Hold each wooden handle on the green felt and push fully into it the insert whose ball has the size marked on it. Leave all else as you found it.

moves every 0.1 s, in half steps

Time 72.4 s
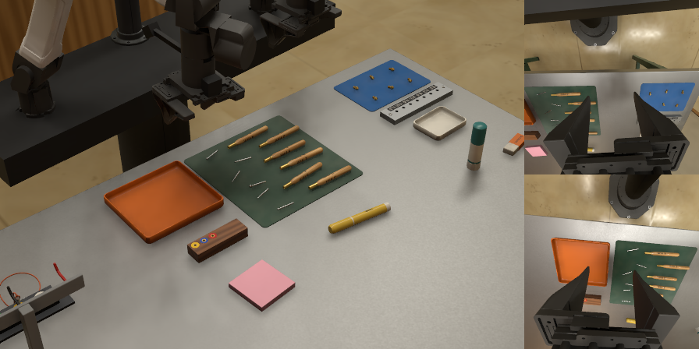C538 R463726577501600500574499567075 L509724636500600500575500567075

R500500500500500500460 L500500500500500500460
R503502500499496498460 L502502493497506500460
R507506502498490494460 L507508482494514499461
R510512503497482490468 L514514469489522499500
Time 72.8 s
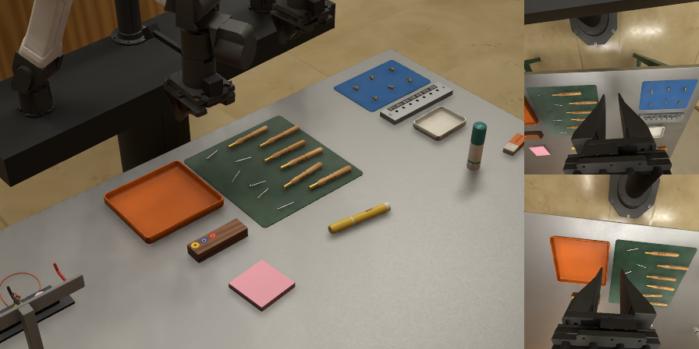C538 R464727577502600500572499569020 L510724635501600498578501563023

R516516505496476485500 L520518454483532498500
R521516504495472481500 L521520446480538497500
R524514504494468479500 L523520439480542497500
R522514506494468479500 L523522439480542497500
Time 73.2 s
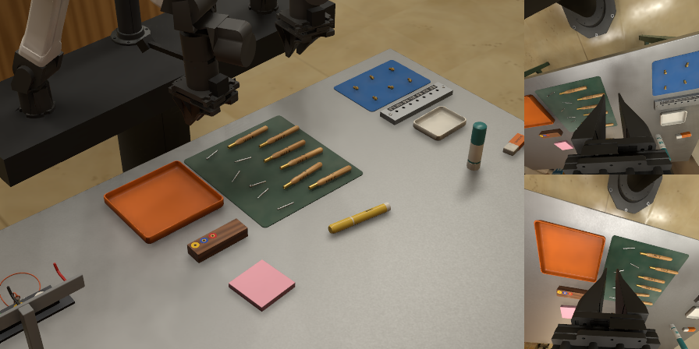C538 R467729577511599498561494579016 L513727628501599488588505547023

R523514507495468481500 L525522438480542497500
R525516509497468480500 L523522439480542497500
R523518510497468480500 L523522439479542499500
R522518508494468479500 L522522437479542499500
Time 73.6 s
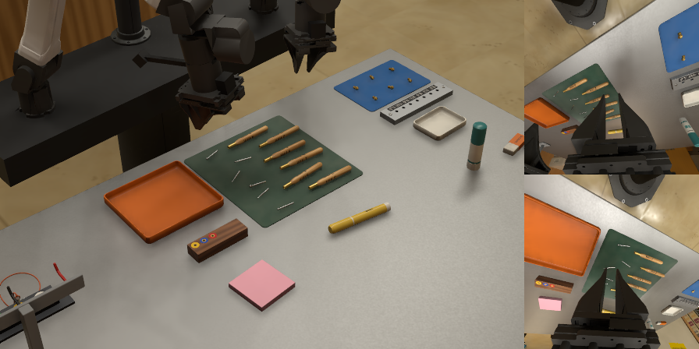C538 R471732579523597499545490589016 L517731618498597477597507523023

R521516507494468479500 L522522437479542499500
R522514506494468479500 L522522437480542497500
R522514506494468479500 L521522438480542497500
R521516507495468481500 L522522440480540497500
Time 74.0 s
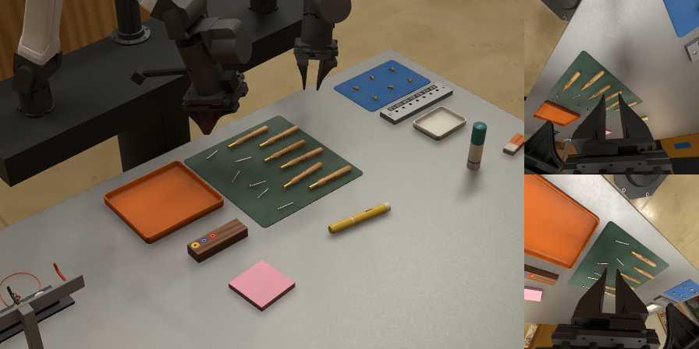C538 R475736580536593502524489596016 L521735606492594466600507495023

R519514508495468481500 L523522442479540499500
R521514507495468481500 L524522443479542499500
R522514508494468479500 L524522443478542497500
R523514510496468478500 L523522442479542496500
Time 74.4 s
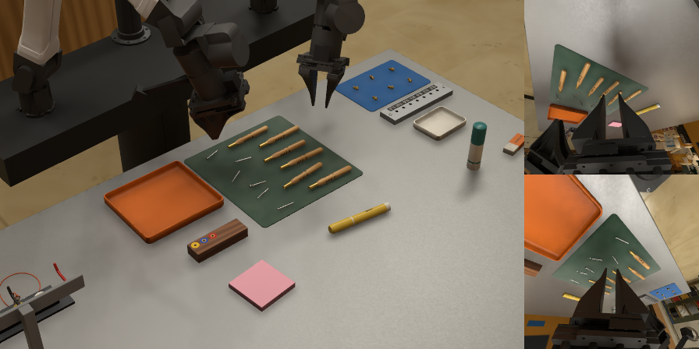C538 R478739580545589507505490599016 L525739597484589458595503470023

R525516509496468478500 L522520440480542497500
R525516509494466479500 L522520440480542497500
R523514510494466479500 L523518442479542499500
R522516508495468481500 L524520443479542499500
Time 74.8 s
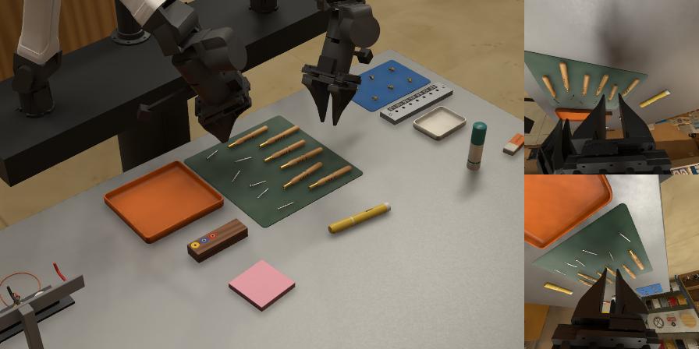C538 R482741582554583513485494599016 L529742587474584453585497447023

R520520512495468481500 L524520443479542499500
R519522511495468481500 L523522444480540497500
R519524511495468481500 L521524446480540497500
R517522509497470482500 L520524451482538499500
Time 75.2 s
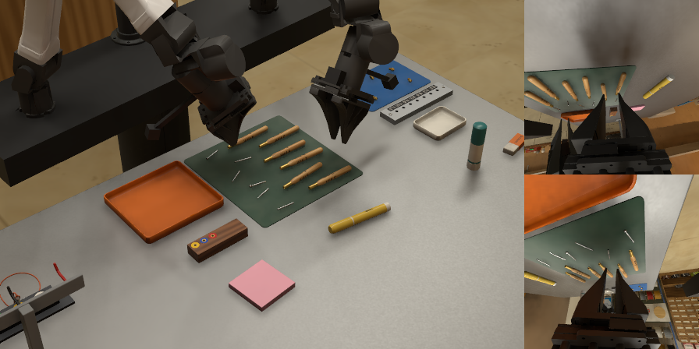C538 R486744583560577522466500594016 L533745578464579450570488429023

R515518506496474485500 L518520458484534499500
R509514505497480490500 L513516467489526499500
R507510502498486494500 L509512475492518499500
R504508502499492496500 L505508484494512499500
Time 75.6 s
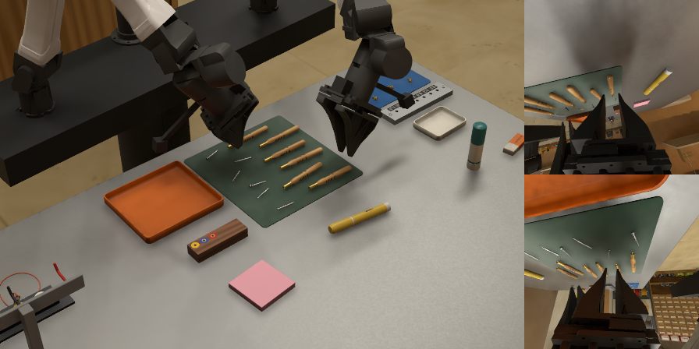C538 R488746584562574527456504590016 L535747572457576451559482421023

R501506502500494497500
L502504496
R500506500
R500506500500500500500
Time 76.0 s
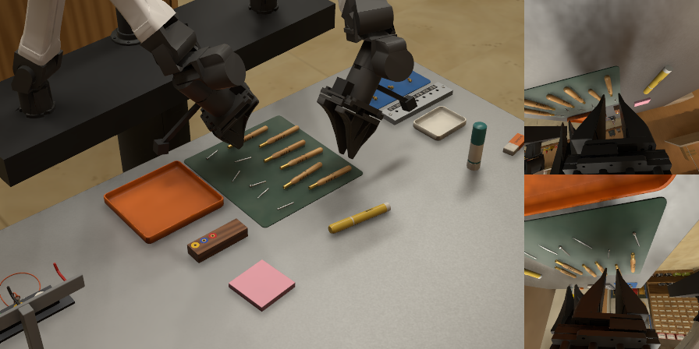C538 R488746584562573528455504589016 L535747571457576451557481420023

hold
hold
R499508498 L500508500
R500512500497502500500 L497514500502502499500
R503516500495502496500 L497522500
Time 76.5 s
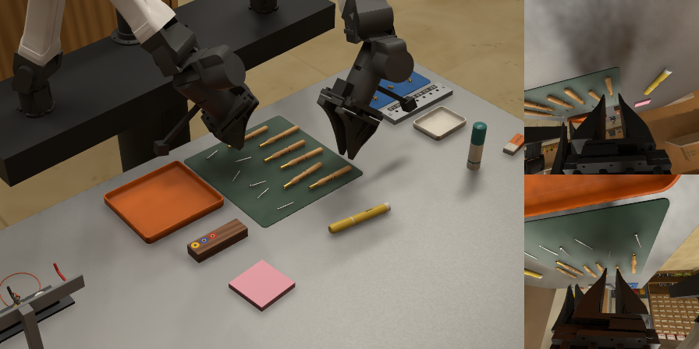C538 R489747584563573527455505589016 L534748571456576452557481420023

R505522496495502496500 L498532501
R506526498496502495500 L497532502502500499500
R504528499 L497526502
R503526500 L497522502
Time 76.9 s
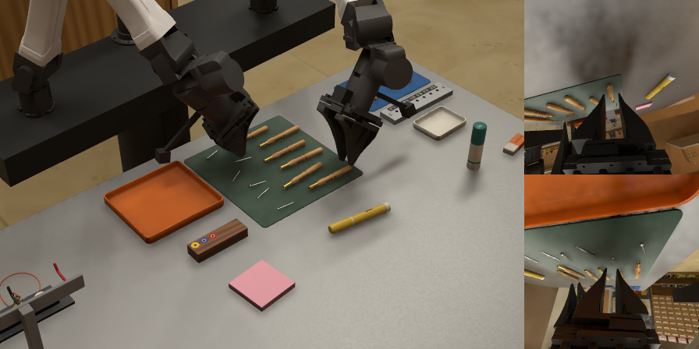C538 R490750584565572525456509589016 L534752571457576451557481420023

R504524502 L498528501
R504520505 L497530502
hold
hold
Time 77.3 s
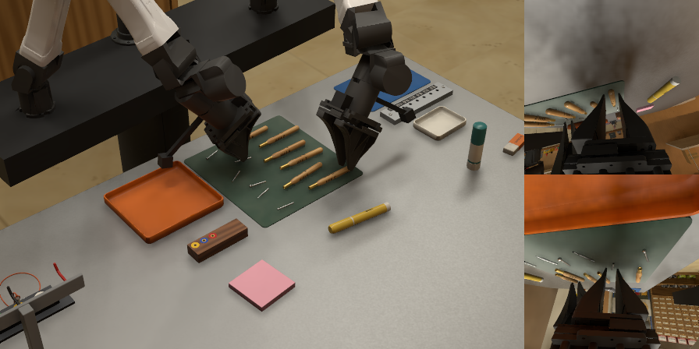C538 R490753584565571525456509589016 L534754571457576452556481420023

R498506501
hold
R497508502500500503500
R497512502501500504500 L497510500
R490520503502500506500
R482524506503500510500
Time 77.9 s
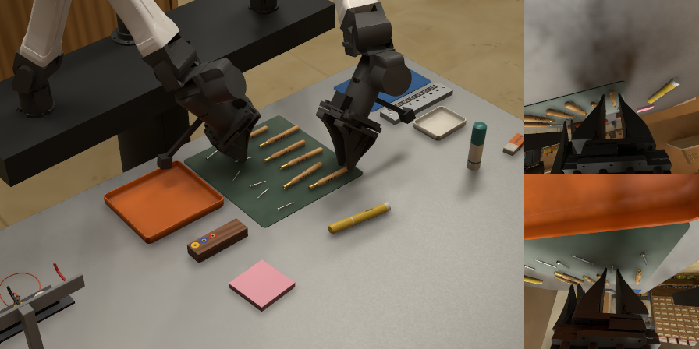C538 R490754584565572525456508589016 L534755571457576452556481420023

R481524507501500512484 L500508500502500499477
R479524506
hold
hold
R481518507 L497510500
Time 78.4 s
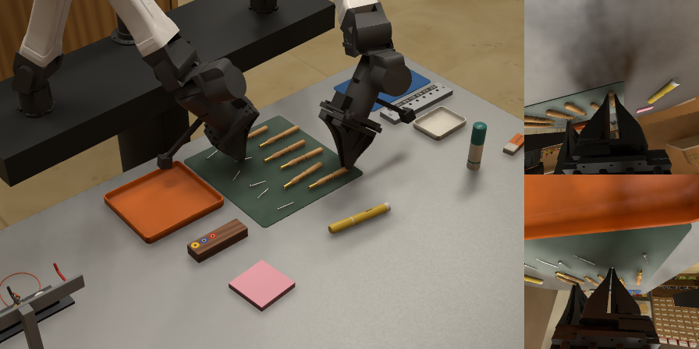C538 R490754584565572525456509589002 L534755571457576452556481420010

R492492499504500505500 L497514502504500502500
R503470490502498499500 L496520508
R517462479500494497500 L493534518510500503500
R533464461498490497500 L491548527515498503500
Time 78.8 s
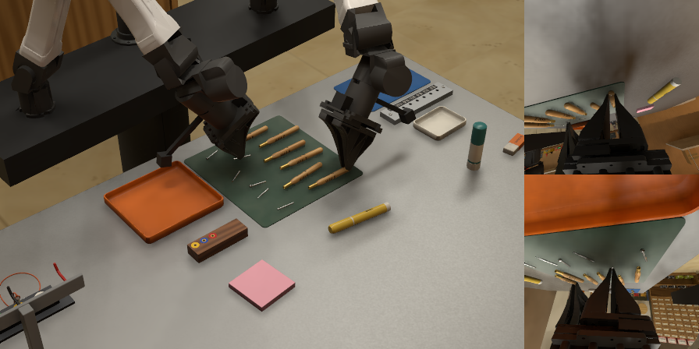C538 R490752583563573526455507589002 L535755572457576452557481420010

R557470436498484497500 L489560539520498503500
R575482417496478498500 L490568546524498502500
R580496408496474501500 L491570547
R574508410497474502500 L491570547525498503500
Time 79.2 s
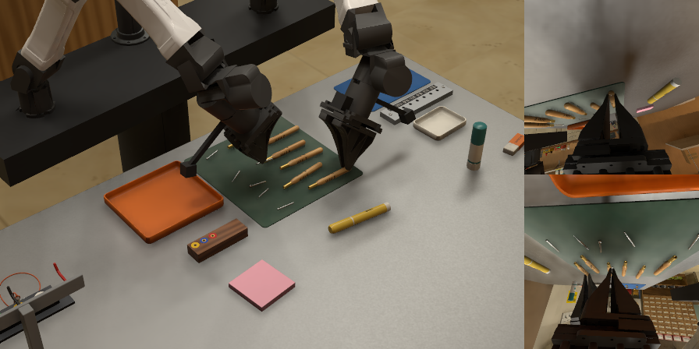C538 R502747570562572531445511583002 L534755572457576452557482420010

R561516422498478504500
R549522439501484504500
R538520468
R530518490
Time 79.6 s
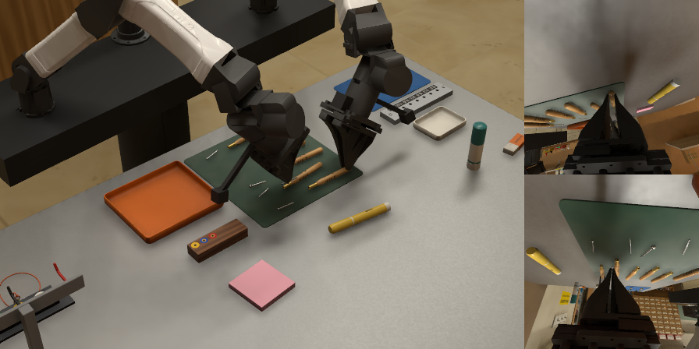C538 R512749560557573537436511576002 L534755572457576452557482420010

R518512497501498502500
R513510500
R510508503
hold
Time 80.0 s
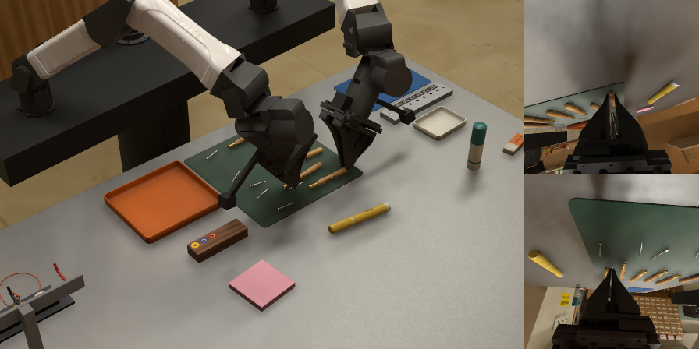C538 R514751559557574537436510576002 L534755572457576452557482420010

hold
hold
R504510495
R504516489500500500500
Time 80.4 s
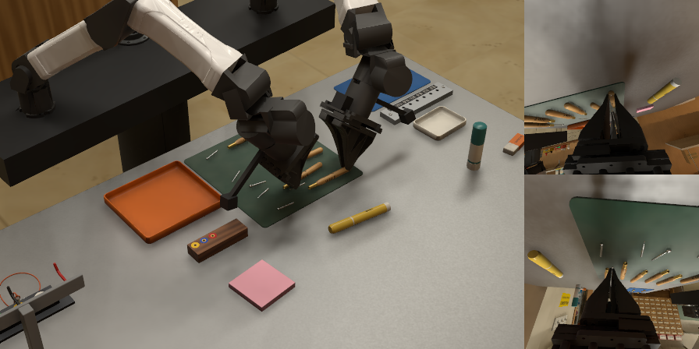C538 R515752558557574537436510576002 L534755572457576452557482420010

R508516494
R509512498
R511504501
R512500506
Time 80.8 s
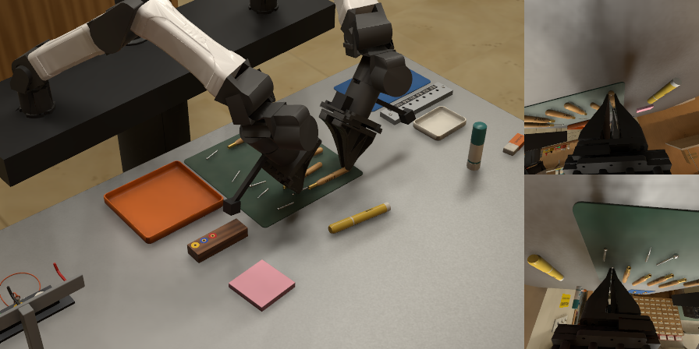C538 R516753558557574537436510576002 L534755572457576452557482420010

R512500509502498499500
R511504511
R513504513
R514504515502496496500
R517504519
R520502522504494495500
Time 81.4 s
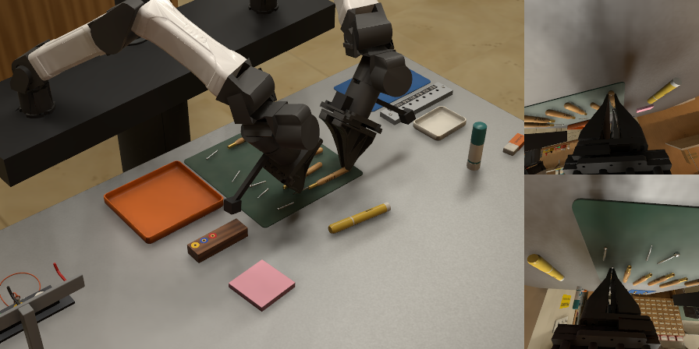C538 R517753559556574537436510576002 L534755572457576452557482420010

R520502522
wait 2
R515498513501496494500
R515494506498496494500
R515494503495498494500
R518494504
R521492504495496491500
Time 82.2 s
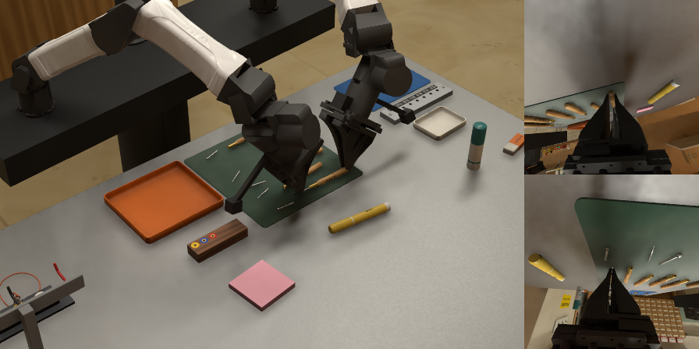C538 R517753558557574536436511576002 L534755572457576452557482420010

R522490506495496491500
R527486512497494490500
R532484518499492488500
R532482518
hold
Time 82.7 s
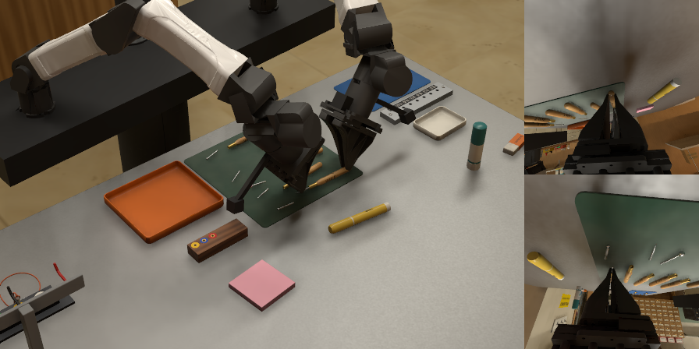C538 R518753559557574536436512576002 L534755572457576452557482420010

R528484516499494488500
hold
R527484515
hold
R526484518 L490568546
R528482524503492488500 L493564543524498502500
R531482534505490486500 L493560541521498501500
R536482540506488488500 L489560539
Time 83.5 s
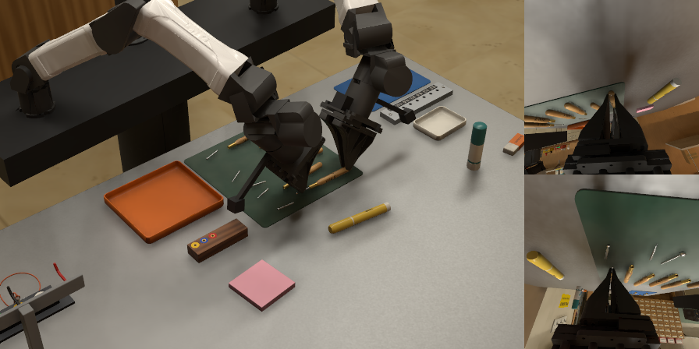C538 R518753559557574536436512576002 L534755572457576452557482420010

R544482547 L485560539521500504500
R560472565507482482500 L471562538521502507500
R580458587509476473500 L453562534520506510500
R599442611513468462500 L433566531519510515500
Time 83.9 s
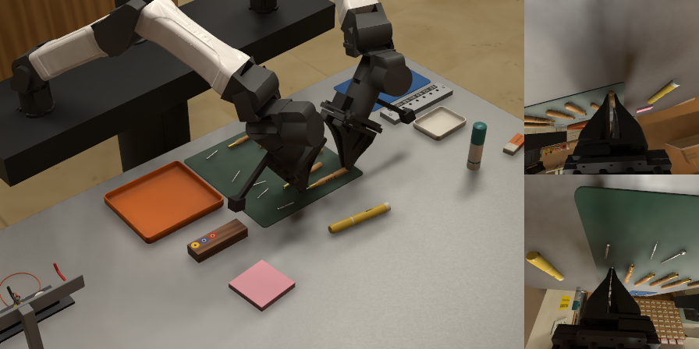C538 R519753560556574536436511576002 L534755572456576452557482420010

R616426633518460451500 L415568528517514519500
R621414647520454444500 L402570527517516522500
R623404655522450437500 L394572526518518524500
R620404655524450436500 L392572528518520524500
R617406655525450435500
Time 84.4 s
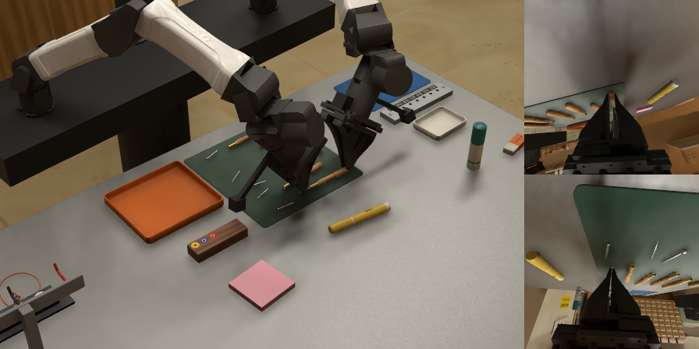C538 R520752560558572538436512576002 L533755571456576452556482420010

R611408650
R603410643523452442500 L397572527518518524500
R587422622519460453500 L410570527519514521500
R575436604516466462500 L425568528519512518500
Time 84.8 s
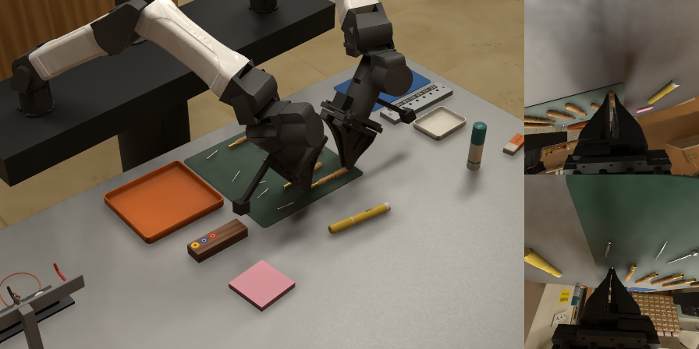C538 R521753561560570539435513575002 L534755572456576452556482419010

R565448587514472469500 L440566531520508512500
R551458569510478477500 L457564533520506510500
R538470552508484484500 L467562536521504507500
R523480533504490492500 L475560537521502507500
R508492514500496500500 L485560539521498504500
R493502498498502507500 L493558541522498503500
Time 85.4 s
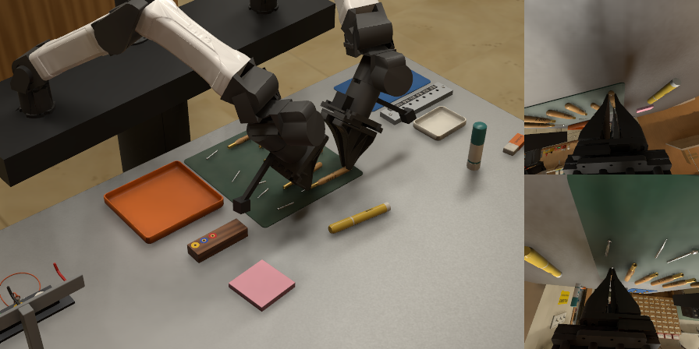C538 R520753561558572538435513575002 L535755572457576452557481420010

R483510488497506510500 L495558542
R475516481497508512500 L493556541522498503500
R475518481495508514500
R480516488497506512500 L494554538
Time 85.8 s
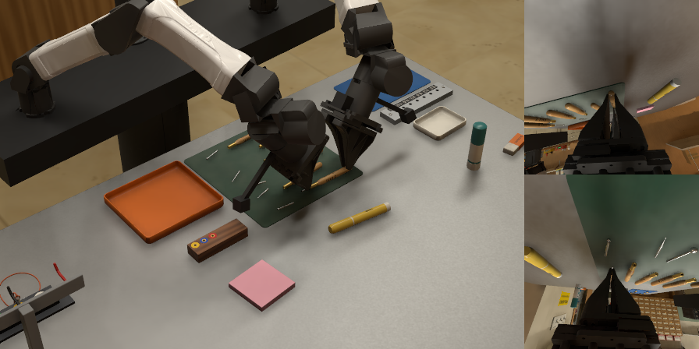C538 R519753560558573536436512576002 L535755572457576452557482420010

R489510496499502508500 L496540528514498502500
R498506504500500503500 L498524517508498501500
R500506503 L494524515
R497506500500500503500 L497524515
hold
hold
L500500500500500500500
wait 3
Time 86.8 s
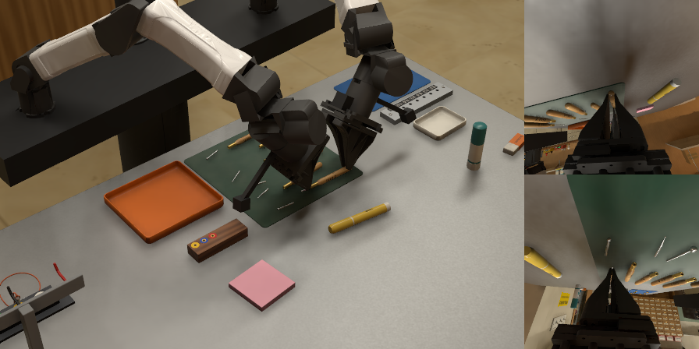C538 R520753560557573537436512576002 L535755572457576452557481420010

R498506501500500503514 L498502501500500500513
hold
R497506500
hold
R498506501
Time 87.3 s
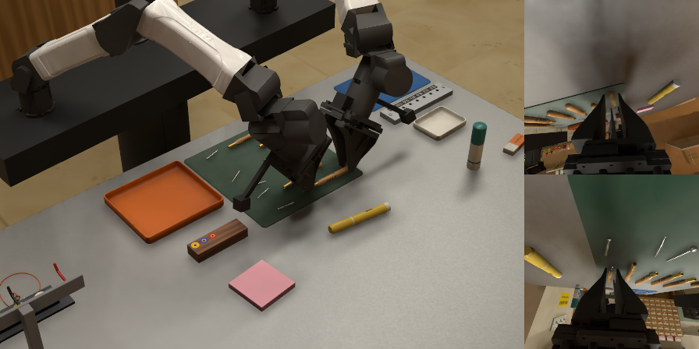C538 R520753560557573537436512576016 L535755572457576452557481420023

R495488494500500500500 L502486503503500500500
R491464489500500497500 L508468507500500500500
R480458500500496497500 L500460503498498501500
R464462515499494498500 L490464500500496500500
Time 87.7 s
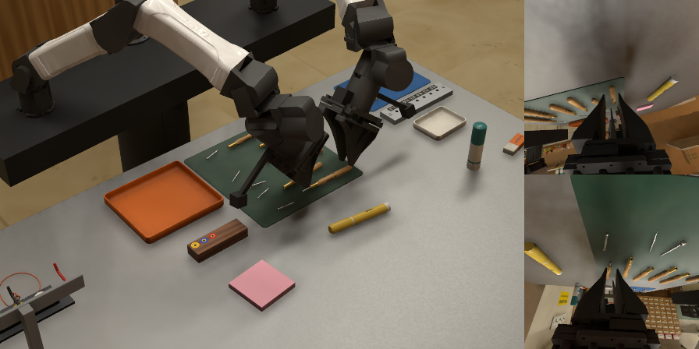C538 R518750559557573538435511576016 L535752573457576452557482420023

R443474537499488498500 L480476503504494502500
R421488551499484498500 L474490505505494504500
R408498561499480498500 L466498506506494505500
R400506567500480500500 L464500505506492505500
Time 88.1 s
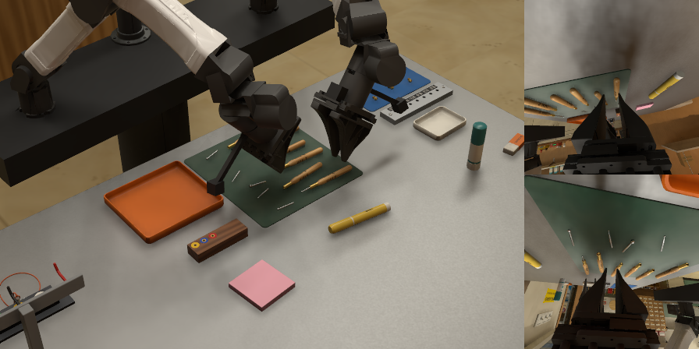C538 R505748569553573543428512568016 L530750573457577453560486422023

R399506568500480500500 L465498504506492505500
R399506566499480498500 L466498501506492505500
R399506566497478500500 L467498500505492504500
R399508566499478498500 L470496500505492504500
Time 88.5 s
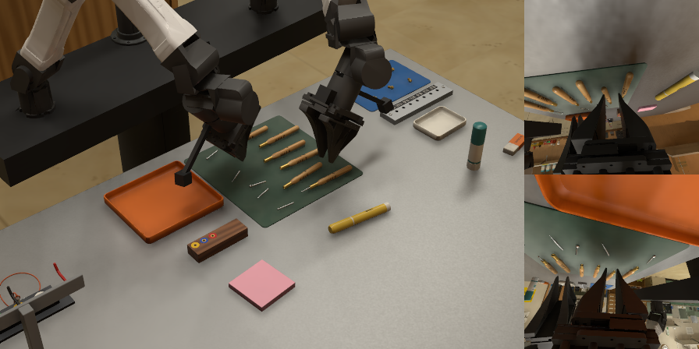C538 R487749580547574549420511559016 L525751574456577454564491424023

R411508559499480498500 L474498502505492504500
R427508549499484498500 L478500502502494503500
R452514530500490500500 L486506501502496503500
R474522515 L492514503503498500500
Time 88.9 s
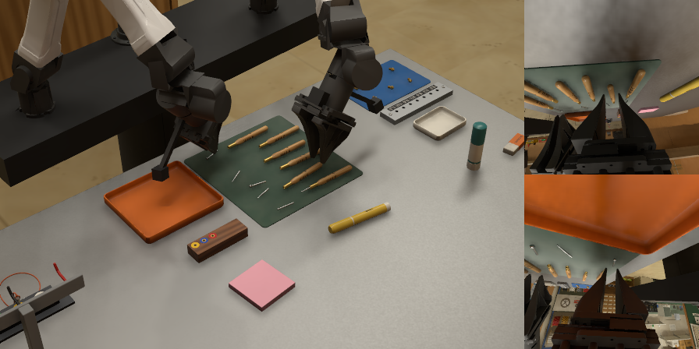C538 R475752587542574552416511553016 L521752574456577455567495426023

R492522509501498502500 L495522504
R501518507 L497530502
R500516503 L496526501
L497518500
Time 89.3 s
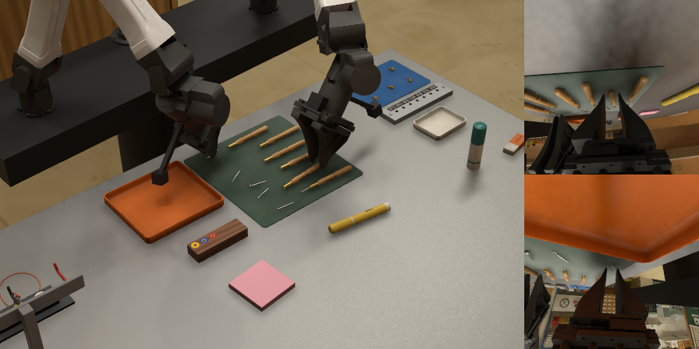C538 R475754587542574552416511553016 L521755574456577454567494426023

R496508505
hold
hold
R499504506
R501506507 L497512502
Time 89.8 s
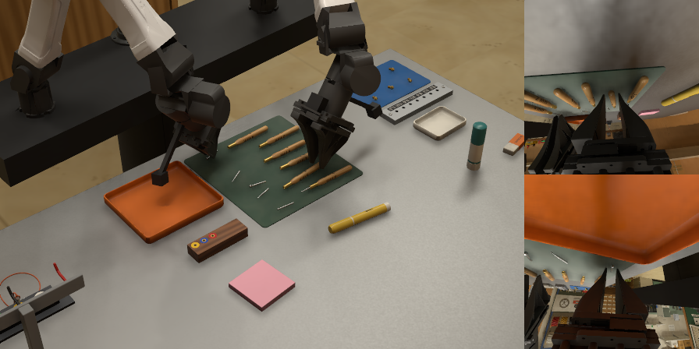C538 R475754588542574552416511552016 L521755574456577454567494426023

R498508507501498502500
R495508506502498503500
R491512507502500506500
R485514507502500509500
R484516505502500509484 L500510503503500500477
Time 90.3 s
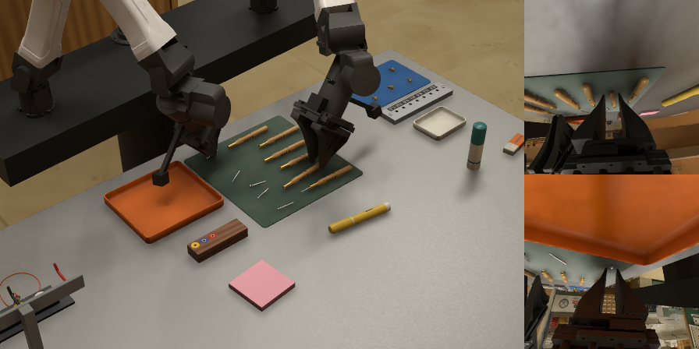C538 R475755588541574553415510552016 L521755574456577454567494426023

hold
R483516508502500509500
L496508501
R486508505501500507500 L497510502
R499484498500500503500 L499512506
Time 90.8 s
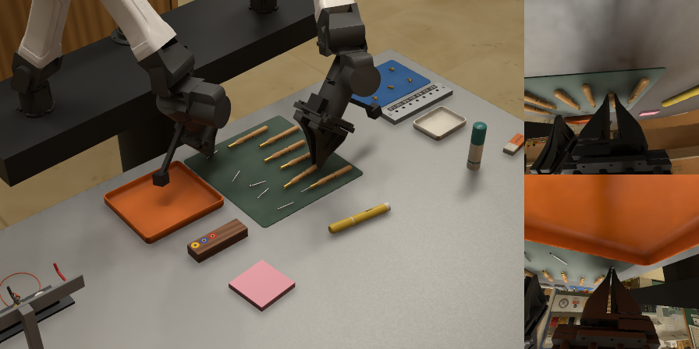C538 R475755588542574553415511552002 L521755574456577454567494426010

R510468490500502500500 L499520511506500501500
R521464478502504499500 L495534519511500501500
R533468461502508499500 L496546528516498501500
R548474438500512497500 L495556536520498500500
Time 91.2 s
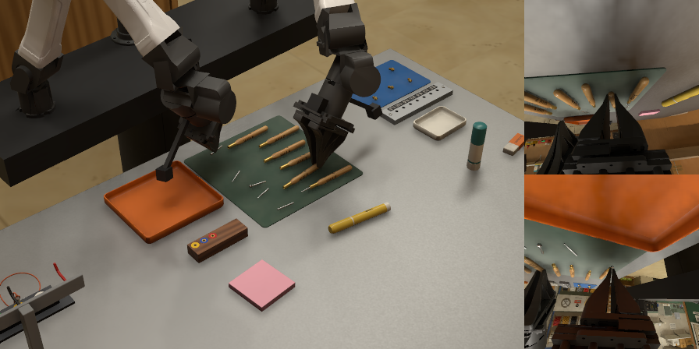C538 R478750584543574552417510554002 L521756574456578455567495426010

R562484419502516499500 L497564542523498500500
R570494411503516498500 L500564543
R573502411504516499500
R574506412504516499500 L496564544
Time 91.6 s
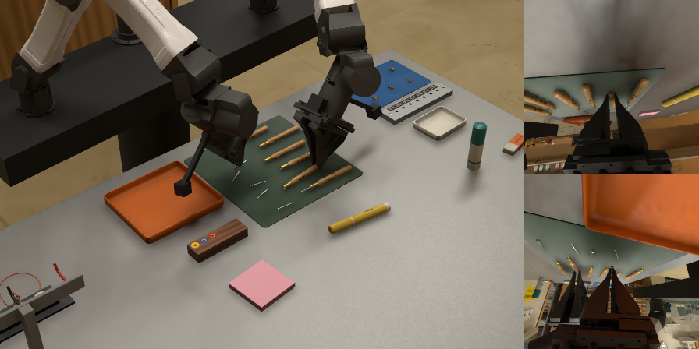C538 R491749569549573548422511562002 L521756574456578455567495426010

R569510419504516499500
R556516429504514499500
R541520448503512500500
R533520474501506502500
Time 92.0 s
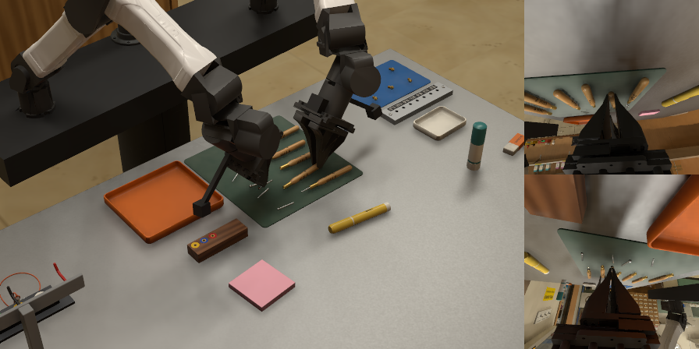C538 R500750558553572545427512567002 L521756574456578455567495426010

R528518496500502500500
R518514501
R514508502
R512504499500500500500
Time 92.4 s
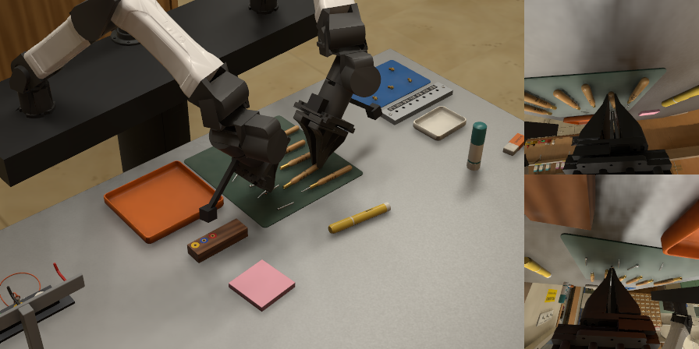C538 R503753558553572545427511568002 L521756574456578455567495426010

hold
hold
hold
R504506502
R506508501
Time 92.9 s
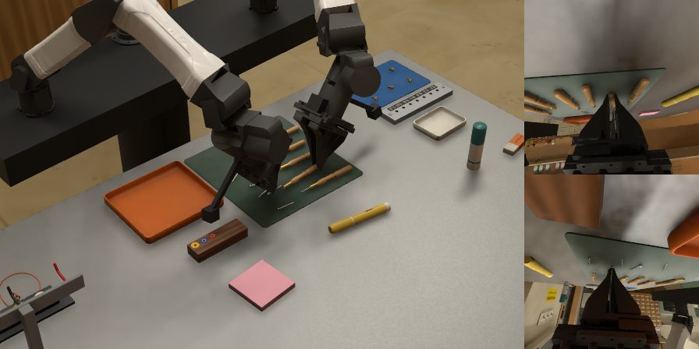C538 R504753558554571545427512568002 L521756574456578455567495426010

R506508501
R505506504500500500500
R506504505
R508504507
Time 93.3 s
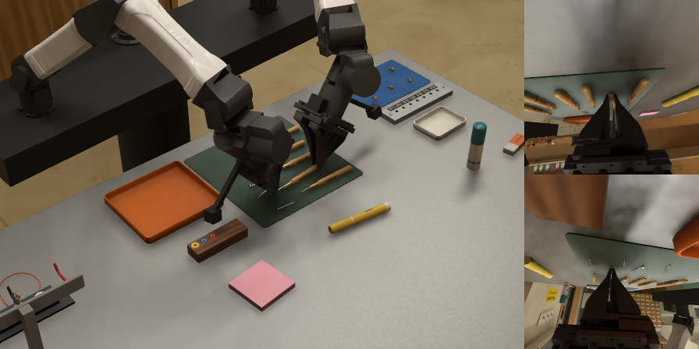C538 R505753558554571545427512568002 L521756574456578455567495426010

R507506509502498499500
R508508514
R509510515504496499500
R509512518
R512508521
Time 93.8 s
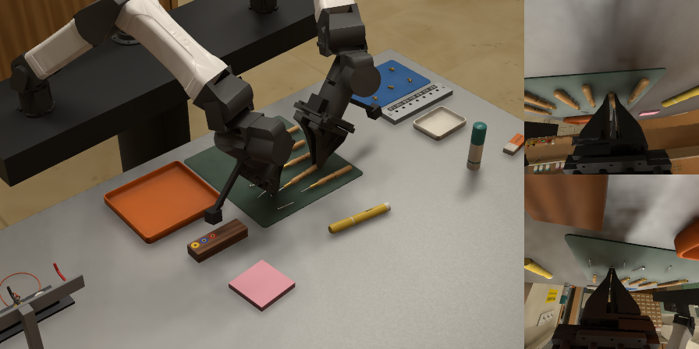C538 R505754558554571545427512568002 L521756574456578455567495426010

R514504525503496498500
R514504525505494496500
hold
hold
R518498527505492496500 L499558541
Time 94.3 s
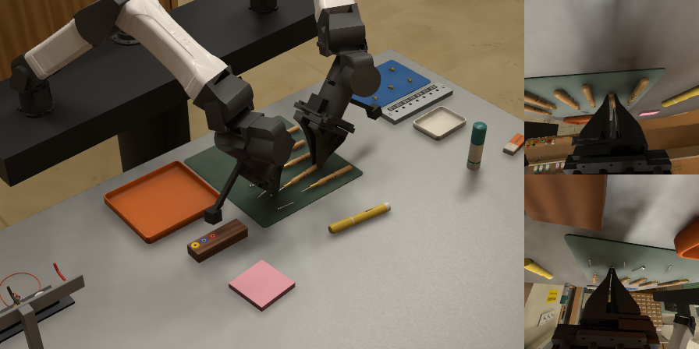C538 R506754558554571545428512568002 L521756574456578455567495426010

R521494527505490494500 L501552540520498500500
R523494530 L498550540
R526492533 L497550538
R531492540506490495500 L495552536
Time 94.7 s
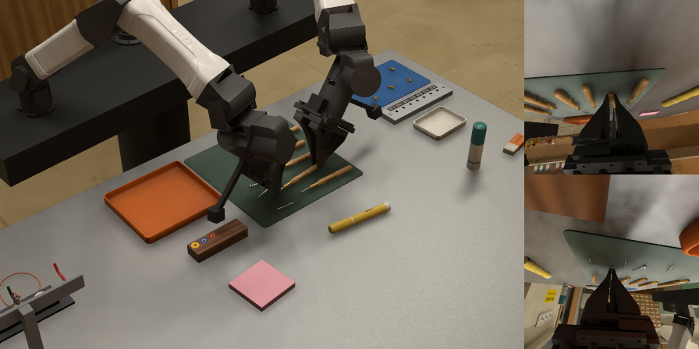C538 R506753559553571545427512567002 L521756574456578455567495426010

R537490547 L493550533518500501500
R550480565510484487500 L478546524514502505500
R561470582512480480500 L463542514509506508500
R578456607520472470500 L446538502503512510500
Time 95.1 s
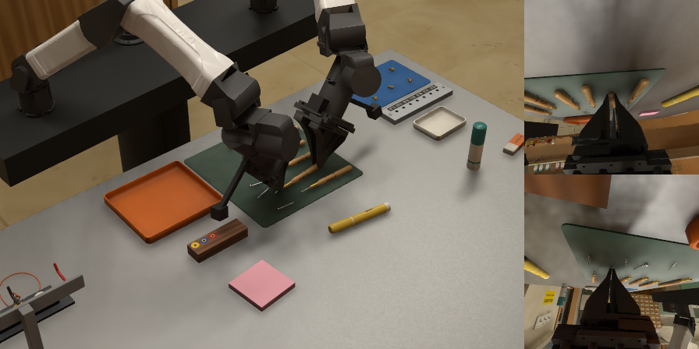C538 R508753560552572546426511567002 L521756574456577455567495426010

R590446630526466462500 L428532492498516514500
R592438641531462458500 L416530486495520516500
R586432644534462456500 L408528483492522519500
R585430642536460452500 L408526483
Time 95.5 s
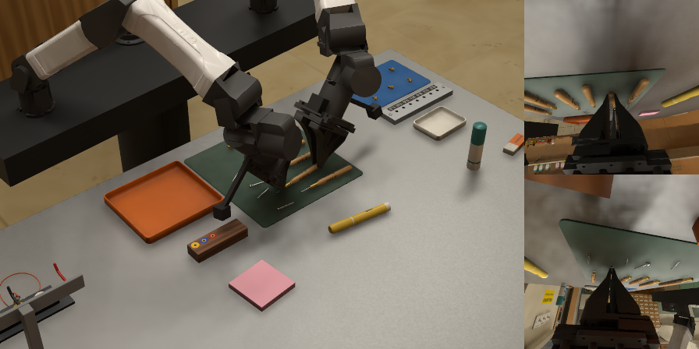C538 R510753562553571547426512566002 L520755574455577454567495426010

R582430642538460451500
R580430643538460451500
R577432638 L412530485
R570440623532464460500 L423532492497518515500
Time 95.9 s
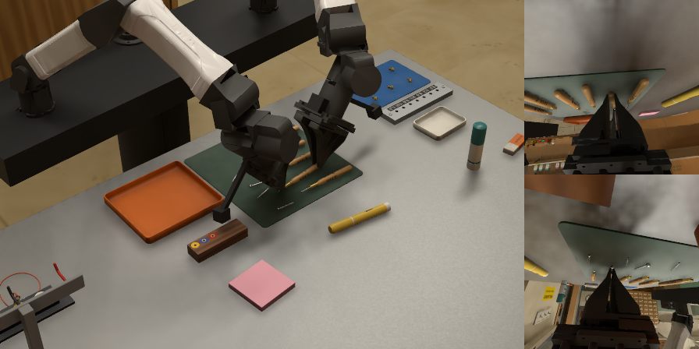C538 R509753562554569548426513566002 L520755574455577455567495426010

R560448603527472466500 L437536501501514512500
R551456585522478473500 L452540510505510509500
R543466568517482479500 L468544517509506505500
R532476551512488486500 L476548524514504505500
R520486532508492491500 L485550529515502503500
R508494514503498498500 L493550536518500501500
R496502498498502504500 L498554540520498500500
R487508487495506509500 L499554541
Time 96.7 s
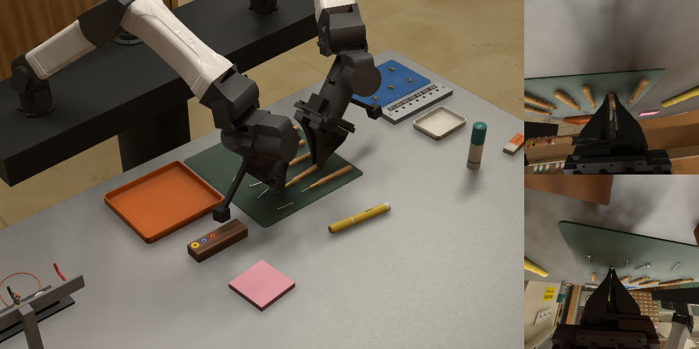C538 R508754561553570547426512566002 L521756574456578454567494426010

R483512481494508512500
R481514479494508512500
R486512485 L495552539520498500500
R495506496496502505500 L498540530514498499500
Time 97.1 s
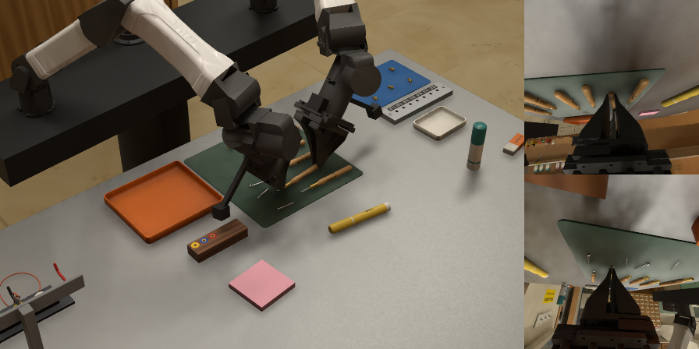C538 R508754560553572545427511567002 L521755574456577454567494426010

R502502503498500501500 L499528518510498500500
R502502503500500500500 L499524516
L499526516510500500500
hold
hold
L500500500500500500500
hold
L498502501
hold
L500500500500500500500
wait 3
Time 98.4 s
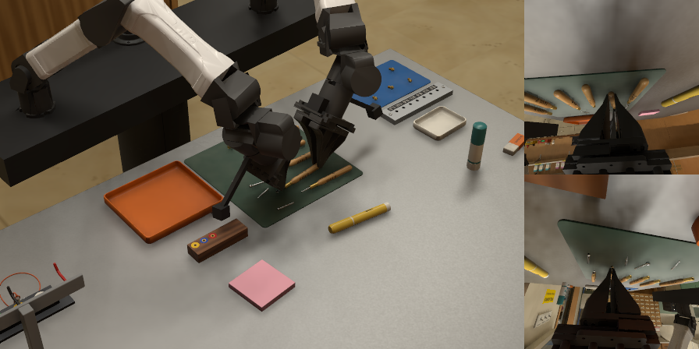C538 R508753560553572546427511567002 L522755574456577454567494426010

R501502502500500500514 L500500500500500500513
hold
hold
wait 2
R499490496 L504488502503500500500
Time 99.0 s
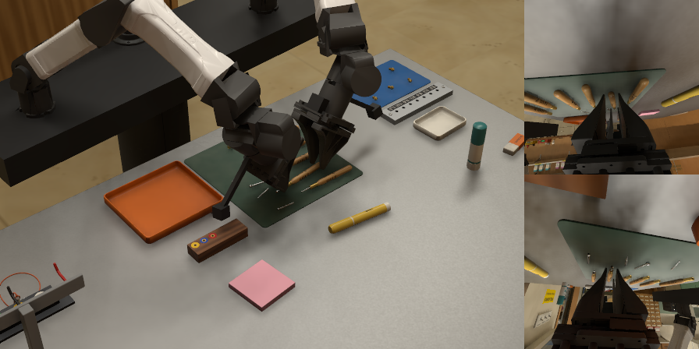C538 R508753560553572546427511567016 L522755574456577454567494426023

R494472489499500498500 L509468505500500500500
R486464488499496498500 L507462519498504501500
R472464486496488498500 L504468538500512503500
R462482487496482501500 L499482554504520505500
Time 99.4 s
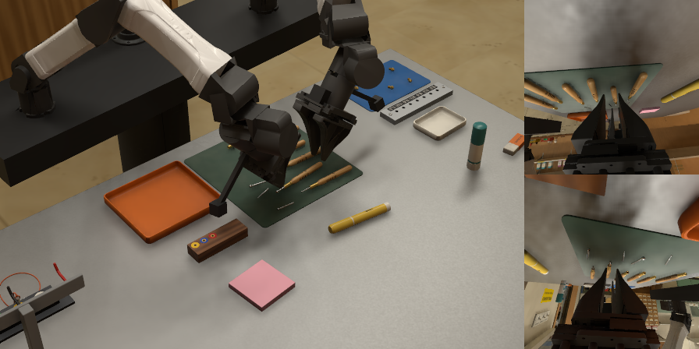C538 R505750559551572547425511565016 L523751577455577456566495425023

R455504487494478502500 L497496558504524505500
R464518490495482504500 L497508548504520505500
R481526495497488502500 L499516528
R494530502 L501520512
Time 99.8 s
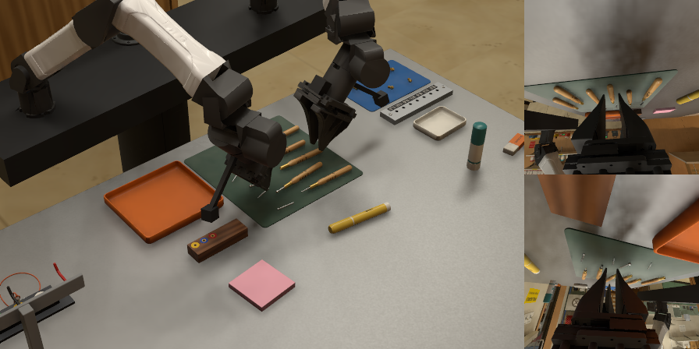C538 R499752558545574550418512556016 L522753586448577463557499418023

R496528505 L501524502
R499520506 L500524500
L501522502501500502500
R498510504
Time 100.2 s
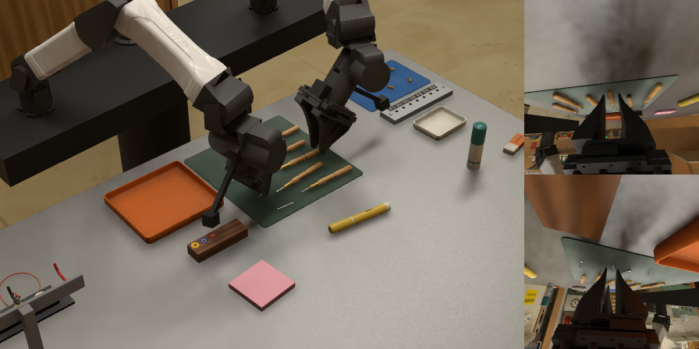C538 R500754558545574550418512556016 L522755585448577463556498417023

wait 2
R497508500
R495508496501502502500 L500510503
R495508496
R495510496
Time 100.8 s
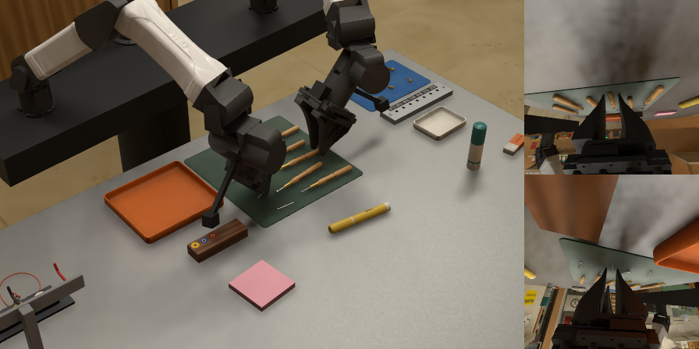C538 R499755558545574550418511556016 L522756585448577463556498417023

R493516498502502506500
R487522500502502509500
R486524498
R486524498501502507484 L500510503501500502477
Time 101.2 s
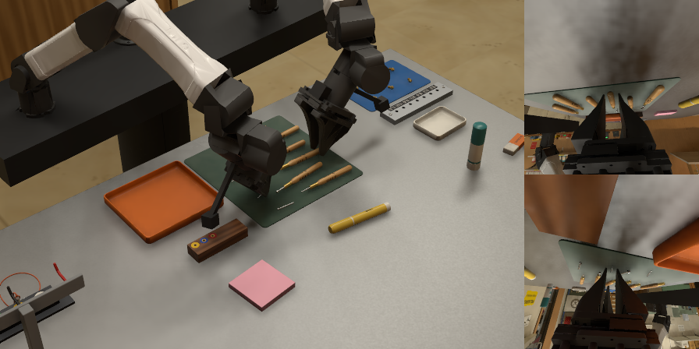C538 R499755558544574550418511557016 L522756585448577463556498417023

hold
hold
hold
hold
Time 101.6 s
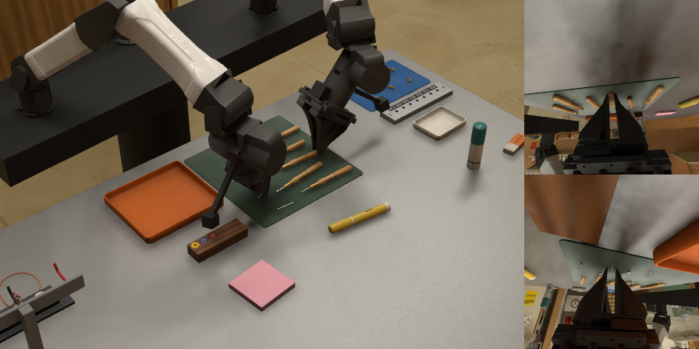C538 R499755557545574550418511557004 L522756585448577463556498417010

hold
R485518504
R496496508501500504500 L499512506504500502500
R503472510500500500500 L499516508506500501500
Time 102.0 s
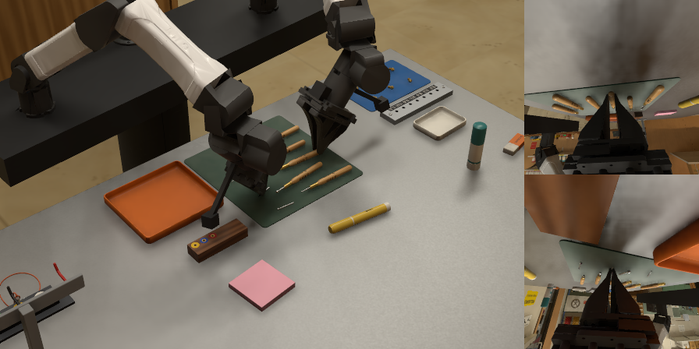C538 R499755558544574550418510557002 L522756585448577463556499417010

R504464515499506498500 L499526516508500501500
R506460518499512498500 L501536524512498499500
R506466531500520497500 L499546531516498498500
R505474539500526497500 L502556539519498498500
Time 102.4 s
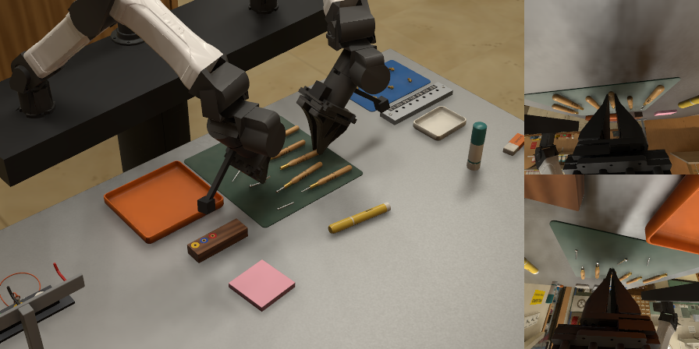C538 R500750562548574547423511563002 L522756585448577463556499417010

R502484549500530497500 L501556540520498500500
R498496550502530499500 L498556540
R497508545502526499500
R498516537502520499500
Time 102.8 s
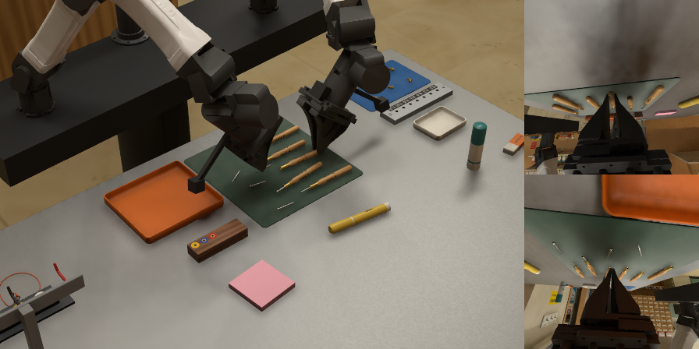C538 R500750570556573539434510575002 L522756586448577463556499417010

R507516522
R514514512
R516508505499502498500
R509510505
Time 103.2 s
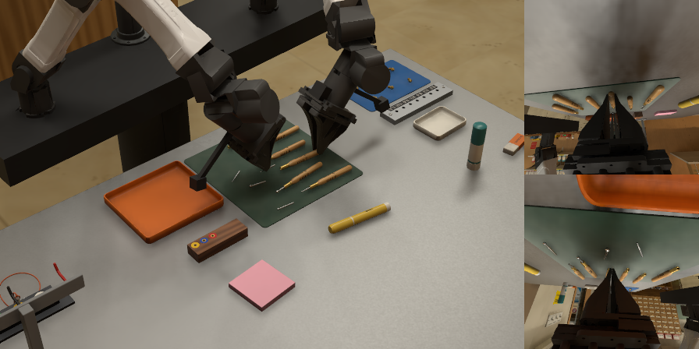C538 R502751572558573537437511577002 L522756586448577463556499417010

R506512505
R505510504
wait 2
R503498498
R491494495500502497500
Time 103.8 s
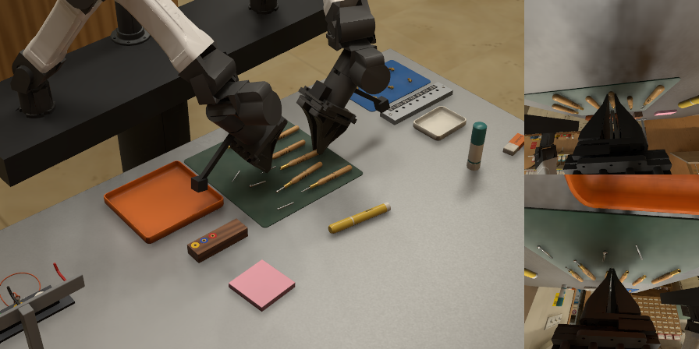C538 R502753573557573537437510577002 L522756586448577463556499417010

R478492492500504497500
R475496491
R480502490
R492508493
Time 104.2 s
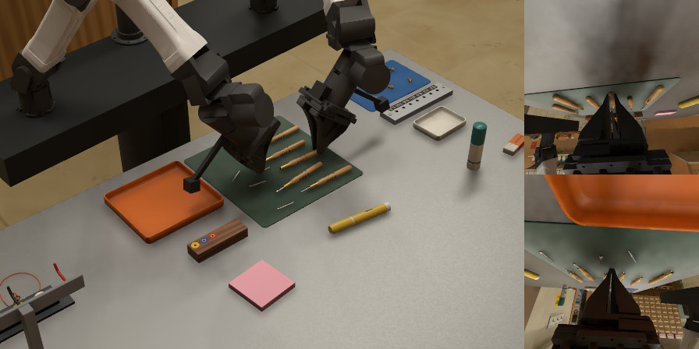C538 R499753571558573537439510578002 L522756585448577463556499417010

R496508498500500500514
hold
R500502497
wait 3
R500504497
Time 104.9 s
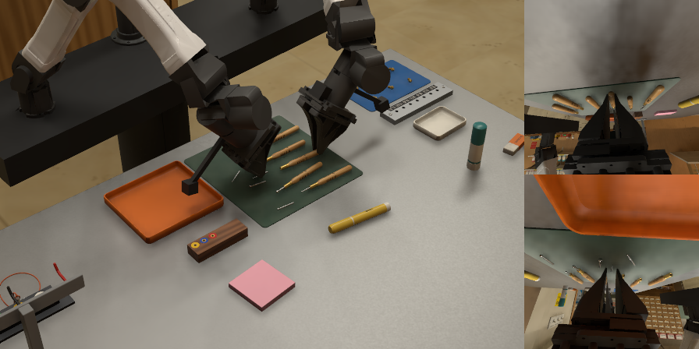C538 R498754571558573536439510578016 L522756586448577463556499417010

R499508498
R491516502501500504500
R482520503502500509500
R481520502
R482520503502500509484
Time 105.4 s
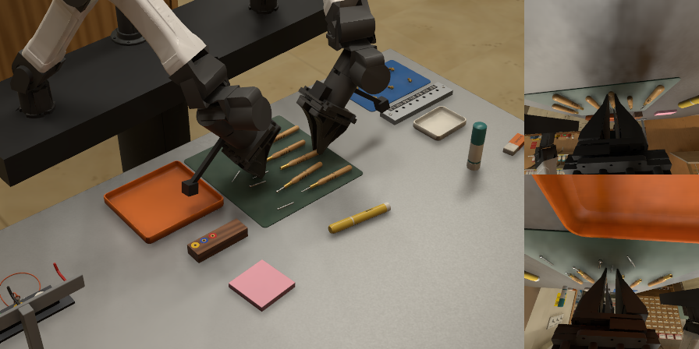C538 R498754571558573537438510578016 L522756586448577463556499417010

hold
hold
hold
R488506504502502506500
R498482504501500502500
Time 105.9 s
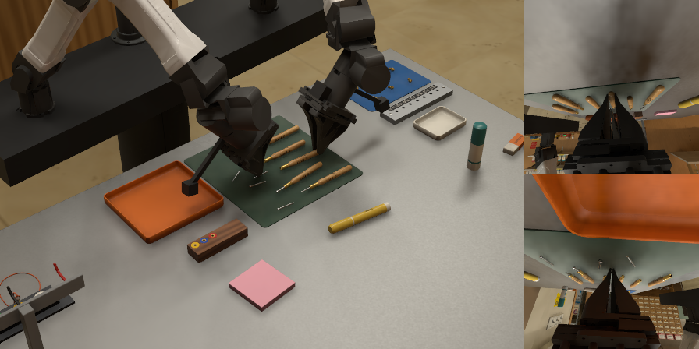C538 R498754572558573537438510578002 L522756586448577463556499417010

R502470503500500500500
R510472503499502498500
R518482501
R522496503498500497500
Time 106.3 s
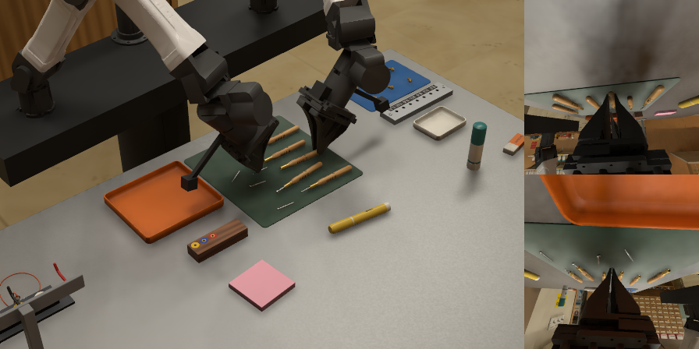C538 R498752572557573537439509578002 L522756586448577463556499417010

R527500502
R522506503
R512508503
R507508502
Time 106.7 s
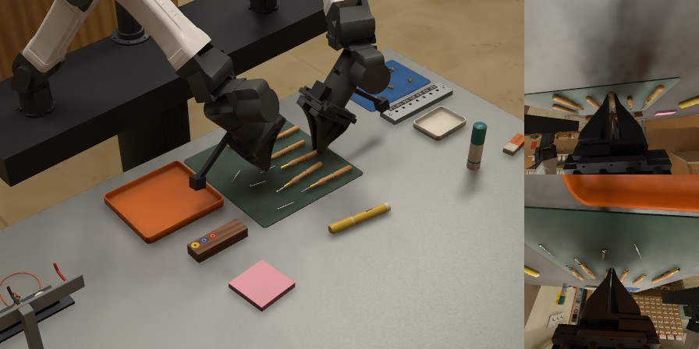C538 R502752573558573536438511578002 L522756586448577463556499417010

R506506501
hold
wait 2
R506504498
R508506497500500503500
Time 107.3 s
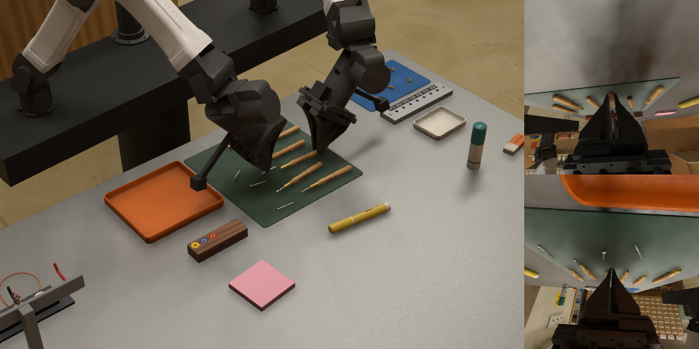C538 R502752573558573536438510578002 L522756585448577463556499417010

R509504498
R510502500
R511502501500500500500
R512504503502500499500
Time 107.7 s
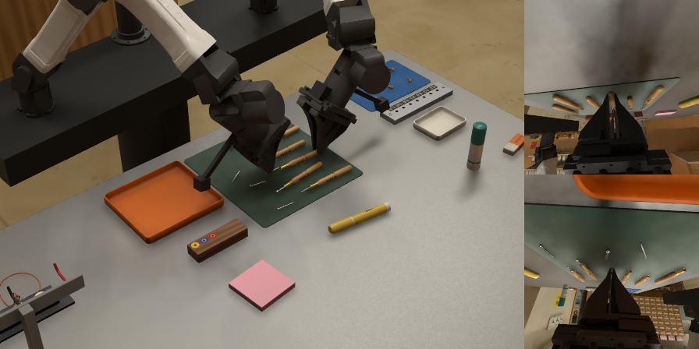C538 R503753573558573536438510578002 L522756586448577463556499417010

R511504504502498499500
R512504506500498497500
R513502507
R513504510502498496500
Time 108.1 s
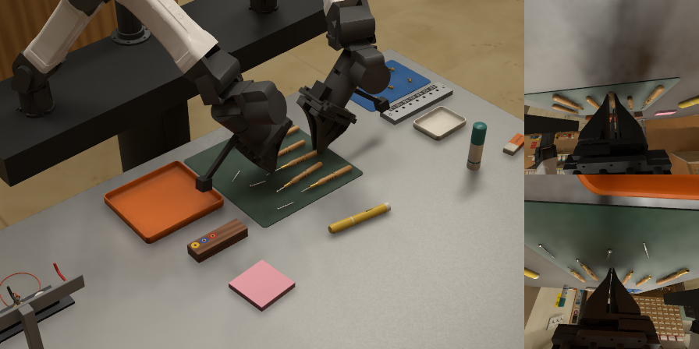C538 R504753573558573536438510578002 L522756586448577463556499417010

R515502513502496496500
R517498515504496495500
R517498515
hold
hold
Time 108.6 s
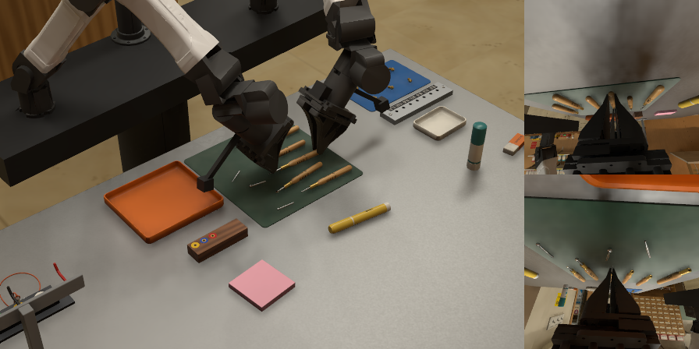C538 R505753573558573537438510578002 L522756586448577463556499417010

R522492521502494493500 L501552537519498498500
R528486526 L501546534516498498500
R534484531503492490500 L499546531
R544480537503490488500 L492544529516500501500
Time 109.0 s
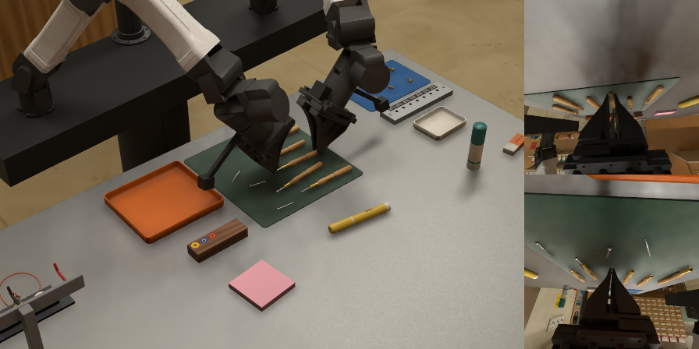C538 R506753574558573536439510578002 L522756585448577463556498417010

R560470552505484481500 L482542522512502503500
R576456565506478472500 L467538513509506508500
R589438583511470461500 L446534506505510514500
R603420600512464450500 L429532499502514519500
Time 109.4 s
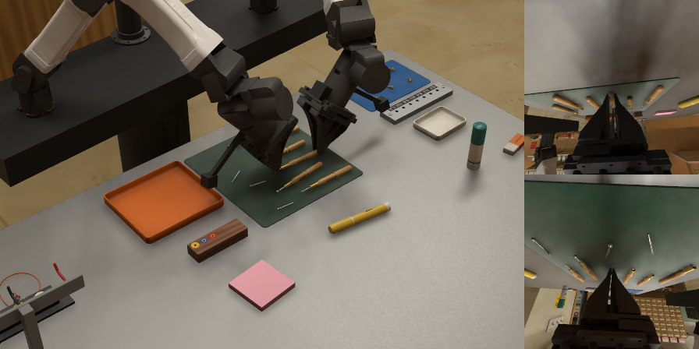C538 R507752575558573536438510578002 L521756585448577463556498417010

R609406611516460442500 L418528495499516521500
R609396615518456438500 L410526491497518522500
R601396611521456438500 L407526491
R597396609522456437500
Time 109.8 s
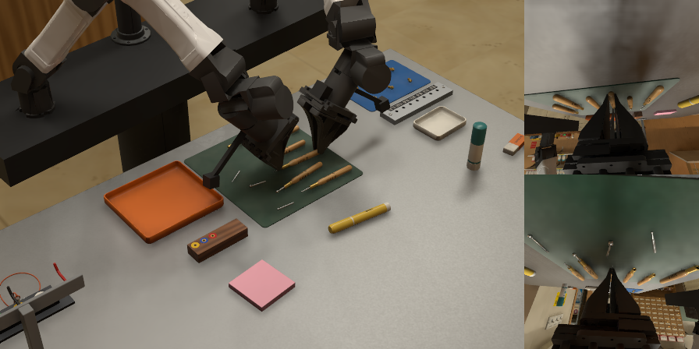C538 R509752576560571537438512578002 L521756585447576463556498417010

R597398609522456437500
R595402606 L410528491
R586412595518462448500 L424530496502514519500
R575426581514468456500 L438532502504512515500
R567442567511474466500 L455534510506508511500
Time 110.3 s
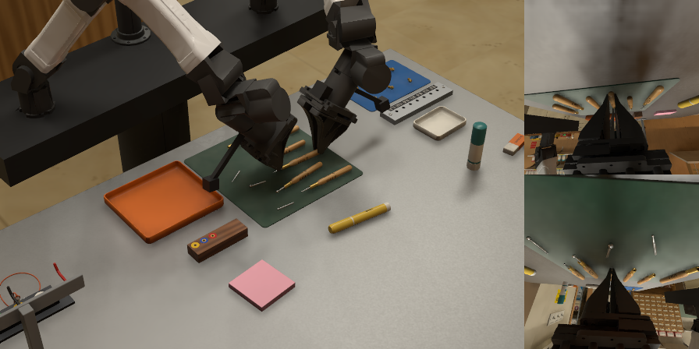C538 R508753575561570538438512578002 L522756585448577463556499417010

R556458553509480473500 L468536514511506507500
R542470538507486482500 L478540520511504504500
R527482525504490489500 L487540523514502502500
R511496511502496499500 L496542528514500499500
R497508500499502506500 L503544530516498498500
R487516493497504512500 L504544532518498497500
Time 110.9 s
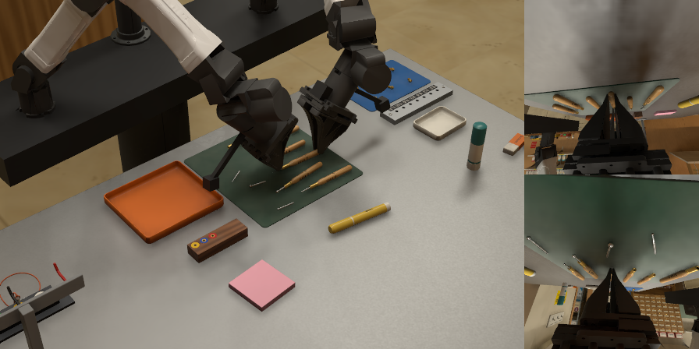C538 R507753575559571537438511578002 L522756586448577463556499417010

R477522487497508515500
R476524486497508515500
R479522493497506512500 L502540529516498498500
R490514500499502508500 L503530520512498499500
R498508504500500503500 L501520514509500498500
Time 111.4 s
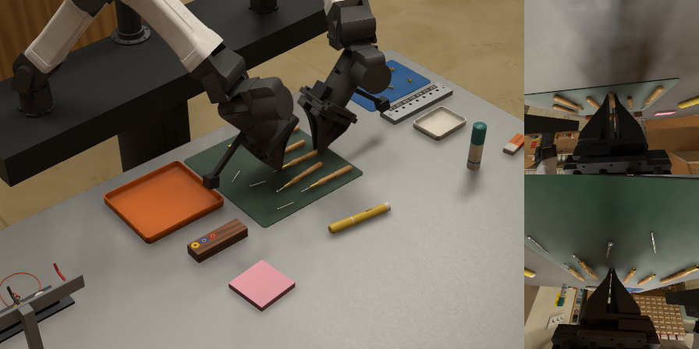C538 R508753575559572537439510578002 L522756586448577463556498417010

R498508504 L500518513506500498500
hold
hold
R497508502500500503500 L500500500500500500500
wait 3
R497508502500500503514 L501500502500500500513
hold
hold
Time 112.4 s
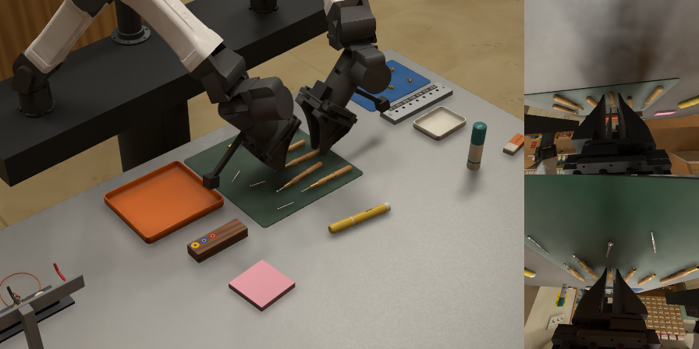C538 R507753575559572537439510578016 L523755586448577463556498418023

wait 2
R495490496500500500500 L504486502502500499500
R491468489500500497500 L507468502500500500500
R478462479500504497500 L490462510
R462466461499510498500 L469468519499498498500
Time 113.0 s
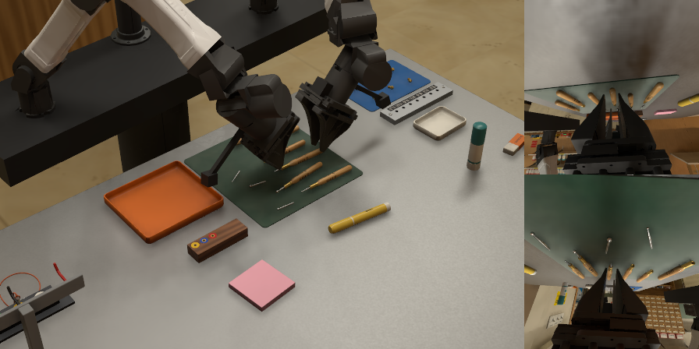C538 R506750574559572537439510579016 L522753586448577464556499417023

R447484448499516498500 L456482529499494498500
R441504447499516498500 L450498534
R453522463500512500500 L460512526502496499500
R474532482501506502500 L475520520
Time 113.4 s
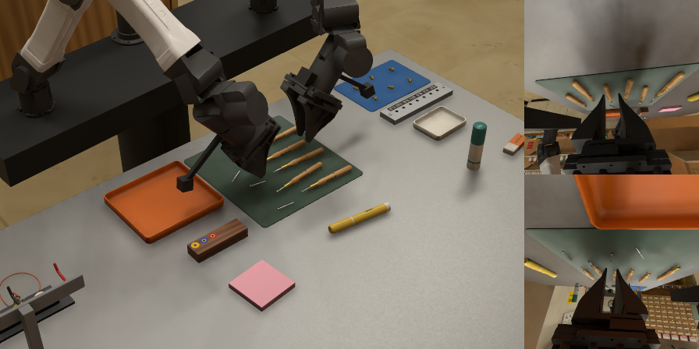C538 R497750565562572531446510584016 L515752591449577462558499419023

R492526496 L489526509
R504522505500500500500 L495528504
R503518508 L497522500
R501516507 L499516498
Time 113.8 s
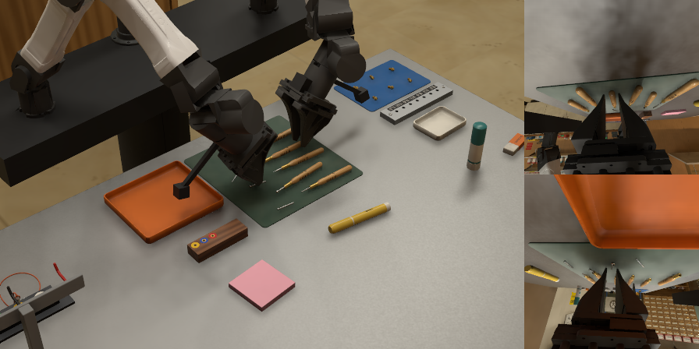C538 R497753565563572530447511584016 L513755592449578462559499419023

hold
hold
R495508496501502502500 L498510504
R491510492501504504500
R491514495 L498510504
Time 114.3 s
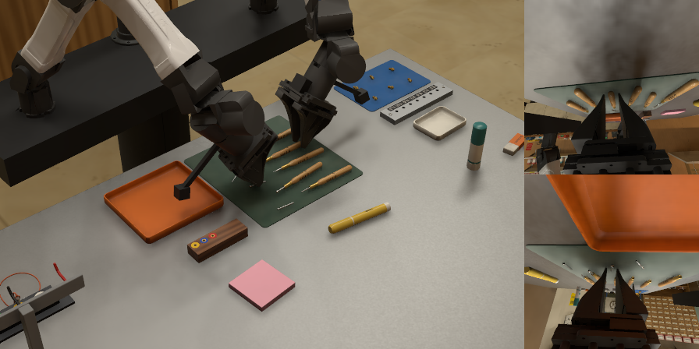C538 R497754564562572530448510585016 L513756592449577462559498419023

R490518497502502506500
R484522499503502508500
R478530502504504512484 L498510504503500500477
R477532503
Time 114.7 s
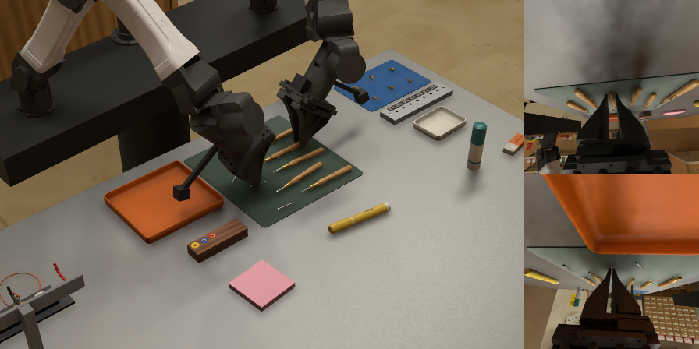C538 R496754564562573530448510585002 L514756592449577462559498419010

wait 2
R478526504
R488502507502500506500 L498510504
R495476514501498502500 L498514507
R488464530500490497500 L497522515507500499500
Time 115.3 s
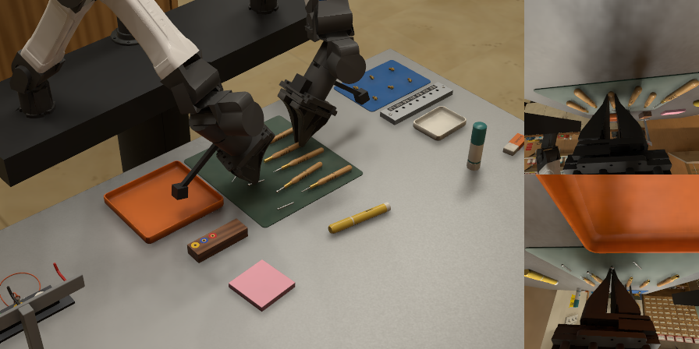C538 R496753566561573531447509584002 L513756592449577462559498419010

R482460549502480493500 L498532524513500500500
R479480567503474490500 L500542533516498498500
R480504569501474489500 L498548540519498498500
R490518553501482494500 L500550543
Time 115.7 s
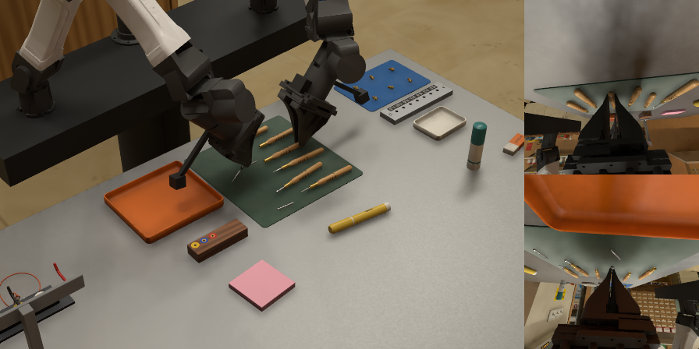C538 R493751576560569540437511577002 L514756592450578462559498419010

R504520528
R514510512
R511512507 L499550541522498498500
R509508505501500502500 L499550541
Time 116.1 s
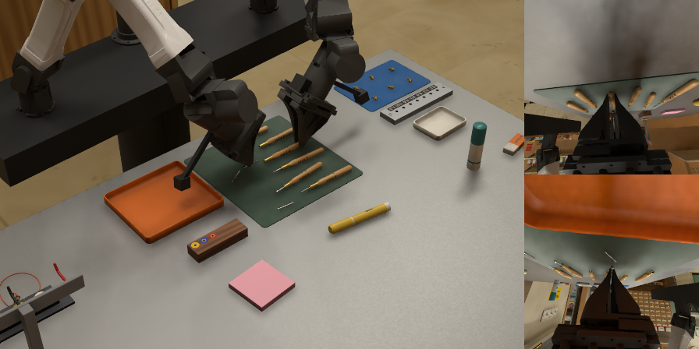C538 R494753578559569541435511575002 L513756592450577461559498419010

R508504504
R508500501
hold
L499550541
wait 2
R507502499
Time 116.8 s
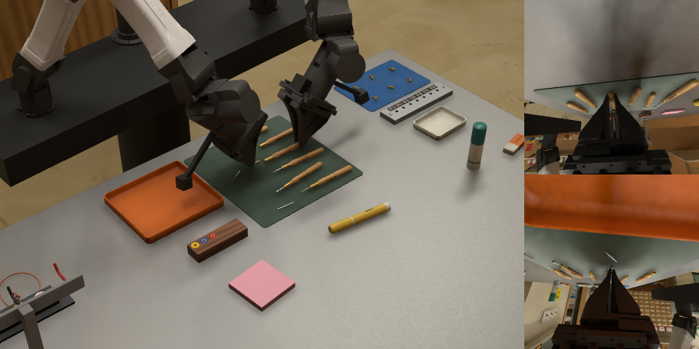C538 R495753578559569541435511575002 L513756592450577461559498419010

R510504500
R510504500
R510504500
R512500503
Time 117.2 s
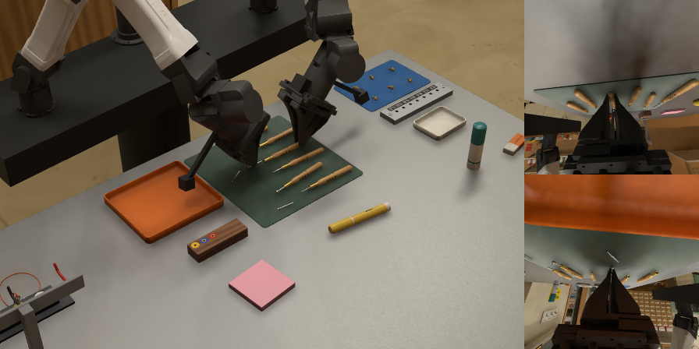C538 R496753579559569541435510575002 L513756592450577461559498419010

R514498505
R514498505500498497500
R512500506
R512502509
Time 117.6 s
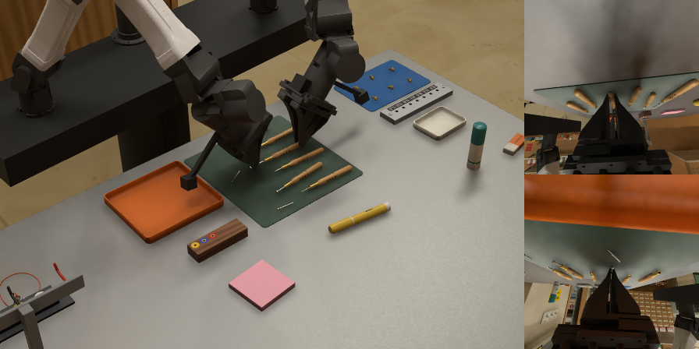C538 R497754579559569541435510576002 L513756592450577461559498419010

R513502510
R515498513502496496500
R519496515502494493500
R521496517
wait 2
R516490511502496493500
R515488506
R516484505503496490500
R518482504504496489500
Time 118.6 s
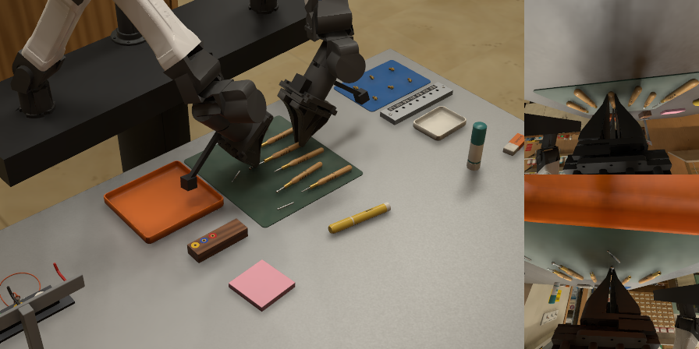C538 R497754579559570541436510576002 L514756592450577461559498419010

R521480504505496486500
R525478506503494485500
R529478511
R528480514500492487500
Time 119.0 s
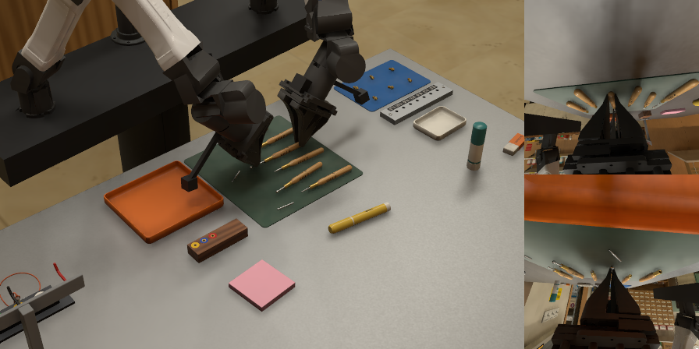C538 R497753579560568542436510576002 L513756592450577461559498419010

R529480515
R529478515501492484500
hold
R525480513
hold
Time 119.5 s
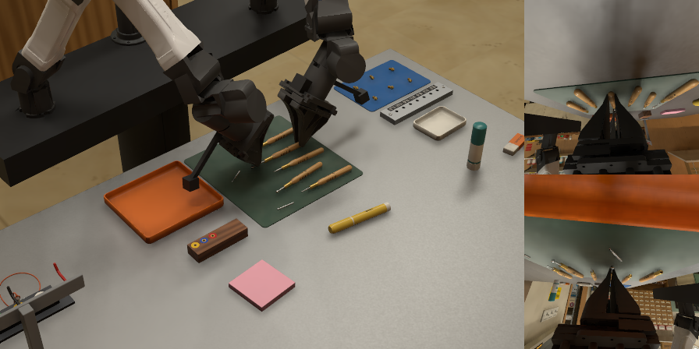C538 R498753579560568542435511575002 L514756592450577461559498419010

R526484520501492492500 L501546537
R529486528501492494500 L501542534519498498500
R536484533 L497540532517500499500
R541480539504488489500 L492538529516500501500
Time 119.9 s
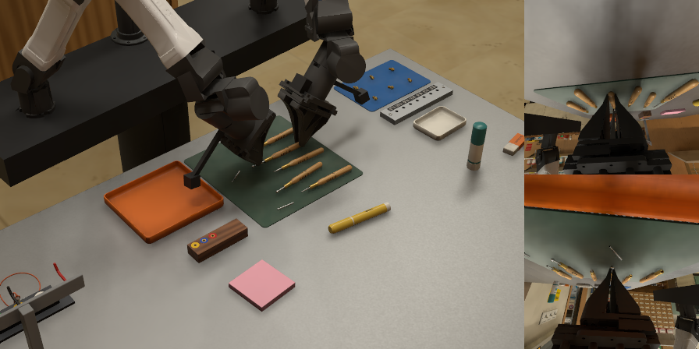C538 R499753580559570540435511575002 L514756592450577461559498419010

R555466551505482481500 L479534522512504503500
R566452563508478474500 L469530512508506507500
R581434582512472463500 L451524502504510512500
R594418599514464453500 L434518493499514516500
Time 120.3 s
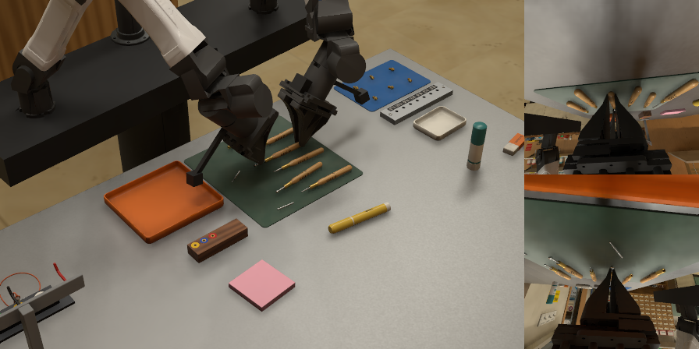C538 R500753581559570540435511575002 L513756592449577461559498419010

R599410608518458445500 L425514488495516519500
R599404611520456441500 L418512482493518521500
R596402611522456440500 L418512482
R589402605523456442500 L418512482493518521500
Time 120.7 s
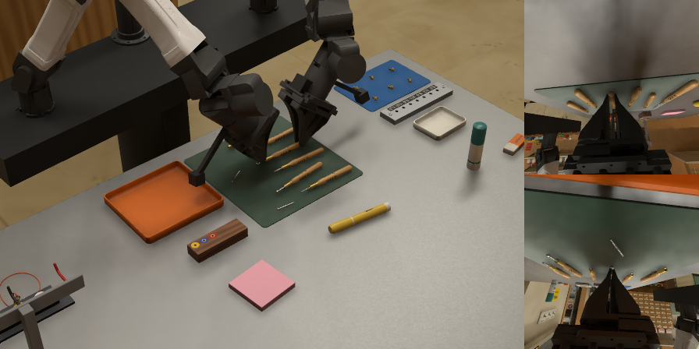C538 R501752582560569541434512574002 L513756591449577462558498419010

R588404604525456440500
R584406602 L419512484
R578416591521462448500 L430516491495516516500
R570430580515468458500 L444522500500512513500
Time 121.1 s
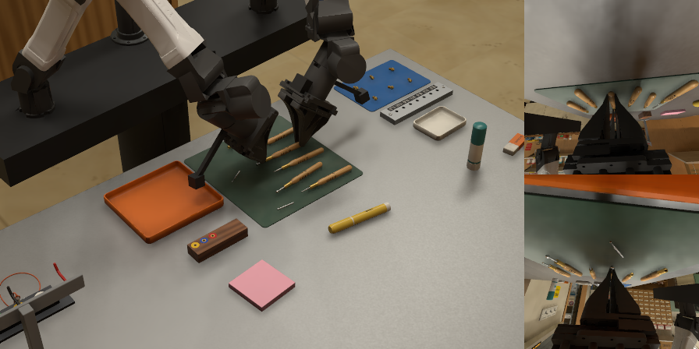C538 R501752582561567542435512575002 L513756592449577462558498419010

R563440568513472465500 L456528509503508510500
R553450555509478473500 L468532514508506507500
R541462544507484479500 L475534520511504504500
R529476531504490489500 L483536523511502501500
R513490517502494496500 L491538527514500499500
R501500504500498503500 L497542532516498498500
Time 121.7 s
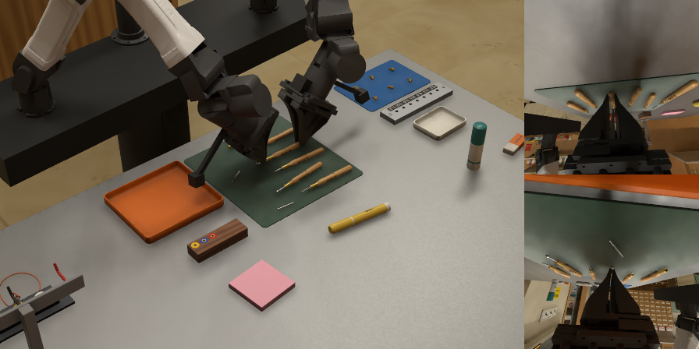C538 R500753581560568542435512575002 L513756592450578462559498419010

R492508499499502508500 L499542531
R485514494499504511500
R484514492499506511500 L497540532
R486512495499504508500 L498538530
R495508504499500506500 L498528524512500499500
R503504510501498502500 L501516514507500499500
R503502508 L500514513
hold
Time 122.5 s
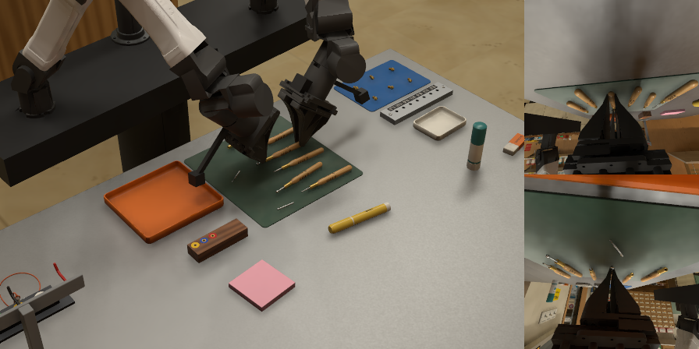C538 R500753581559569541435511575002 L514756592450577462559498419010

L500516513507500499500
R504502505500498500500
R504502505
hold
R504502505500500500514 L499514511506500501513
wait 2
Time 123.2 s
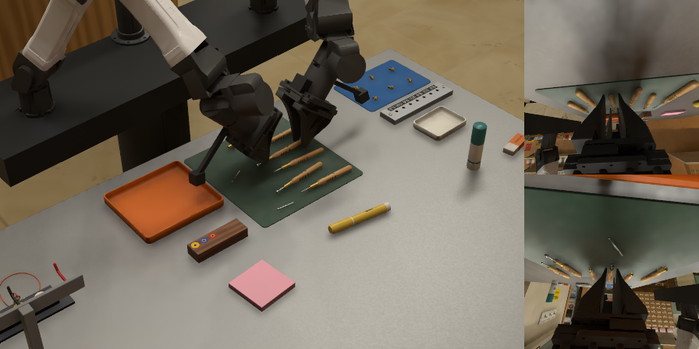C538 R500753582559569541435511575016 L514756592450578462559498419023

hold
R500500503 L500510510
R496484495 L505486506502500499500
R493466488499498498500 L507462502497500500500
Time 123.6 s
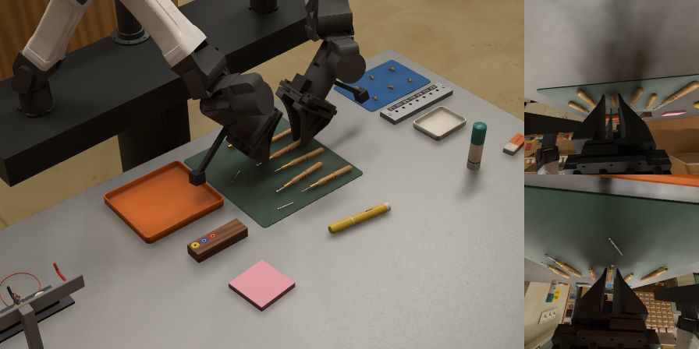C538 R500753581559569541435511575016 L514756593450578462559499419023

R487464487500492500500 L505456509497498500500
R485472484497484500500 L501460514498498501500
R478484479496474501500 L497474520498498501500
R474492472496466501500 L495488526498498501500
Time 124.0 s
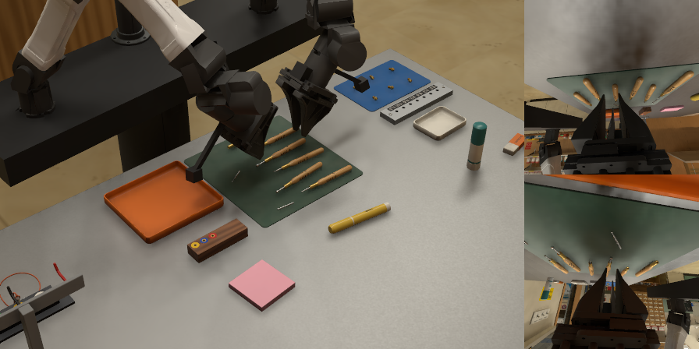C538 R497749579555571545429511570016 L514750595450577461560499420023

R470502470496462501500 L493498531
R465510471495460504500 L490504533500498500500
R463514475494458505500 L490506533
R466514473494458505500 L494506532499496498500
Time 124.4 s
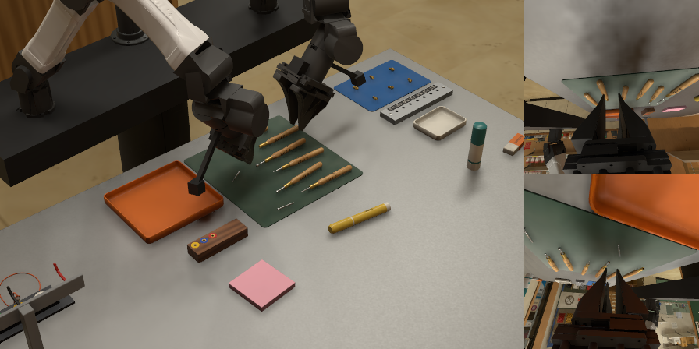C538 R491749574542573554415512551016 L513751600450577461561499420023

R472512476495464504500 L494504528
R477510480497472502500 L499504521
R483516488 L500508513500498500500
R489524496498492501500 L499516508503498500500
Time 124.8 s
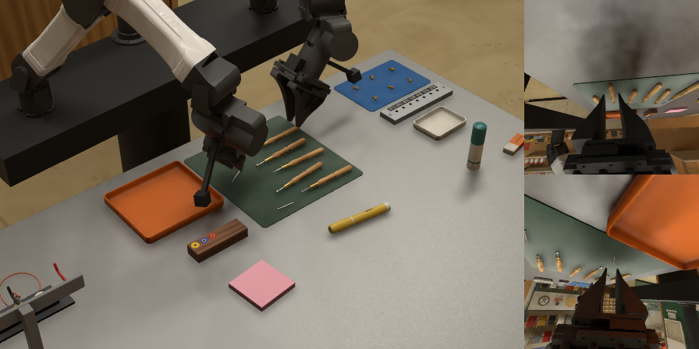C538 R487751571531575559407511535016 L512752604451578460561499421023

R497524502 L499522506
R498522504 L500530503
R498516504 L502530503
R496512505
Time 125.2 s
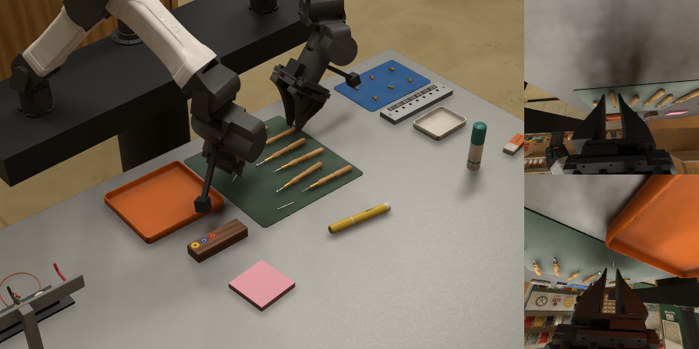C538 R487754571531575559407512533016 L511755604451578460562499421023

hold
hold
R496506498
R494506495501502502500 L502506503501500502500
R495506496
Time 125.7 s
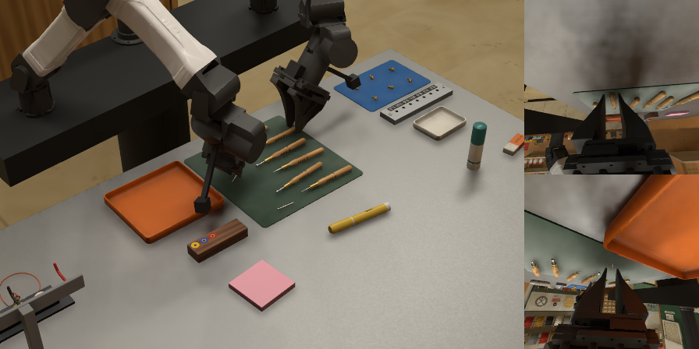C538 R487754571531575559407512534016 L512756604451577460562499421023

R495508496
R492516496501500504500
R488520497501500507484 L500506503502500499477
R490518497
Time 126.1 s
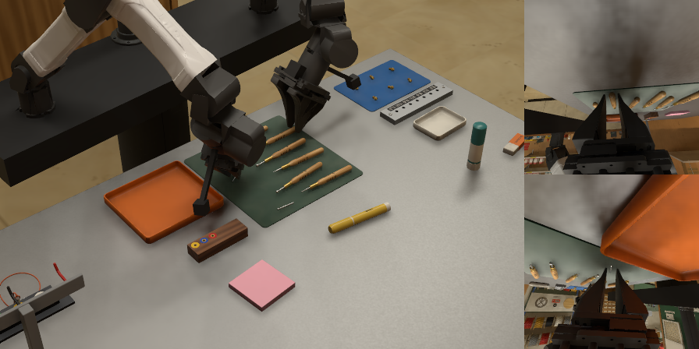C538 R486756571530575559407511534005 L511756604451577460561498421011

hold
R492514499499500506500
R493510501
R498492504500500503500 L499510508504500502500
R505472509500502500500 L497514512506500501500
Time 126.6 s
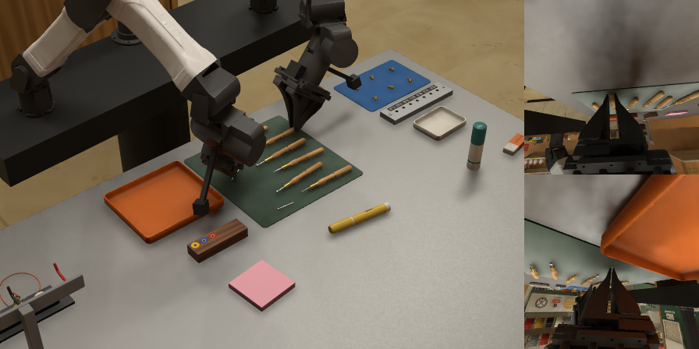C538 R486755572529575559406510534002 L512756604451577460562498421010

R508464514500508497500 L496520518508500501500
R510464520502514496500 L500528526513498500500
R509468531502524496500 L497536535517498499500
R509476541503530498500 L497544542520498500500
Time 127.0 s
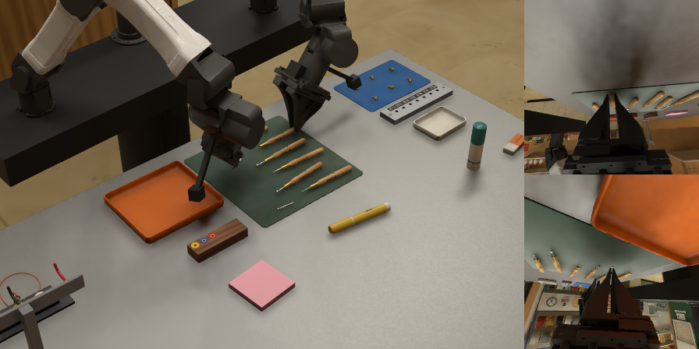C538 R487750574535574557409511541002 L512756604451577460561498421010

R508484549503536498500 L499544544
R508494552503538498500
R507498555503540498500
R507502555503538498500 L496546544522498498500
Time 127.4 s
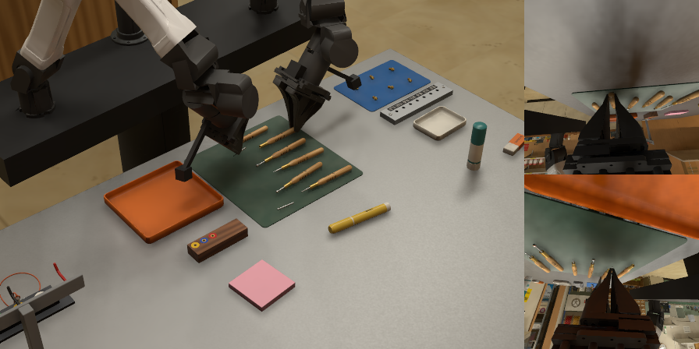C538 R489749584548573548422511562002 L512756604451577460561498421010

R508506547502534499500
R508512537502526499500 L499544544
R513514523502516499500
R515514513
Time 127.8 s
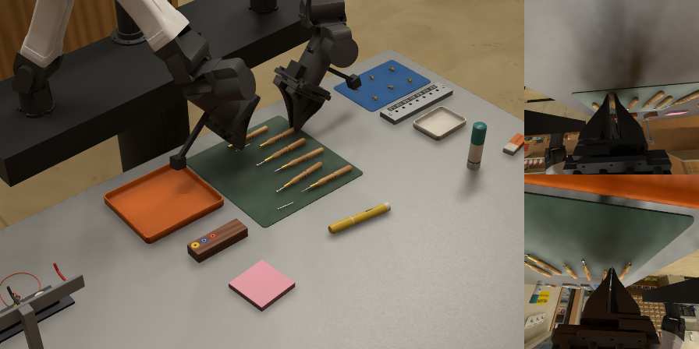C538 R491751590555573541432510573002 L512756604451577460561498421010

R518508507
R511512504
R508510504
R507506502
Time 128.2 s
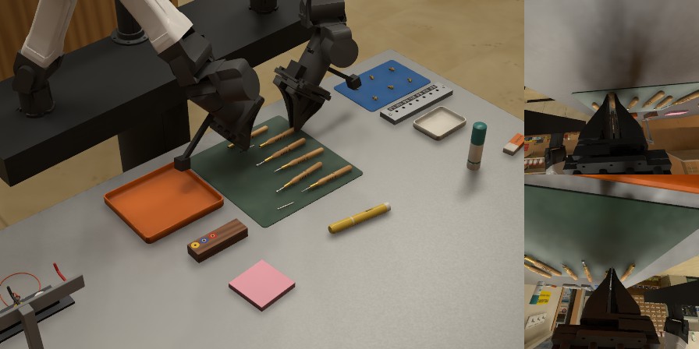C538 R492753590555572541432510573002 L512756604451577460561498421010

hold
hold
R509500495
R511502494498502501500
R510504497500500503500
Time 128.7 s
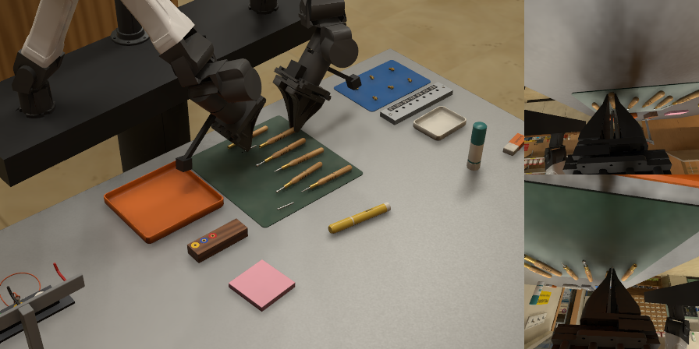C538 R493753590555572541432510573002 L512756604451577460561498421010

R510504500
R512502506500498500500
R513500507
R511502507502500499500
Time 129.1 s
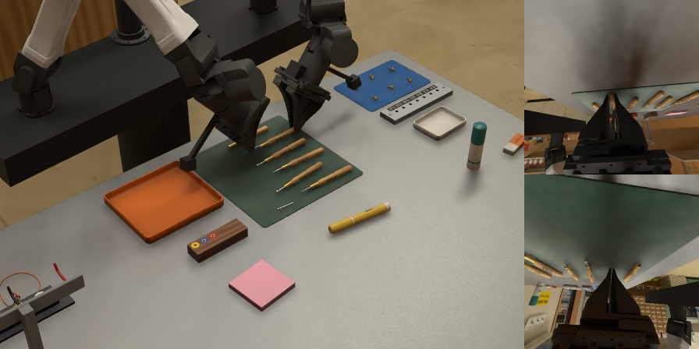C538 R495753590555573541432510573002 L512756604451577460561498421010

R512500506502498496500
R513500507
R515498509
R519496511502496493500
R521492514
R521492514
hold
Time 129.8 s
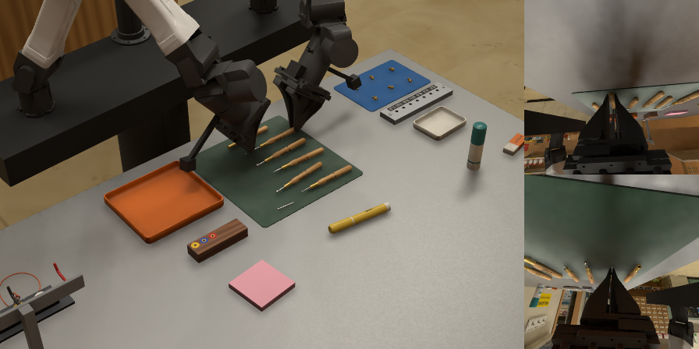C538 R495753590555573541433509573002 L512756604451577460561498421010

hold
R519490508
R518486504501496492500
R520484503500498490500
R523482500501498489500
R527480499500498487500
R530476500501496484500
R534474504499494483500
R534476511
R534476511
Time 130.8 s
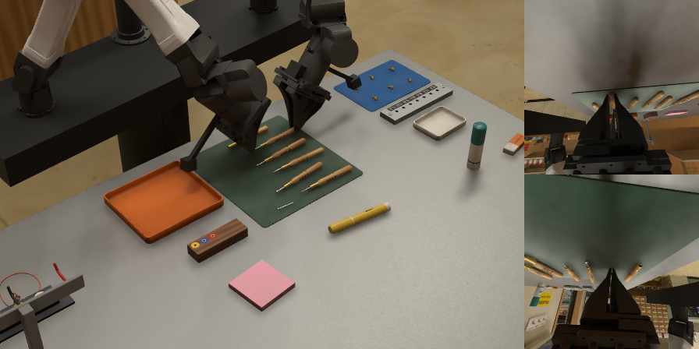C538 R495753590555573541433510573002 L512756604451577460562498421010

R534476511499494483500
R530476510501494484500
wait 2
R531478517503492485500 L501540540519498498500
R532480526505490486500 L500536536
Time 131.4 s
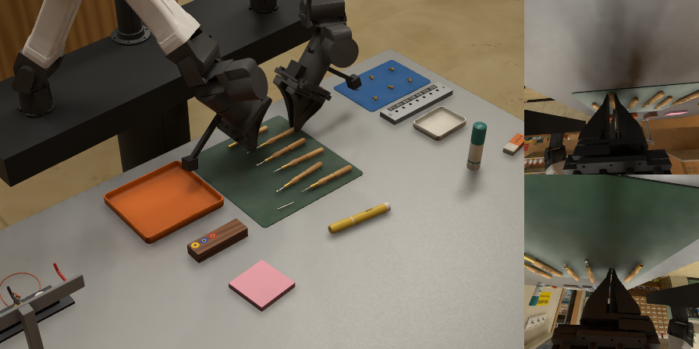C538 R496753591555573541432511573002 L512756604451577460562498421010

R535478529 L496534534517498499500
R540474535505488486500 L495532529514498499500
R556462546507484479500 L484528522511502501500
R572448561510478470500 L473522514508506507500
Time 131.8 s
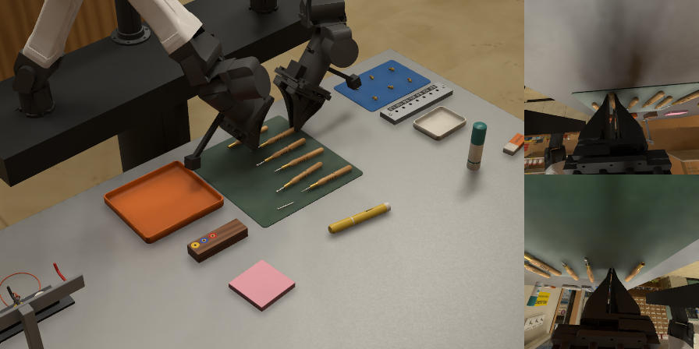C538 R497753592555573541432511572002 L511756604451577460561498421010

R586430572512472460500 L458518505501508512500
R602412586515466448500 L445512494497512515500
R606402595519462443500 L436508489493516518500
R608394601522458437500 L431504485492518519500
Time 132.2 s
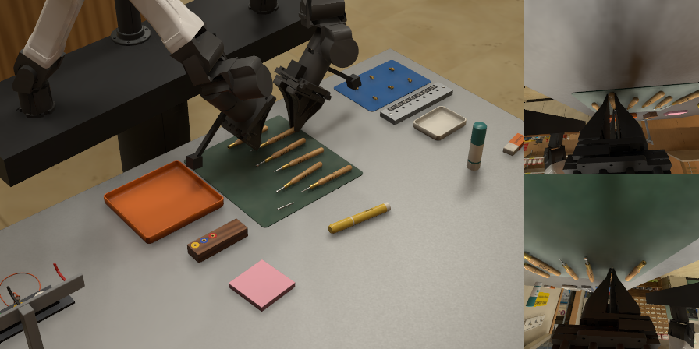C538 R498752593555572542431511572002 L511756604450577460561498421010

R606390600523458434500 L429504484
R599392595523458434500
R596392595524458433500
R592396593 L431506485
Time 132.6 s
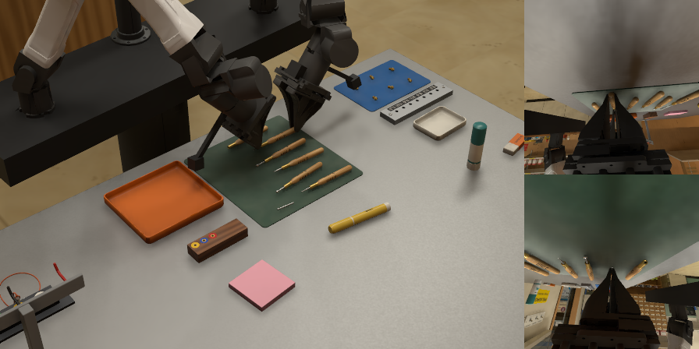C538 R499752593557570543431512572002 L511756604450577460561498421010

R583408585520464444500 L443510491495514516500
R574422572516470455500 L455516497500512513500
R562436558512476463500 L465520504503508510500
R553450545510480470500 L476524511506506505500
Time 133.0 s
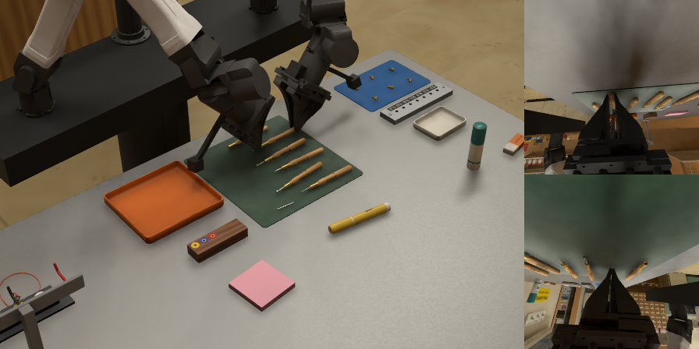C538 R498753593557570543432511572002 L511756604451577460562499421010

R540462535506486478500 L483528518510504503500
R524476524503492488500 L488530524511502501500
R509490511500496497500 L495532529514500499500
R494502499498500504500 L500534533516498498500
R484510492496504511500 L501536534
R477516487495506514500
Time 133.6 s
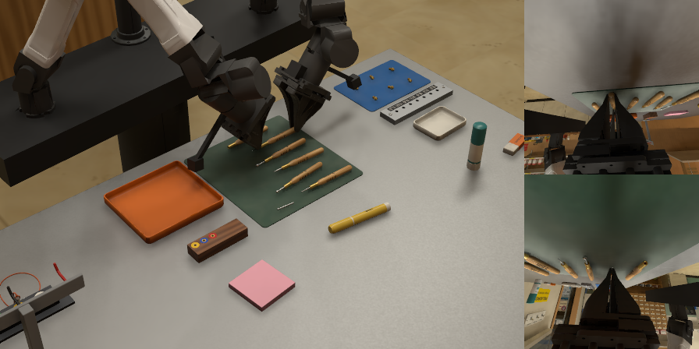C538 R498753593556571543432511572002 L512756604451578460562499421010

R477516487495506514500
R481514492 L499532531
R490508497498502507500 L500524523512498499500
R500504500500500503500 L501516517507498499500
R501504502 L501514514
R500504500501502502500 L498514514507500499500
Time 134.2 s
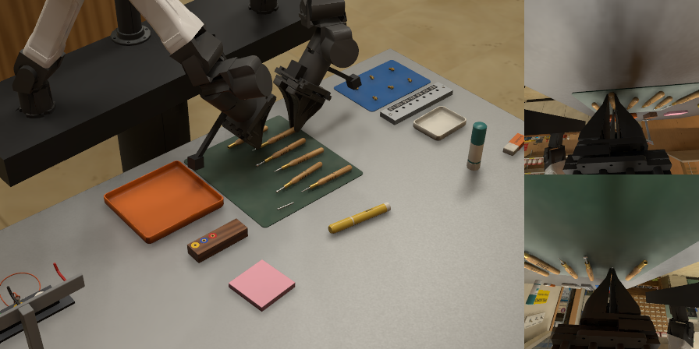C538 R498753593556572542432511572002 L512756604451577460562499421010

hold
R500504500
R501504502498500501514 L498514514507500499513
hold
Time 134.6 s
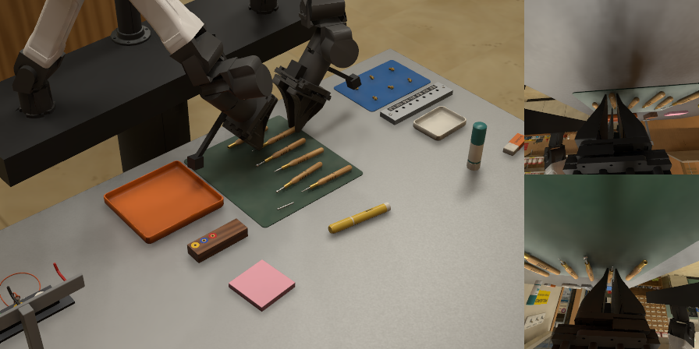C538 R498753593556572541432511572016 L511756605450577461562500421022

hold
R500502500501500502500
R499500498 L506510508
R499482496502500499500 L510488503499500496500
R500464487500500497500 L509464498496500498500
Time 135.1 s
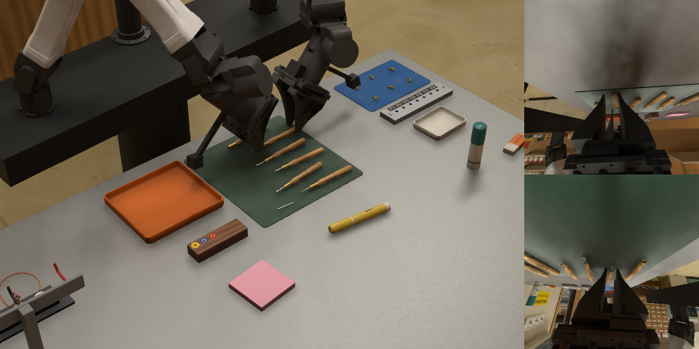C538 R497752592555572542432510573016 L511755605450577461562500421023

R506460468500502497500 L499456498498500497500
R511468446500506500500 L486462498
R522482417500508500500 L475476497
R529494397500510500500 L462488497499498498500
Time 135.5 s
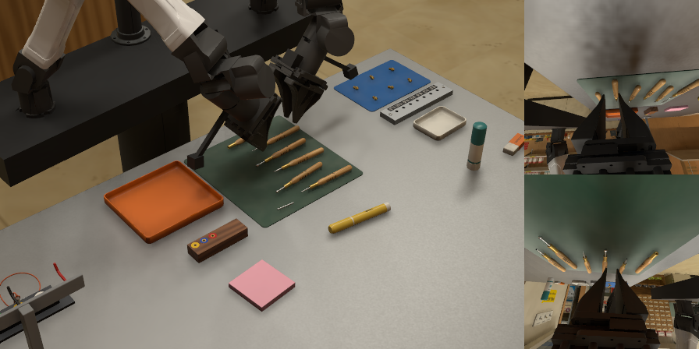C538 R500747582557572540435510575016 L509750605451577460562499421023

R532506384500510500500 L453498498
R528514380500510503500 L450502501500498500500
R527514378500510503500 L451504502
R527514381500510503500 L454504500
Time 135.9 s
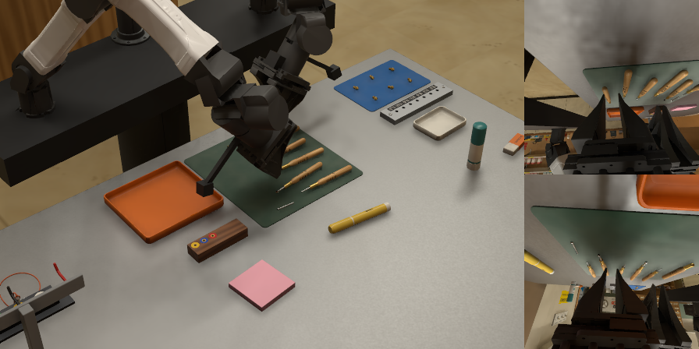C538 R505749562559572536439511579016 L500751605451577460562499422023

R523510396501510502500 L460504498
R518512418 L468506497
R508520451 L479510499
R501528479501502502500 L490514500500500500500
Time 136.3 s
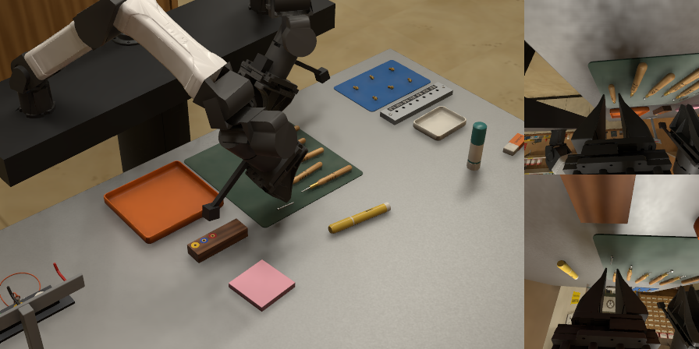C538 R509751549560572533442511581016 L496752604451577460563499422023

R496530498 L498524501
R502522503 L498532504
R502516503 L498530507503500500500
R501512504501500502500
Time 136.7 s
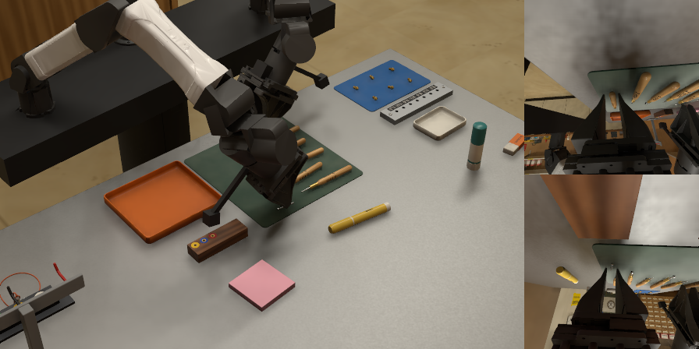C538 R509753549560572533442511581016 L496756605451577460563499422023

L498508501
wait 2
R496510501 L500506503
R495510496502502503500
R494512499
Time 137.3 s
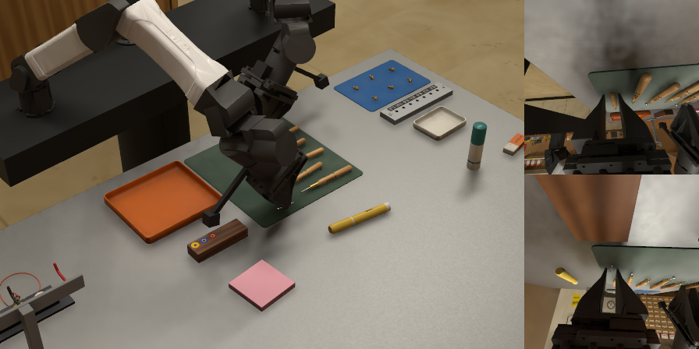C538 R509754549560573533443510581016 L496756604451577460563499422023

R494512499 L500506503
R487520500502502506500
R481530502503502510484 L498506504502500499477
R481532502
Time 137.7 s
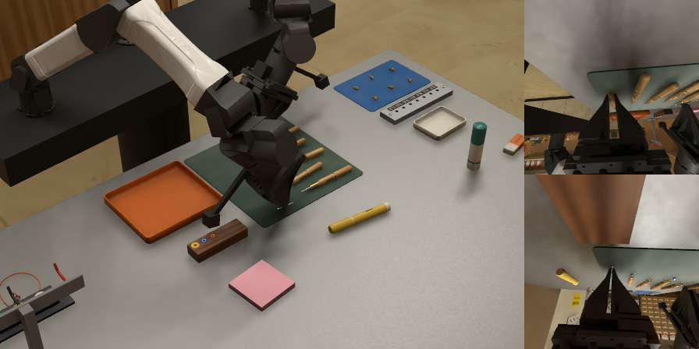C538 R509754548560573533443511581002 L496756604451577459562498422010

R479532506 L501506504
R479530506506502511500
R481528507
R487502510502500506500 L499508508503500500500
R491478512501500502500 L500512513506500501500
R484468522500498500500 L499518521508500501500
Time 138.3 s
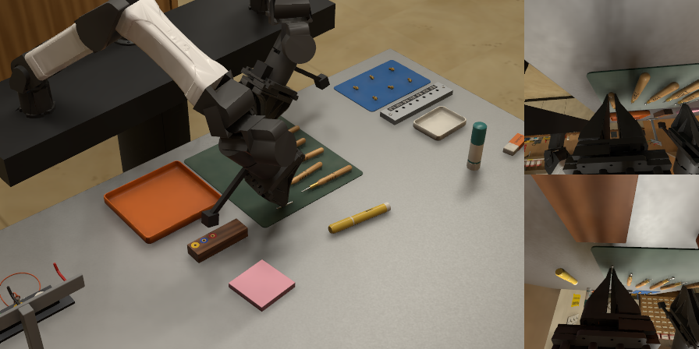C538 R508753549560573533442510581002 L496756604451577459563498422010

R474464538500494497500 L500526530513500500500
R455468560500492497500 L502536539517498499500
R440474577499490496500 L502542549520498497500
R429484588499490496500 L502544549522498498500
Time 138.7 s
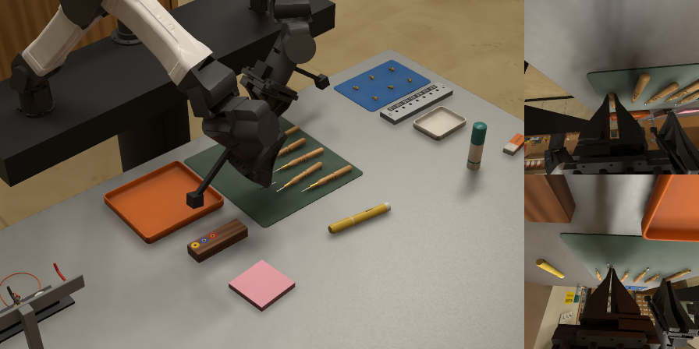C538 R500749559559572536439511579002 L496756604451577459563498422010

R424494592500490497500
R421502591500492497500
R419506591502490499500
R417506592502490499500
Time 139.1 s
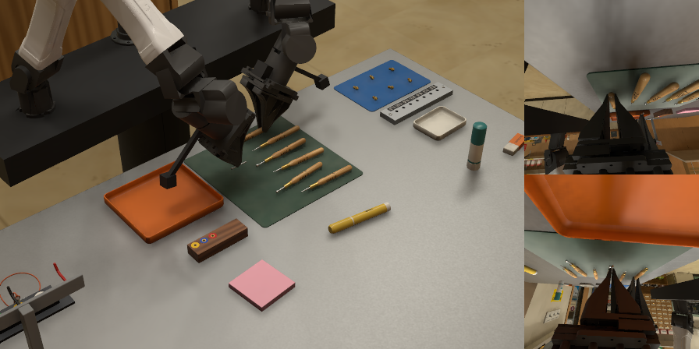C538 R487749575558572540435510576002 L496756604451577459563498422010

R420506590500490500500
R431508581499492498500
R448512563499494498500
R475516540
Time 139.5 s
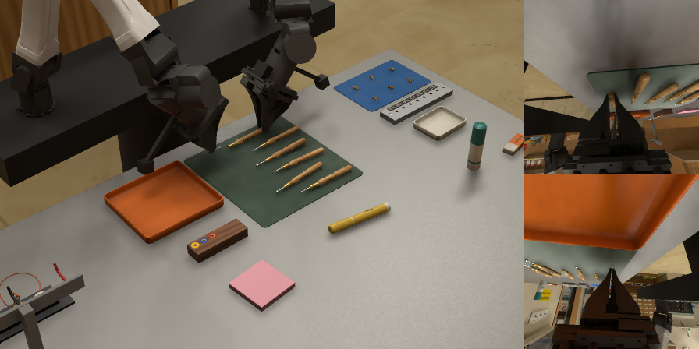C538 R476751587556572542432510573002 L496756604451577459563498422010

R497516520
R512508509
R512506509
R508508507
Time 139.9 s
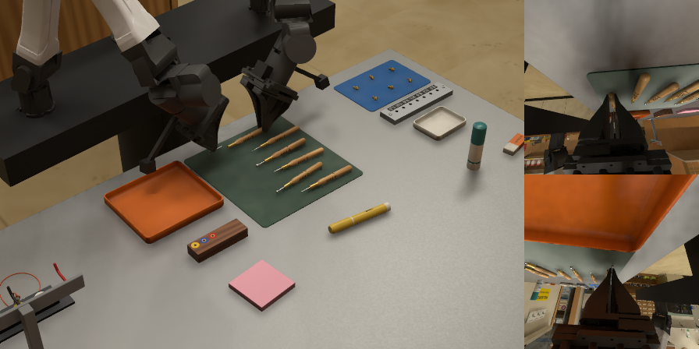C538 R477752589556571542432511572002 L496756604451577459563498422010

R507508502
hold
hold
hold
R509500498
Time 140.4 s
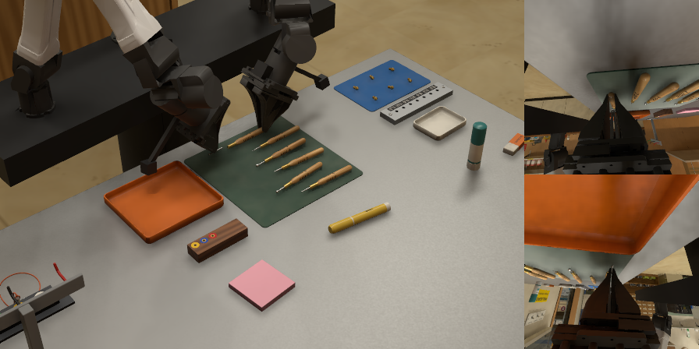C538 R477753590556571542432510572002 L496756604451577459563498422010

R512500499
R514500499500500500500
R516498501
R515498503
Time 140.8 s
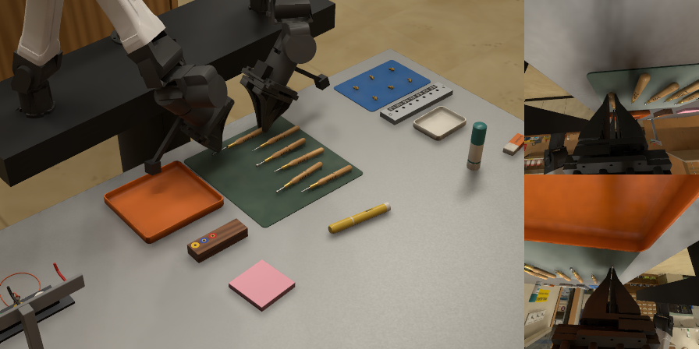C538 R479753590556571543432510572002 L496756604451577459563498422010

R514498505
R509500505502498499500
R509502505
R508502507
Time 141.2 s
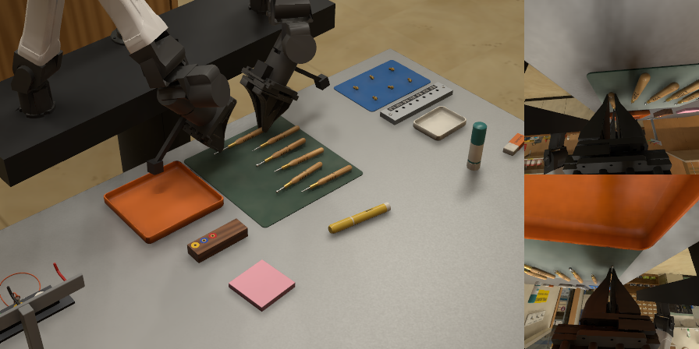C538 R480753590555571543432510572002 L496756604451577459563498422010

R509500508
R513498510502496496500
R517496512
hold
R515496513501496494500
R513496510
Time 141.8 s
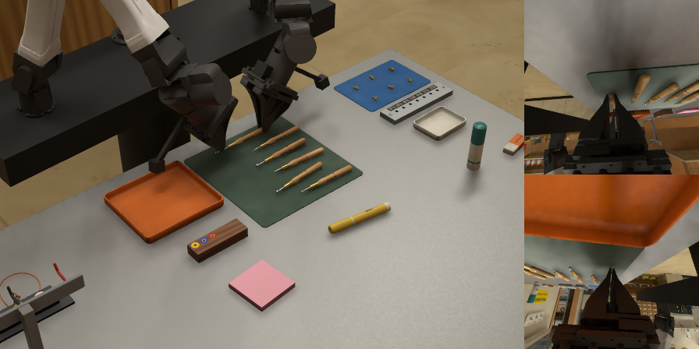C538 R481753591555572543431510572002 L496756604451577459563499422010

hold
R512496509504496495500
R518492514504494492500 L504540545520498497500
R525486519 L503536540
R530482522503492490500 L501534537518498497500
R539478528504490489500 L499532534516500498500
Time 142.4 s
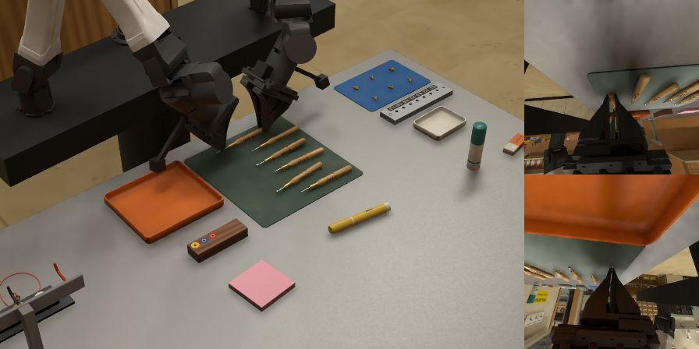C538 R481753591555572542431510572002 L496756604451577459563499422010

R553466540507486482500 L490526523511502501500
R569452550509480473500 L480520513505506504500
R582436563513474462500 L468512502499510508500
R594420579518468451500 L455506491494512512500
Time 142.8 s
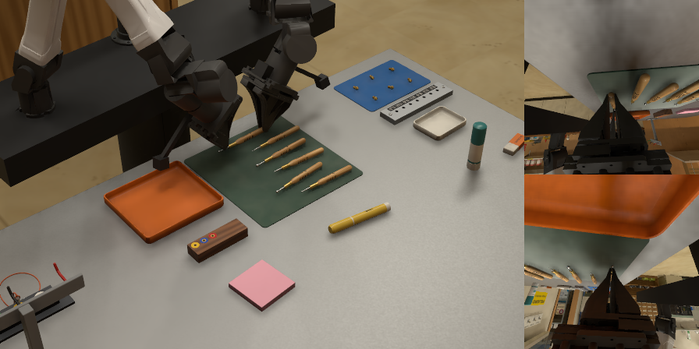C538 R483753593554572543431510572002 L496756604451577459562499422010

R597412587520464444500 L447500483491516515500
R594408589523460442500 L442496477487518515500
R588410584525460440500 L440496475
R584410582525460440500
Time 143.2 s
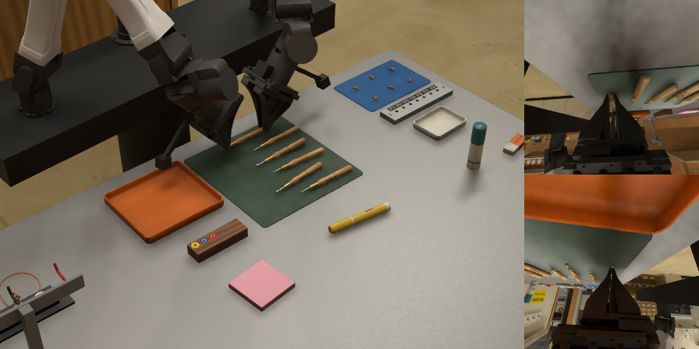C538 R484752594556570544430511571002 L495756604450577459562499421010

R581410582526460439500
R578414578 L442496477
R569424570520466451500 L451502485490514513500
R561434559515472461500 L459510493496510511500
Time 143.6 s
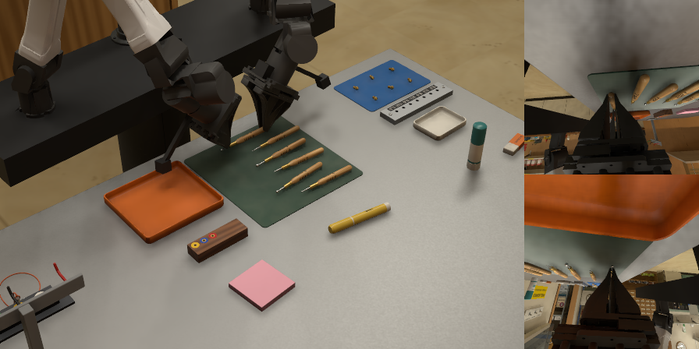C538 R483753593557568545430511571002 L496756605451577460562499422010

R551444549513478467500 L470516503501506507500
R542456538509482475500 L479522512505504504500
R531468527505488484500 L483524518508502501500
R519480518503494490500 L490528523513500500500
R506492508500498500500 L496532528514498499500
R496502498498504507500 L500536533518498497500
R487510493496506511500 L502536532
R479512489494508515500
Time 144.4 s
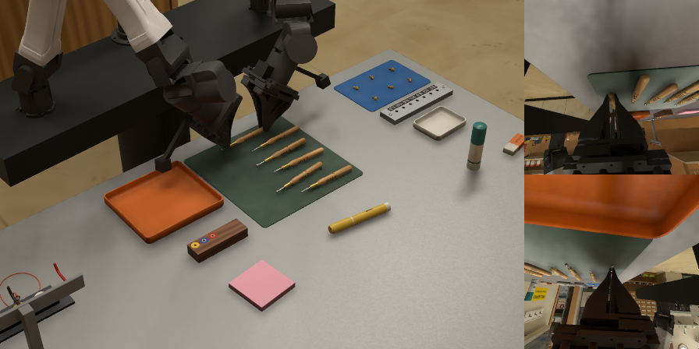C538 R483753593556570544431510572002 L496756605451578460562499422010

R477512487 L500536533
R480512490 L502534532
R490508497498502507500 L502526522512498499500
R498502501500500503500 L498516514507498499500
R500502500 L501516512
L501516512
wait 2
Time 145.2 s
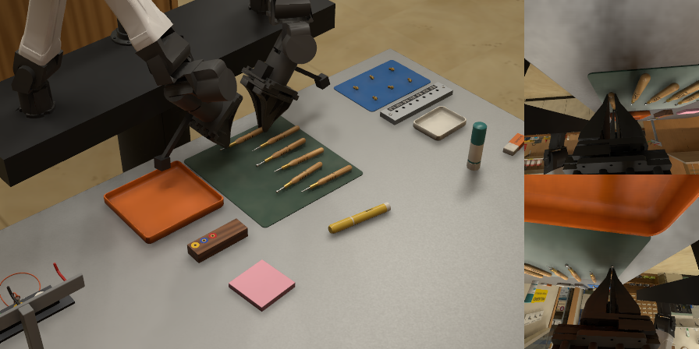C538 R483753593555571543431510572002 L496756605451577460562499422010

R499502498498500501514 L500514510506498498513
hold
hold
L503516508
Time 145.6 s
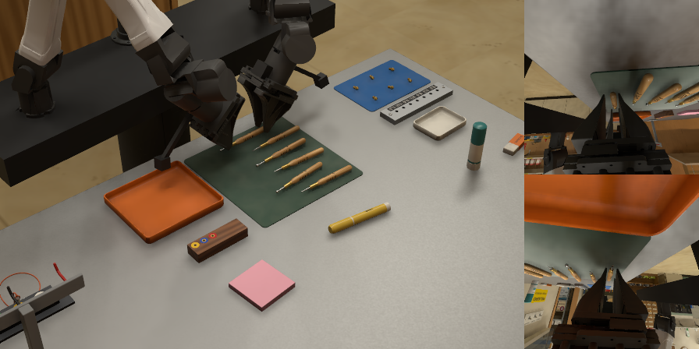C538 R483753593555571543431510572016 L495756605451578460563500422023

R496492498 L505500504502500499500
R492474493499500498500 L510474500497500500500
R486450485 L515446503
R475426474 L527418512494500499500
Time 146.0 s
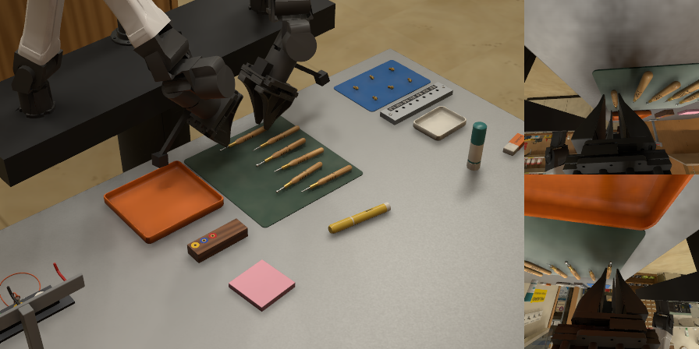C538 R482751593555571543431510572016 L496754606451578461563500422023

R462412461 L541402524
R453408453 L552398538
R450418452 L556408543
R451434457499502498500 L553426542
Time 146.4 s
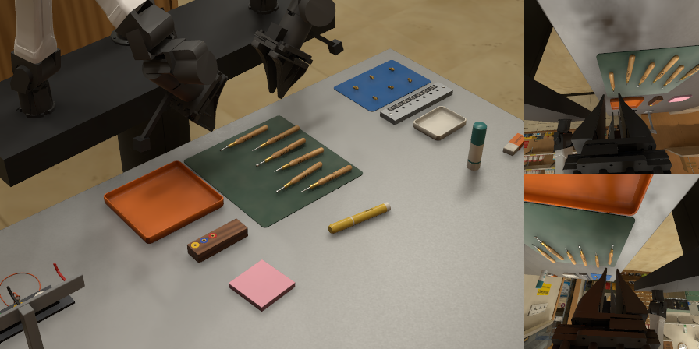C538 R474736585556571543431511572016 L504737611451577459563498422023

R463454468 L540450532500502500500
R478472482 L523470517
R493484491499500498500
hold
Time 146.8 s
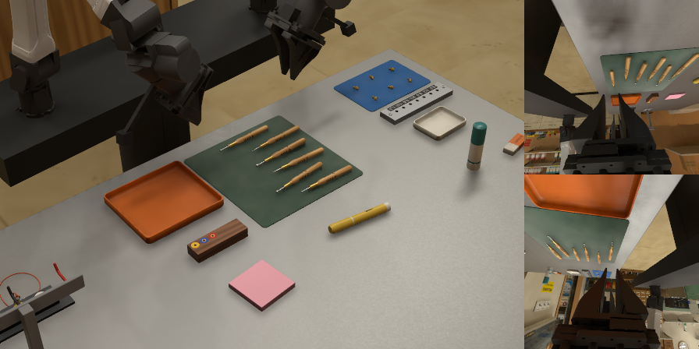C538 R469731581556571542432511572016 L509732616451578460562499422023

L502492499497500500500
hold
L500492497
hold
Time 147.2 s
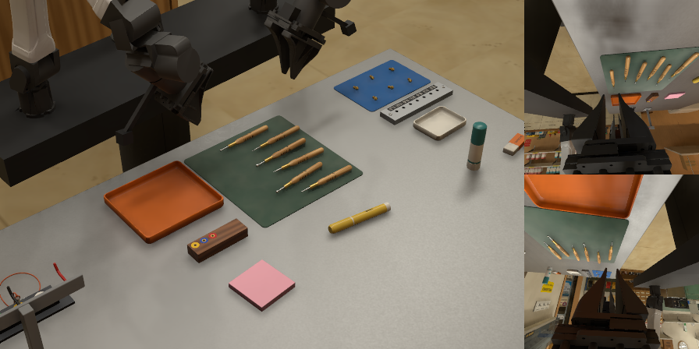C538 R469730581556571542432510572016 L509732616451577460562499422023

hold
hold
hold
hold
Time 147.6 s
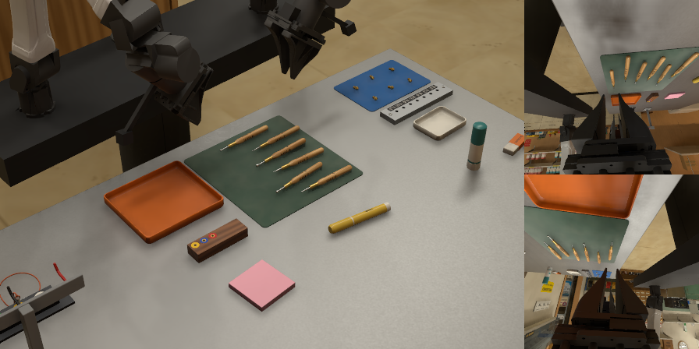C538 R469730581556571542432510572016 L509732616451577460562499422023

hold
hold
hold
hold
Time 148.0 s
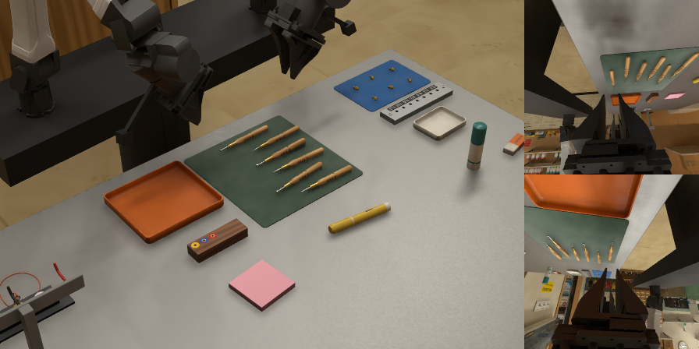C538 R469730581556571542432510572016 L509732616451577460562499422023

done
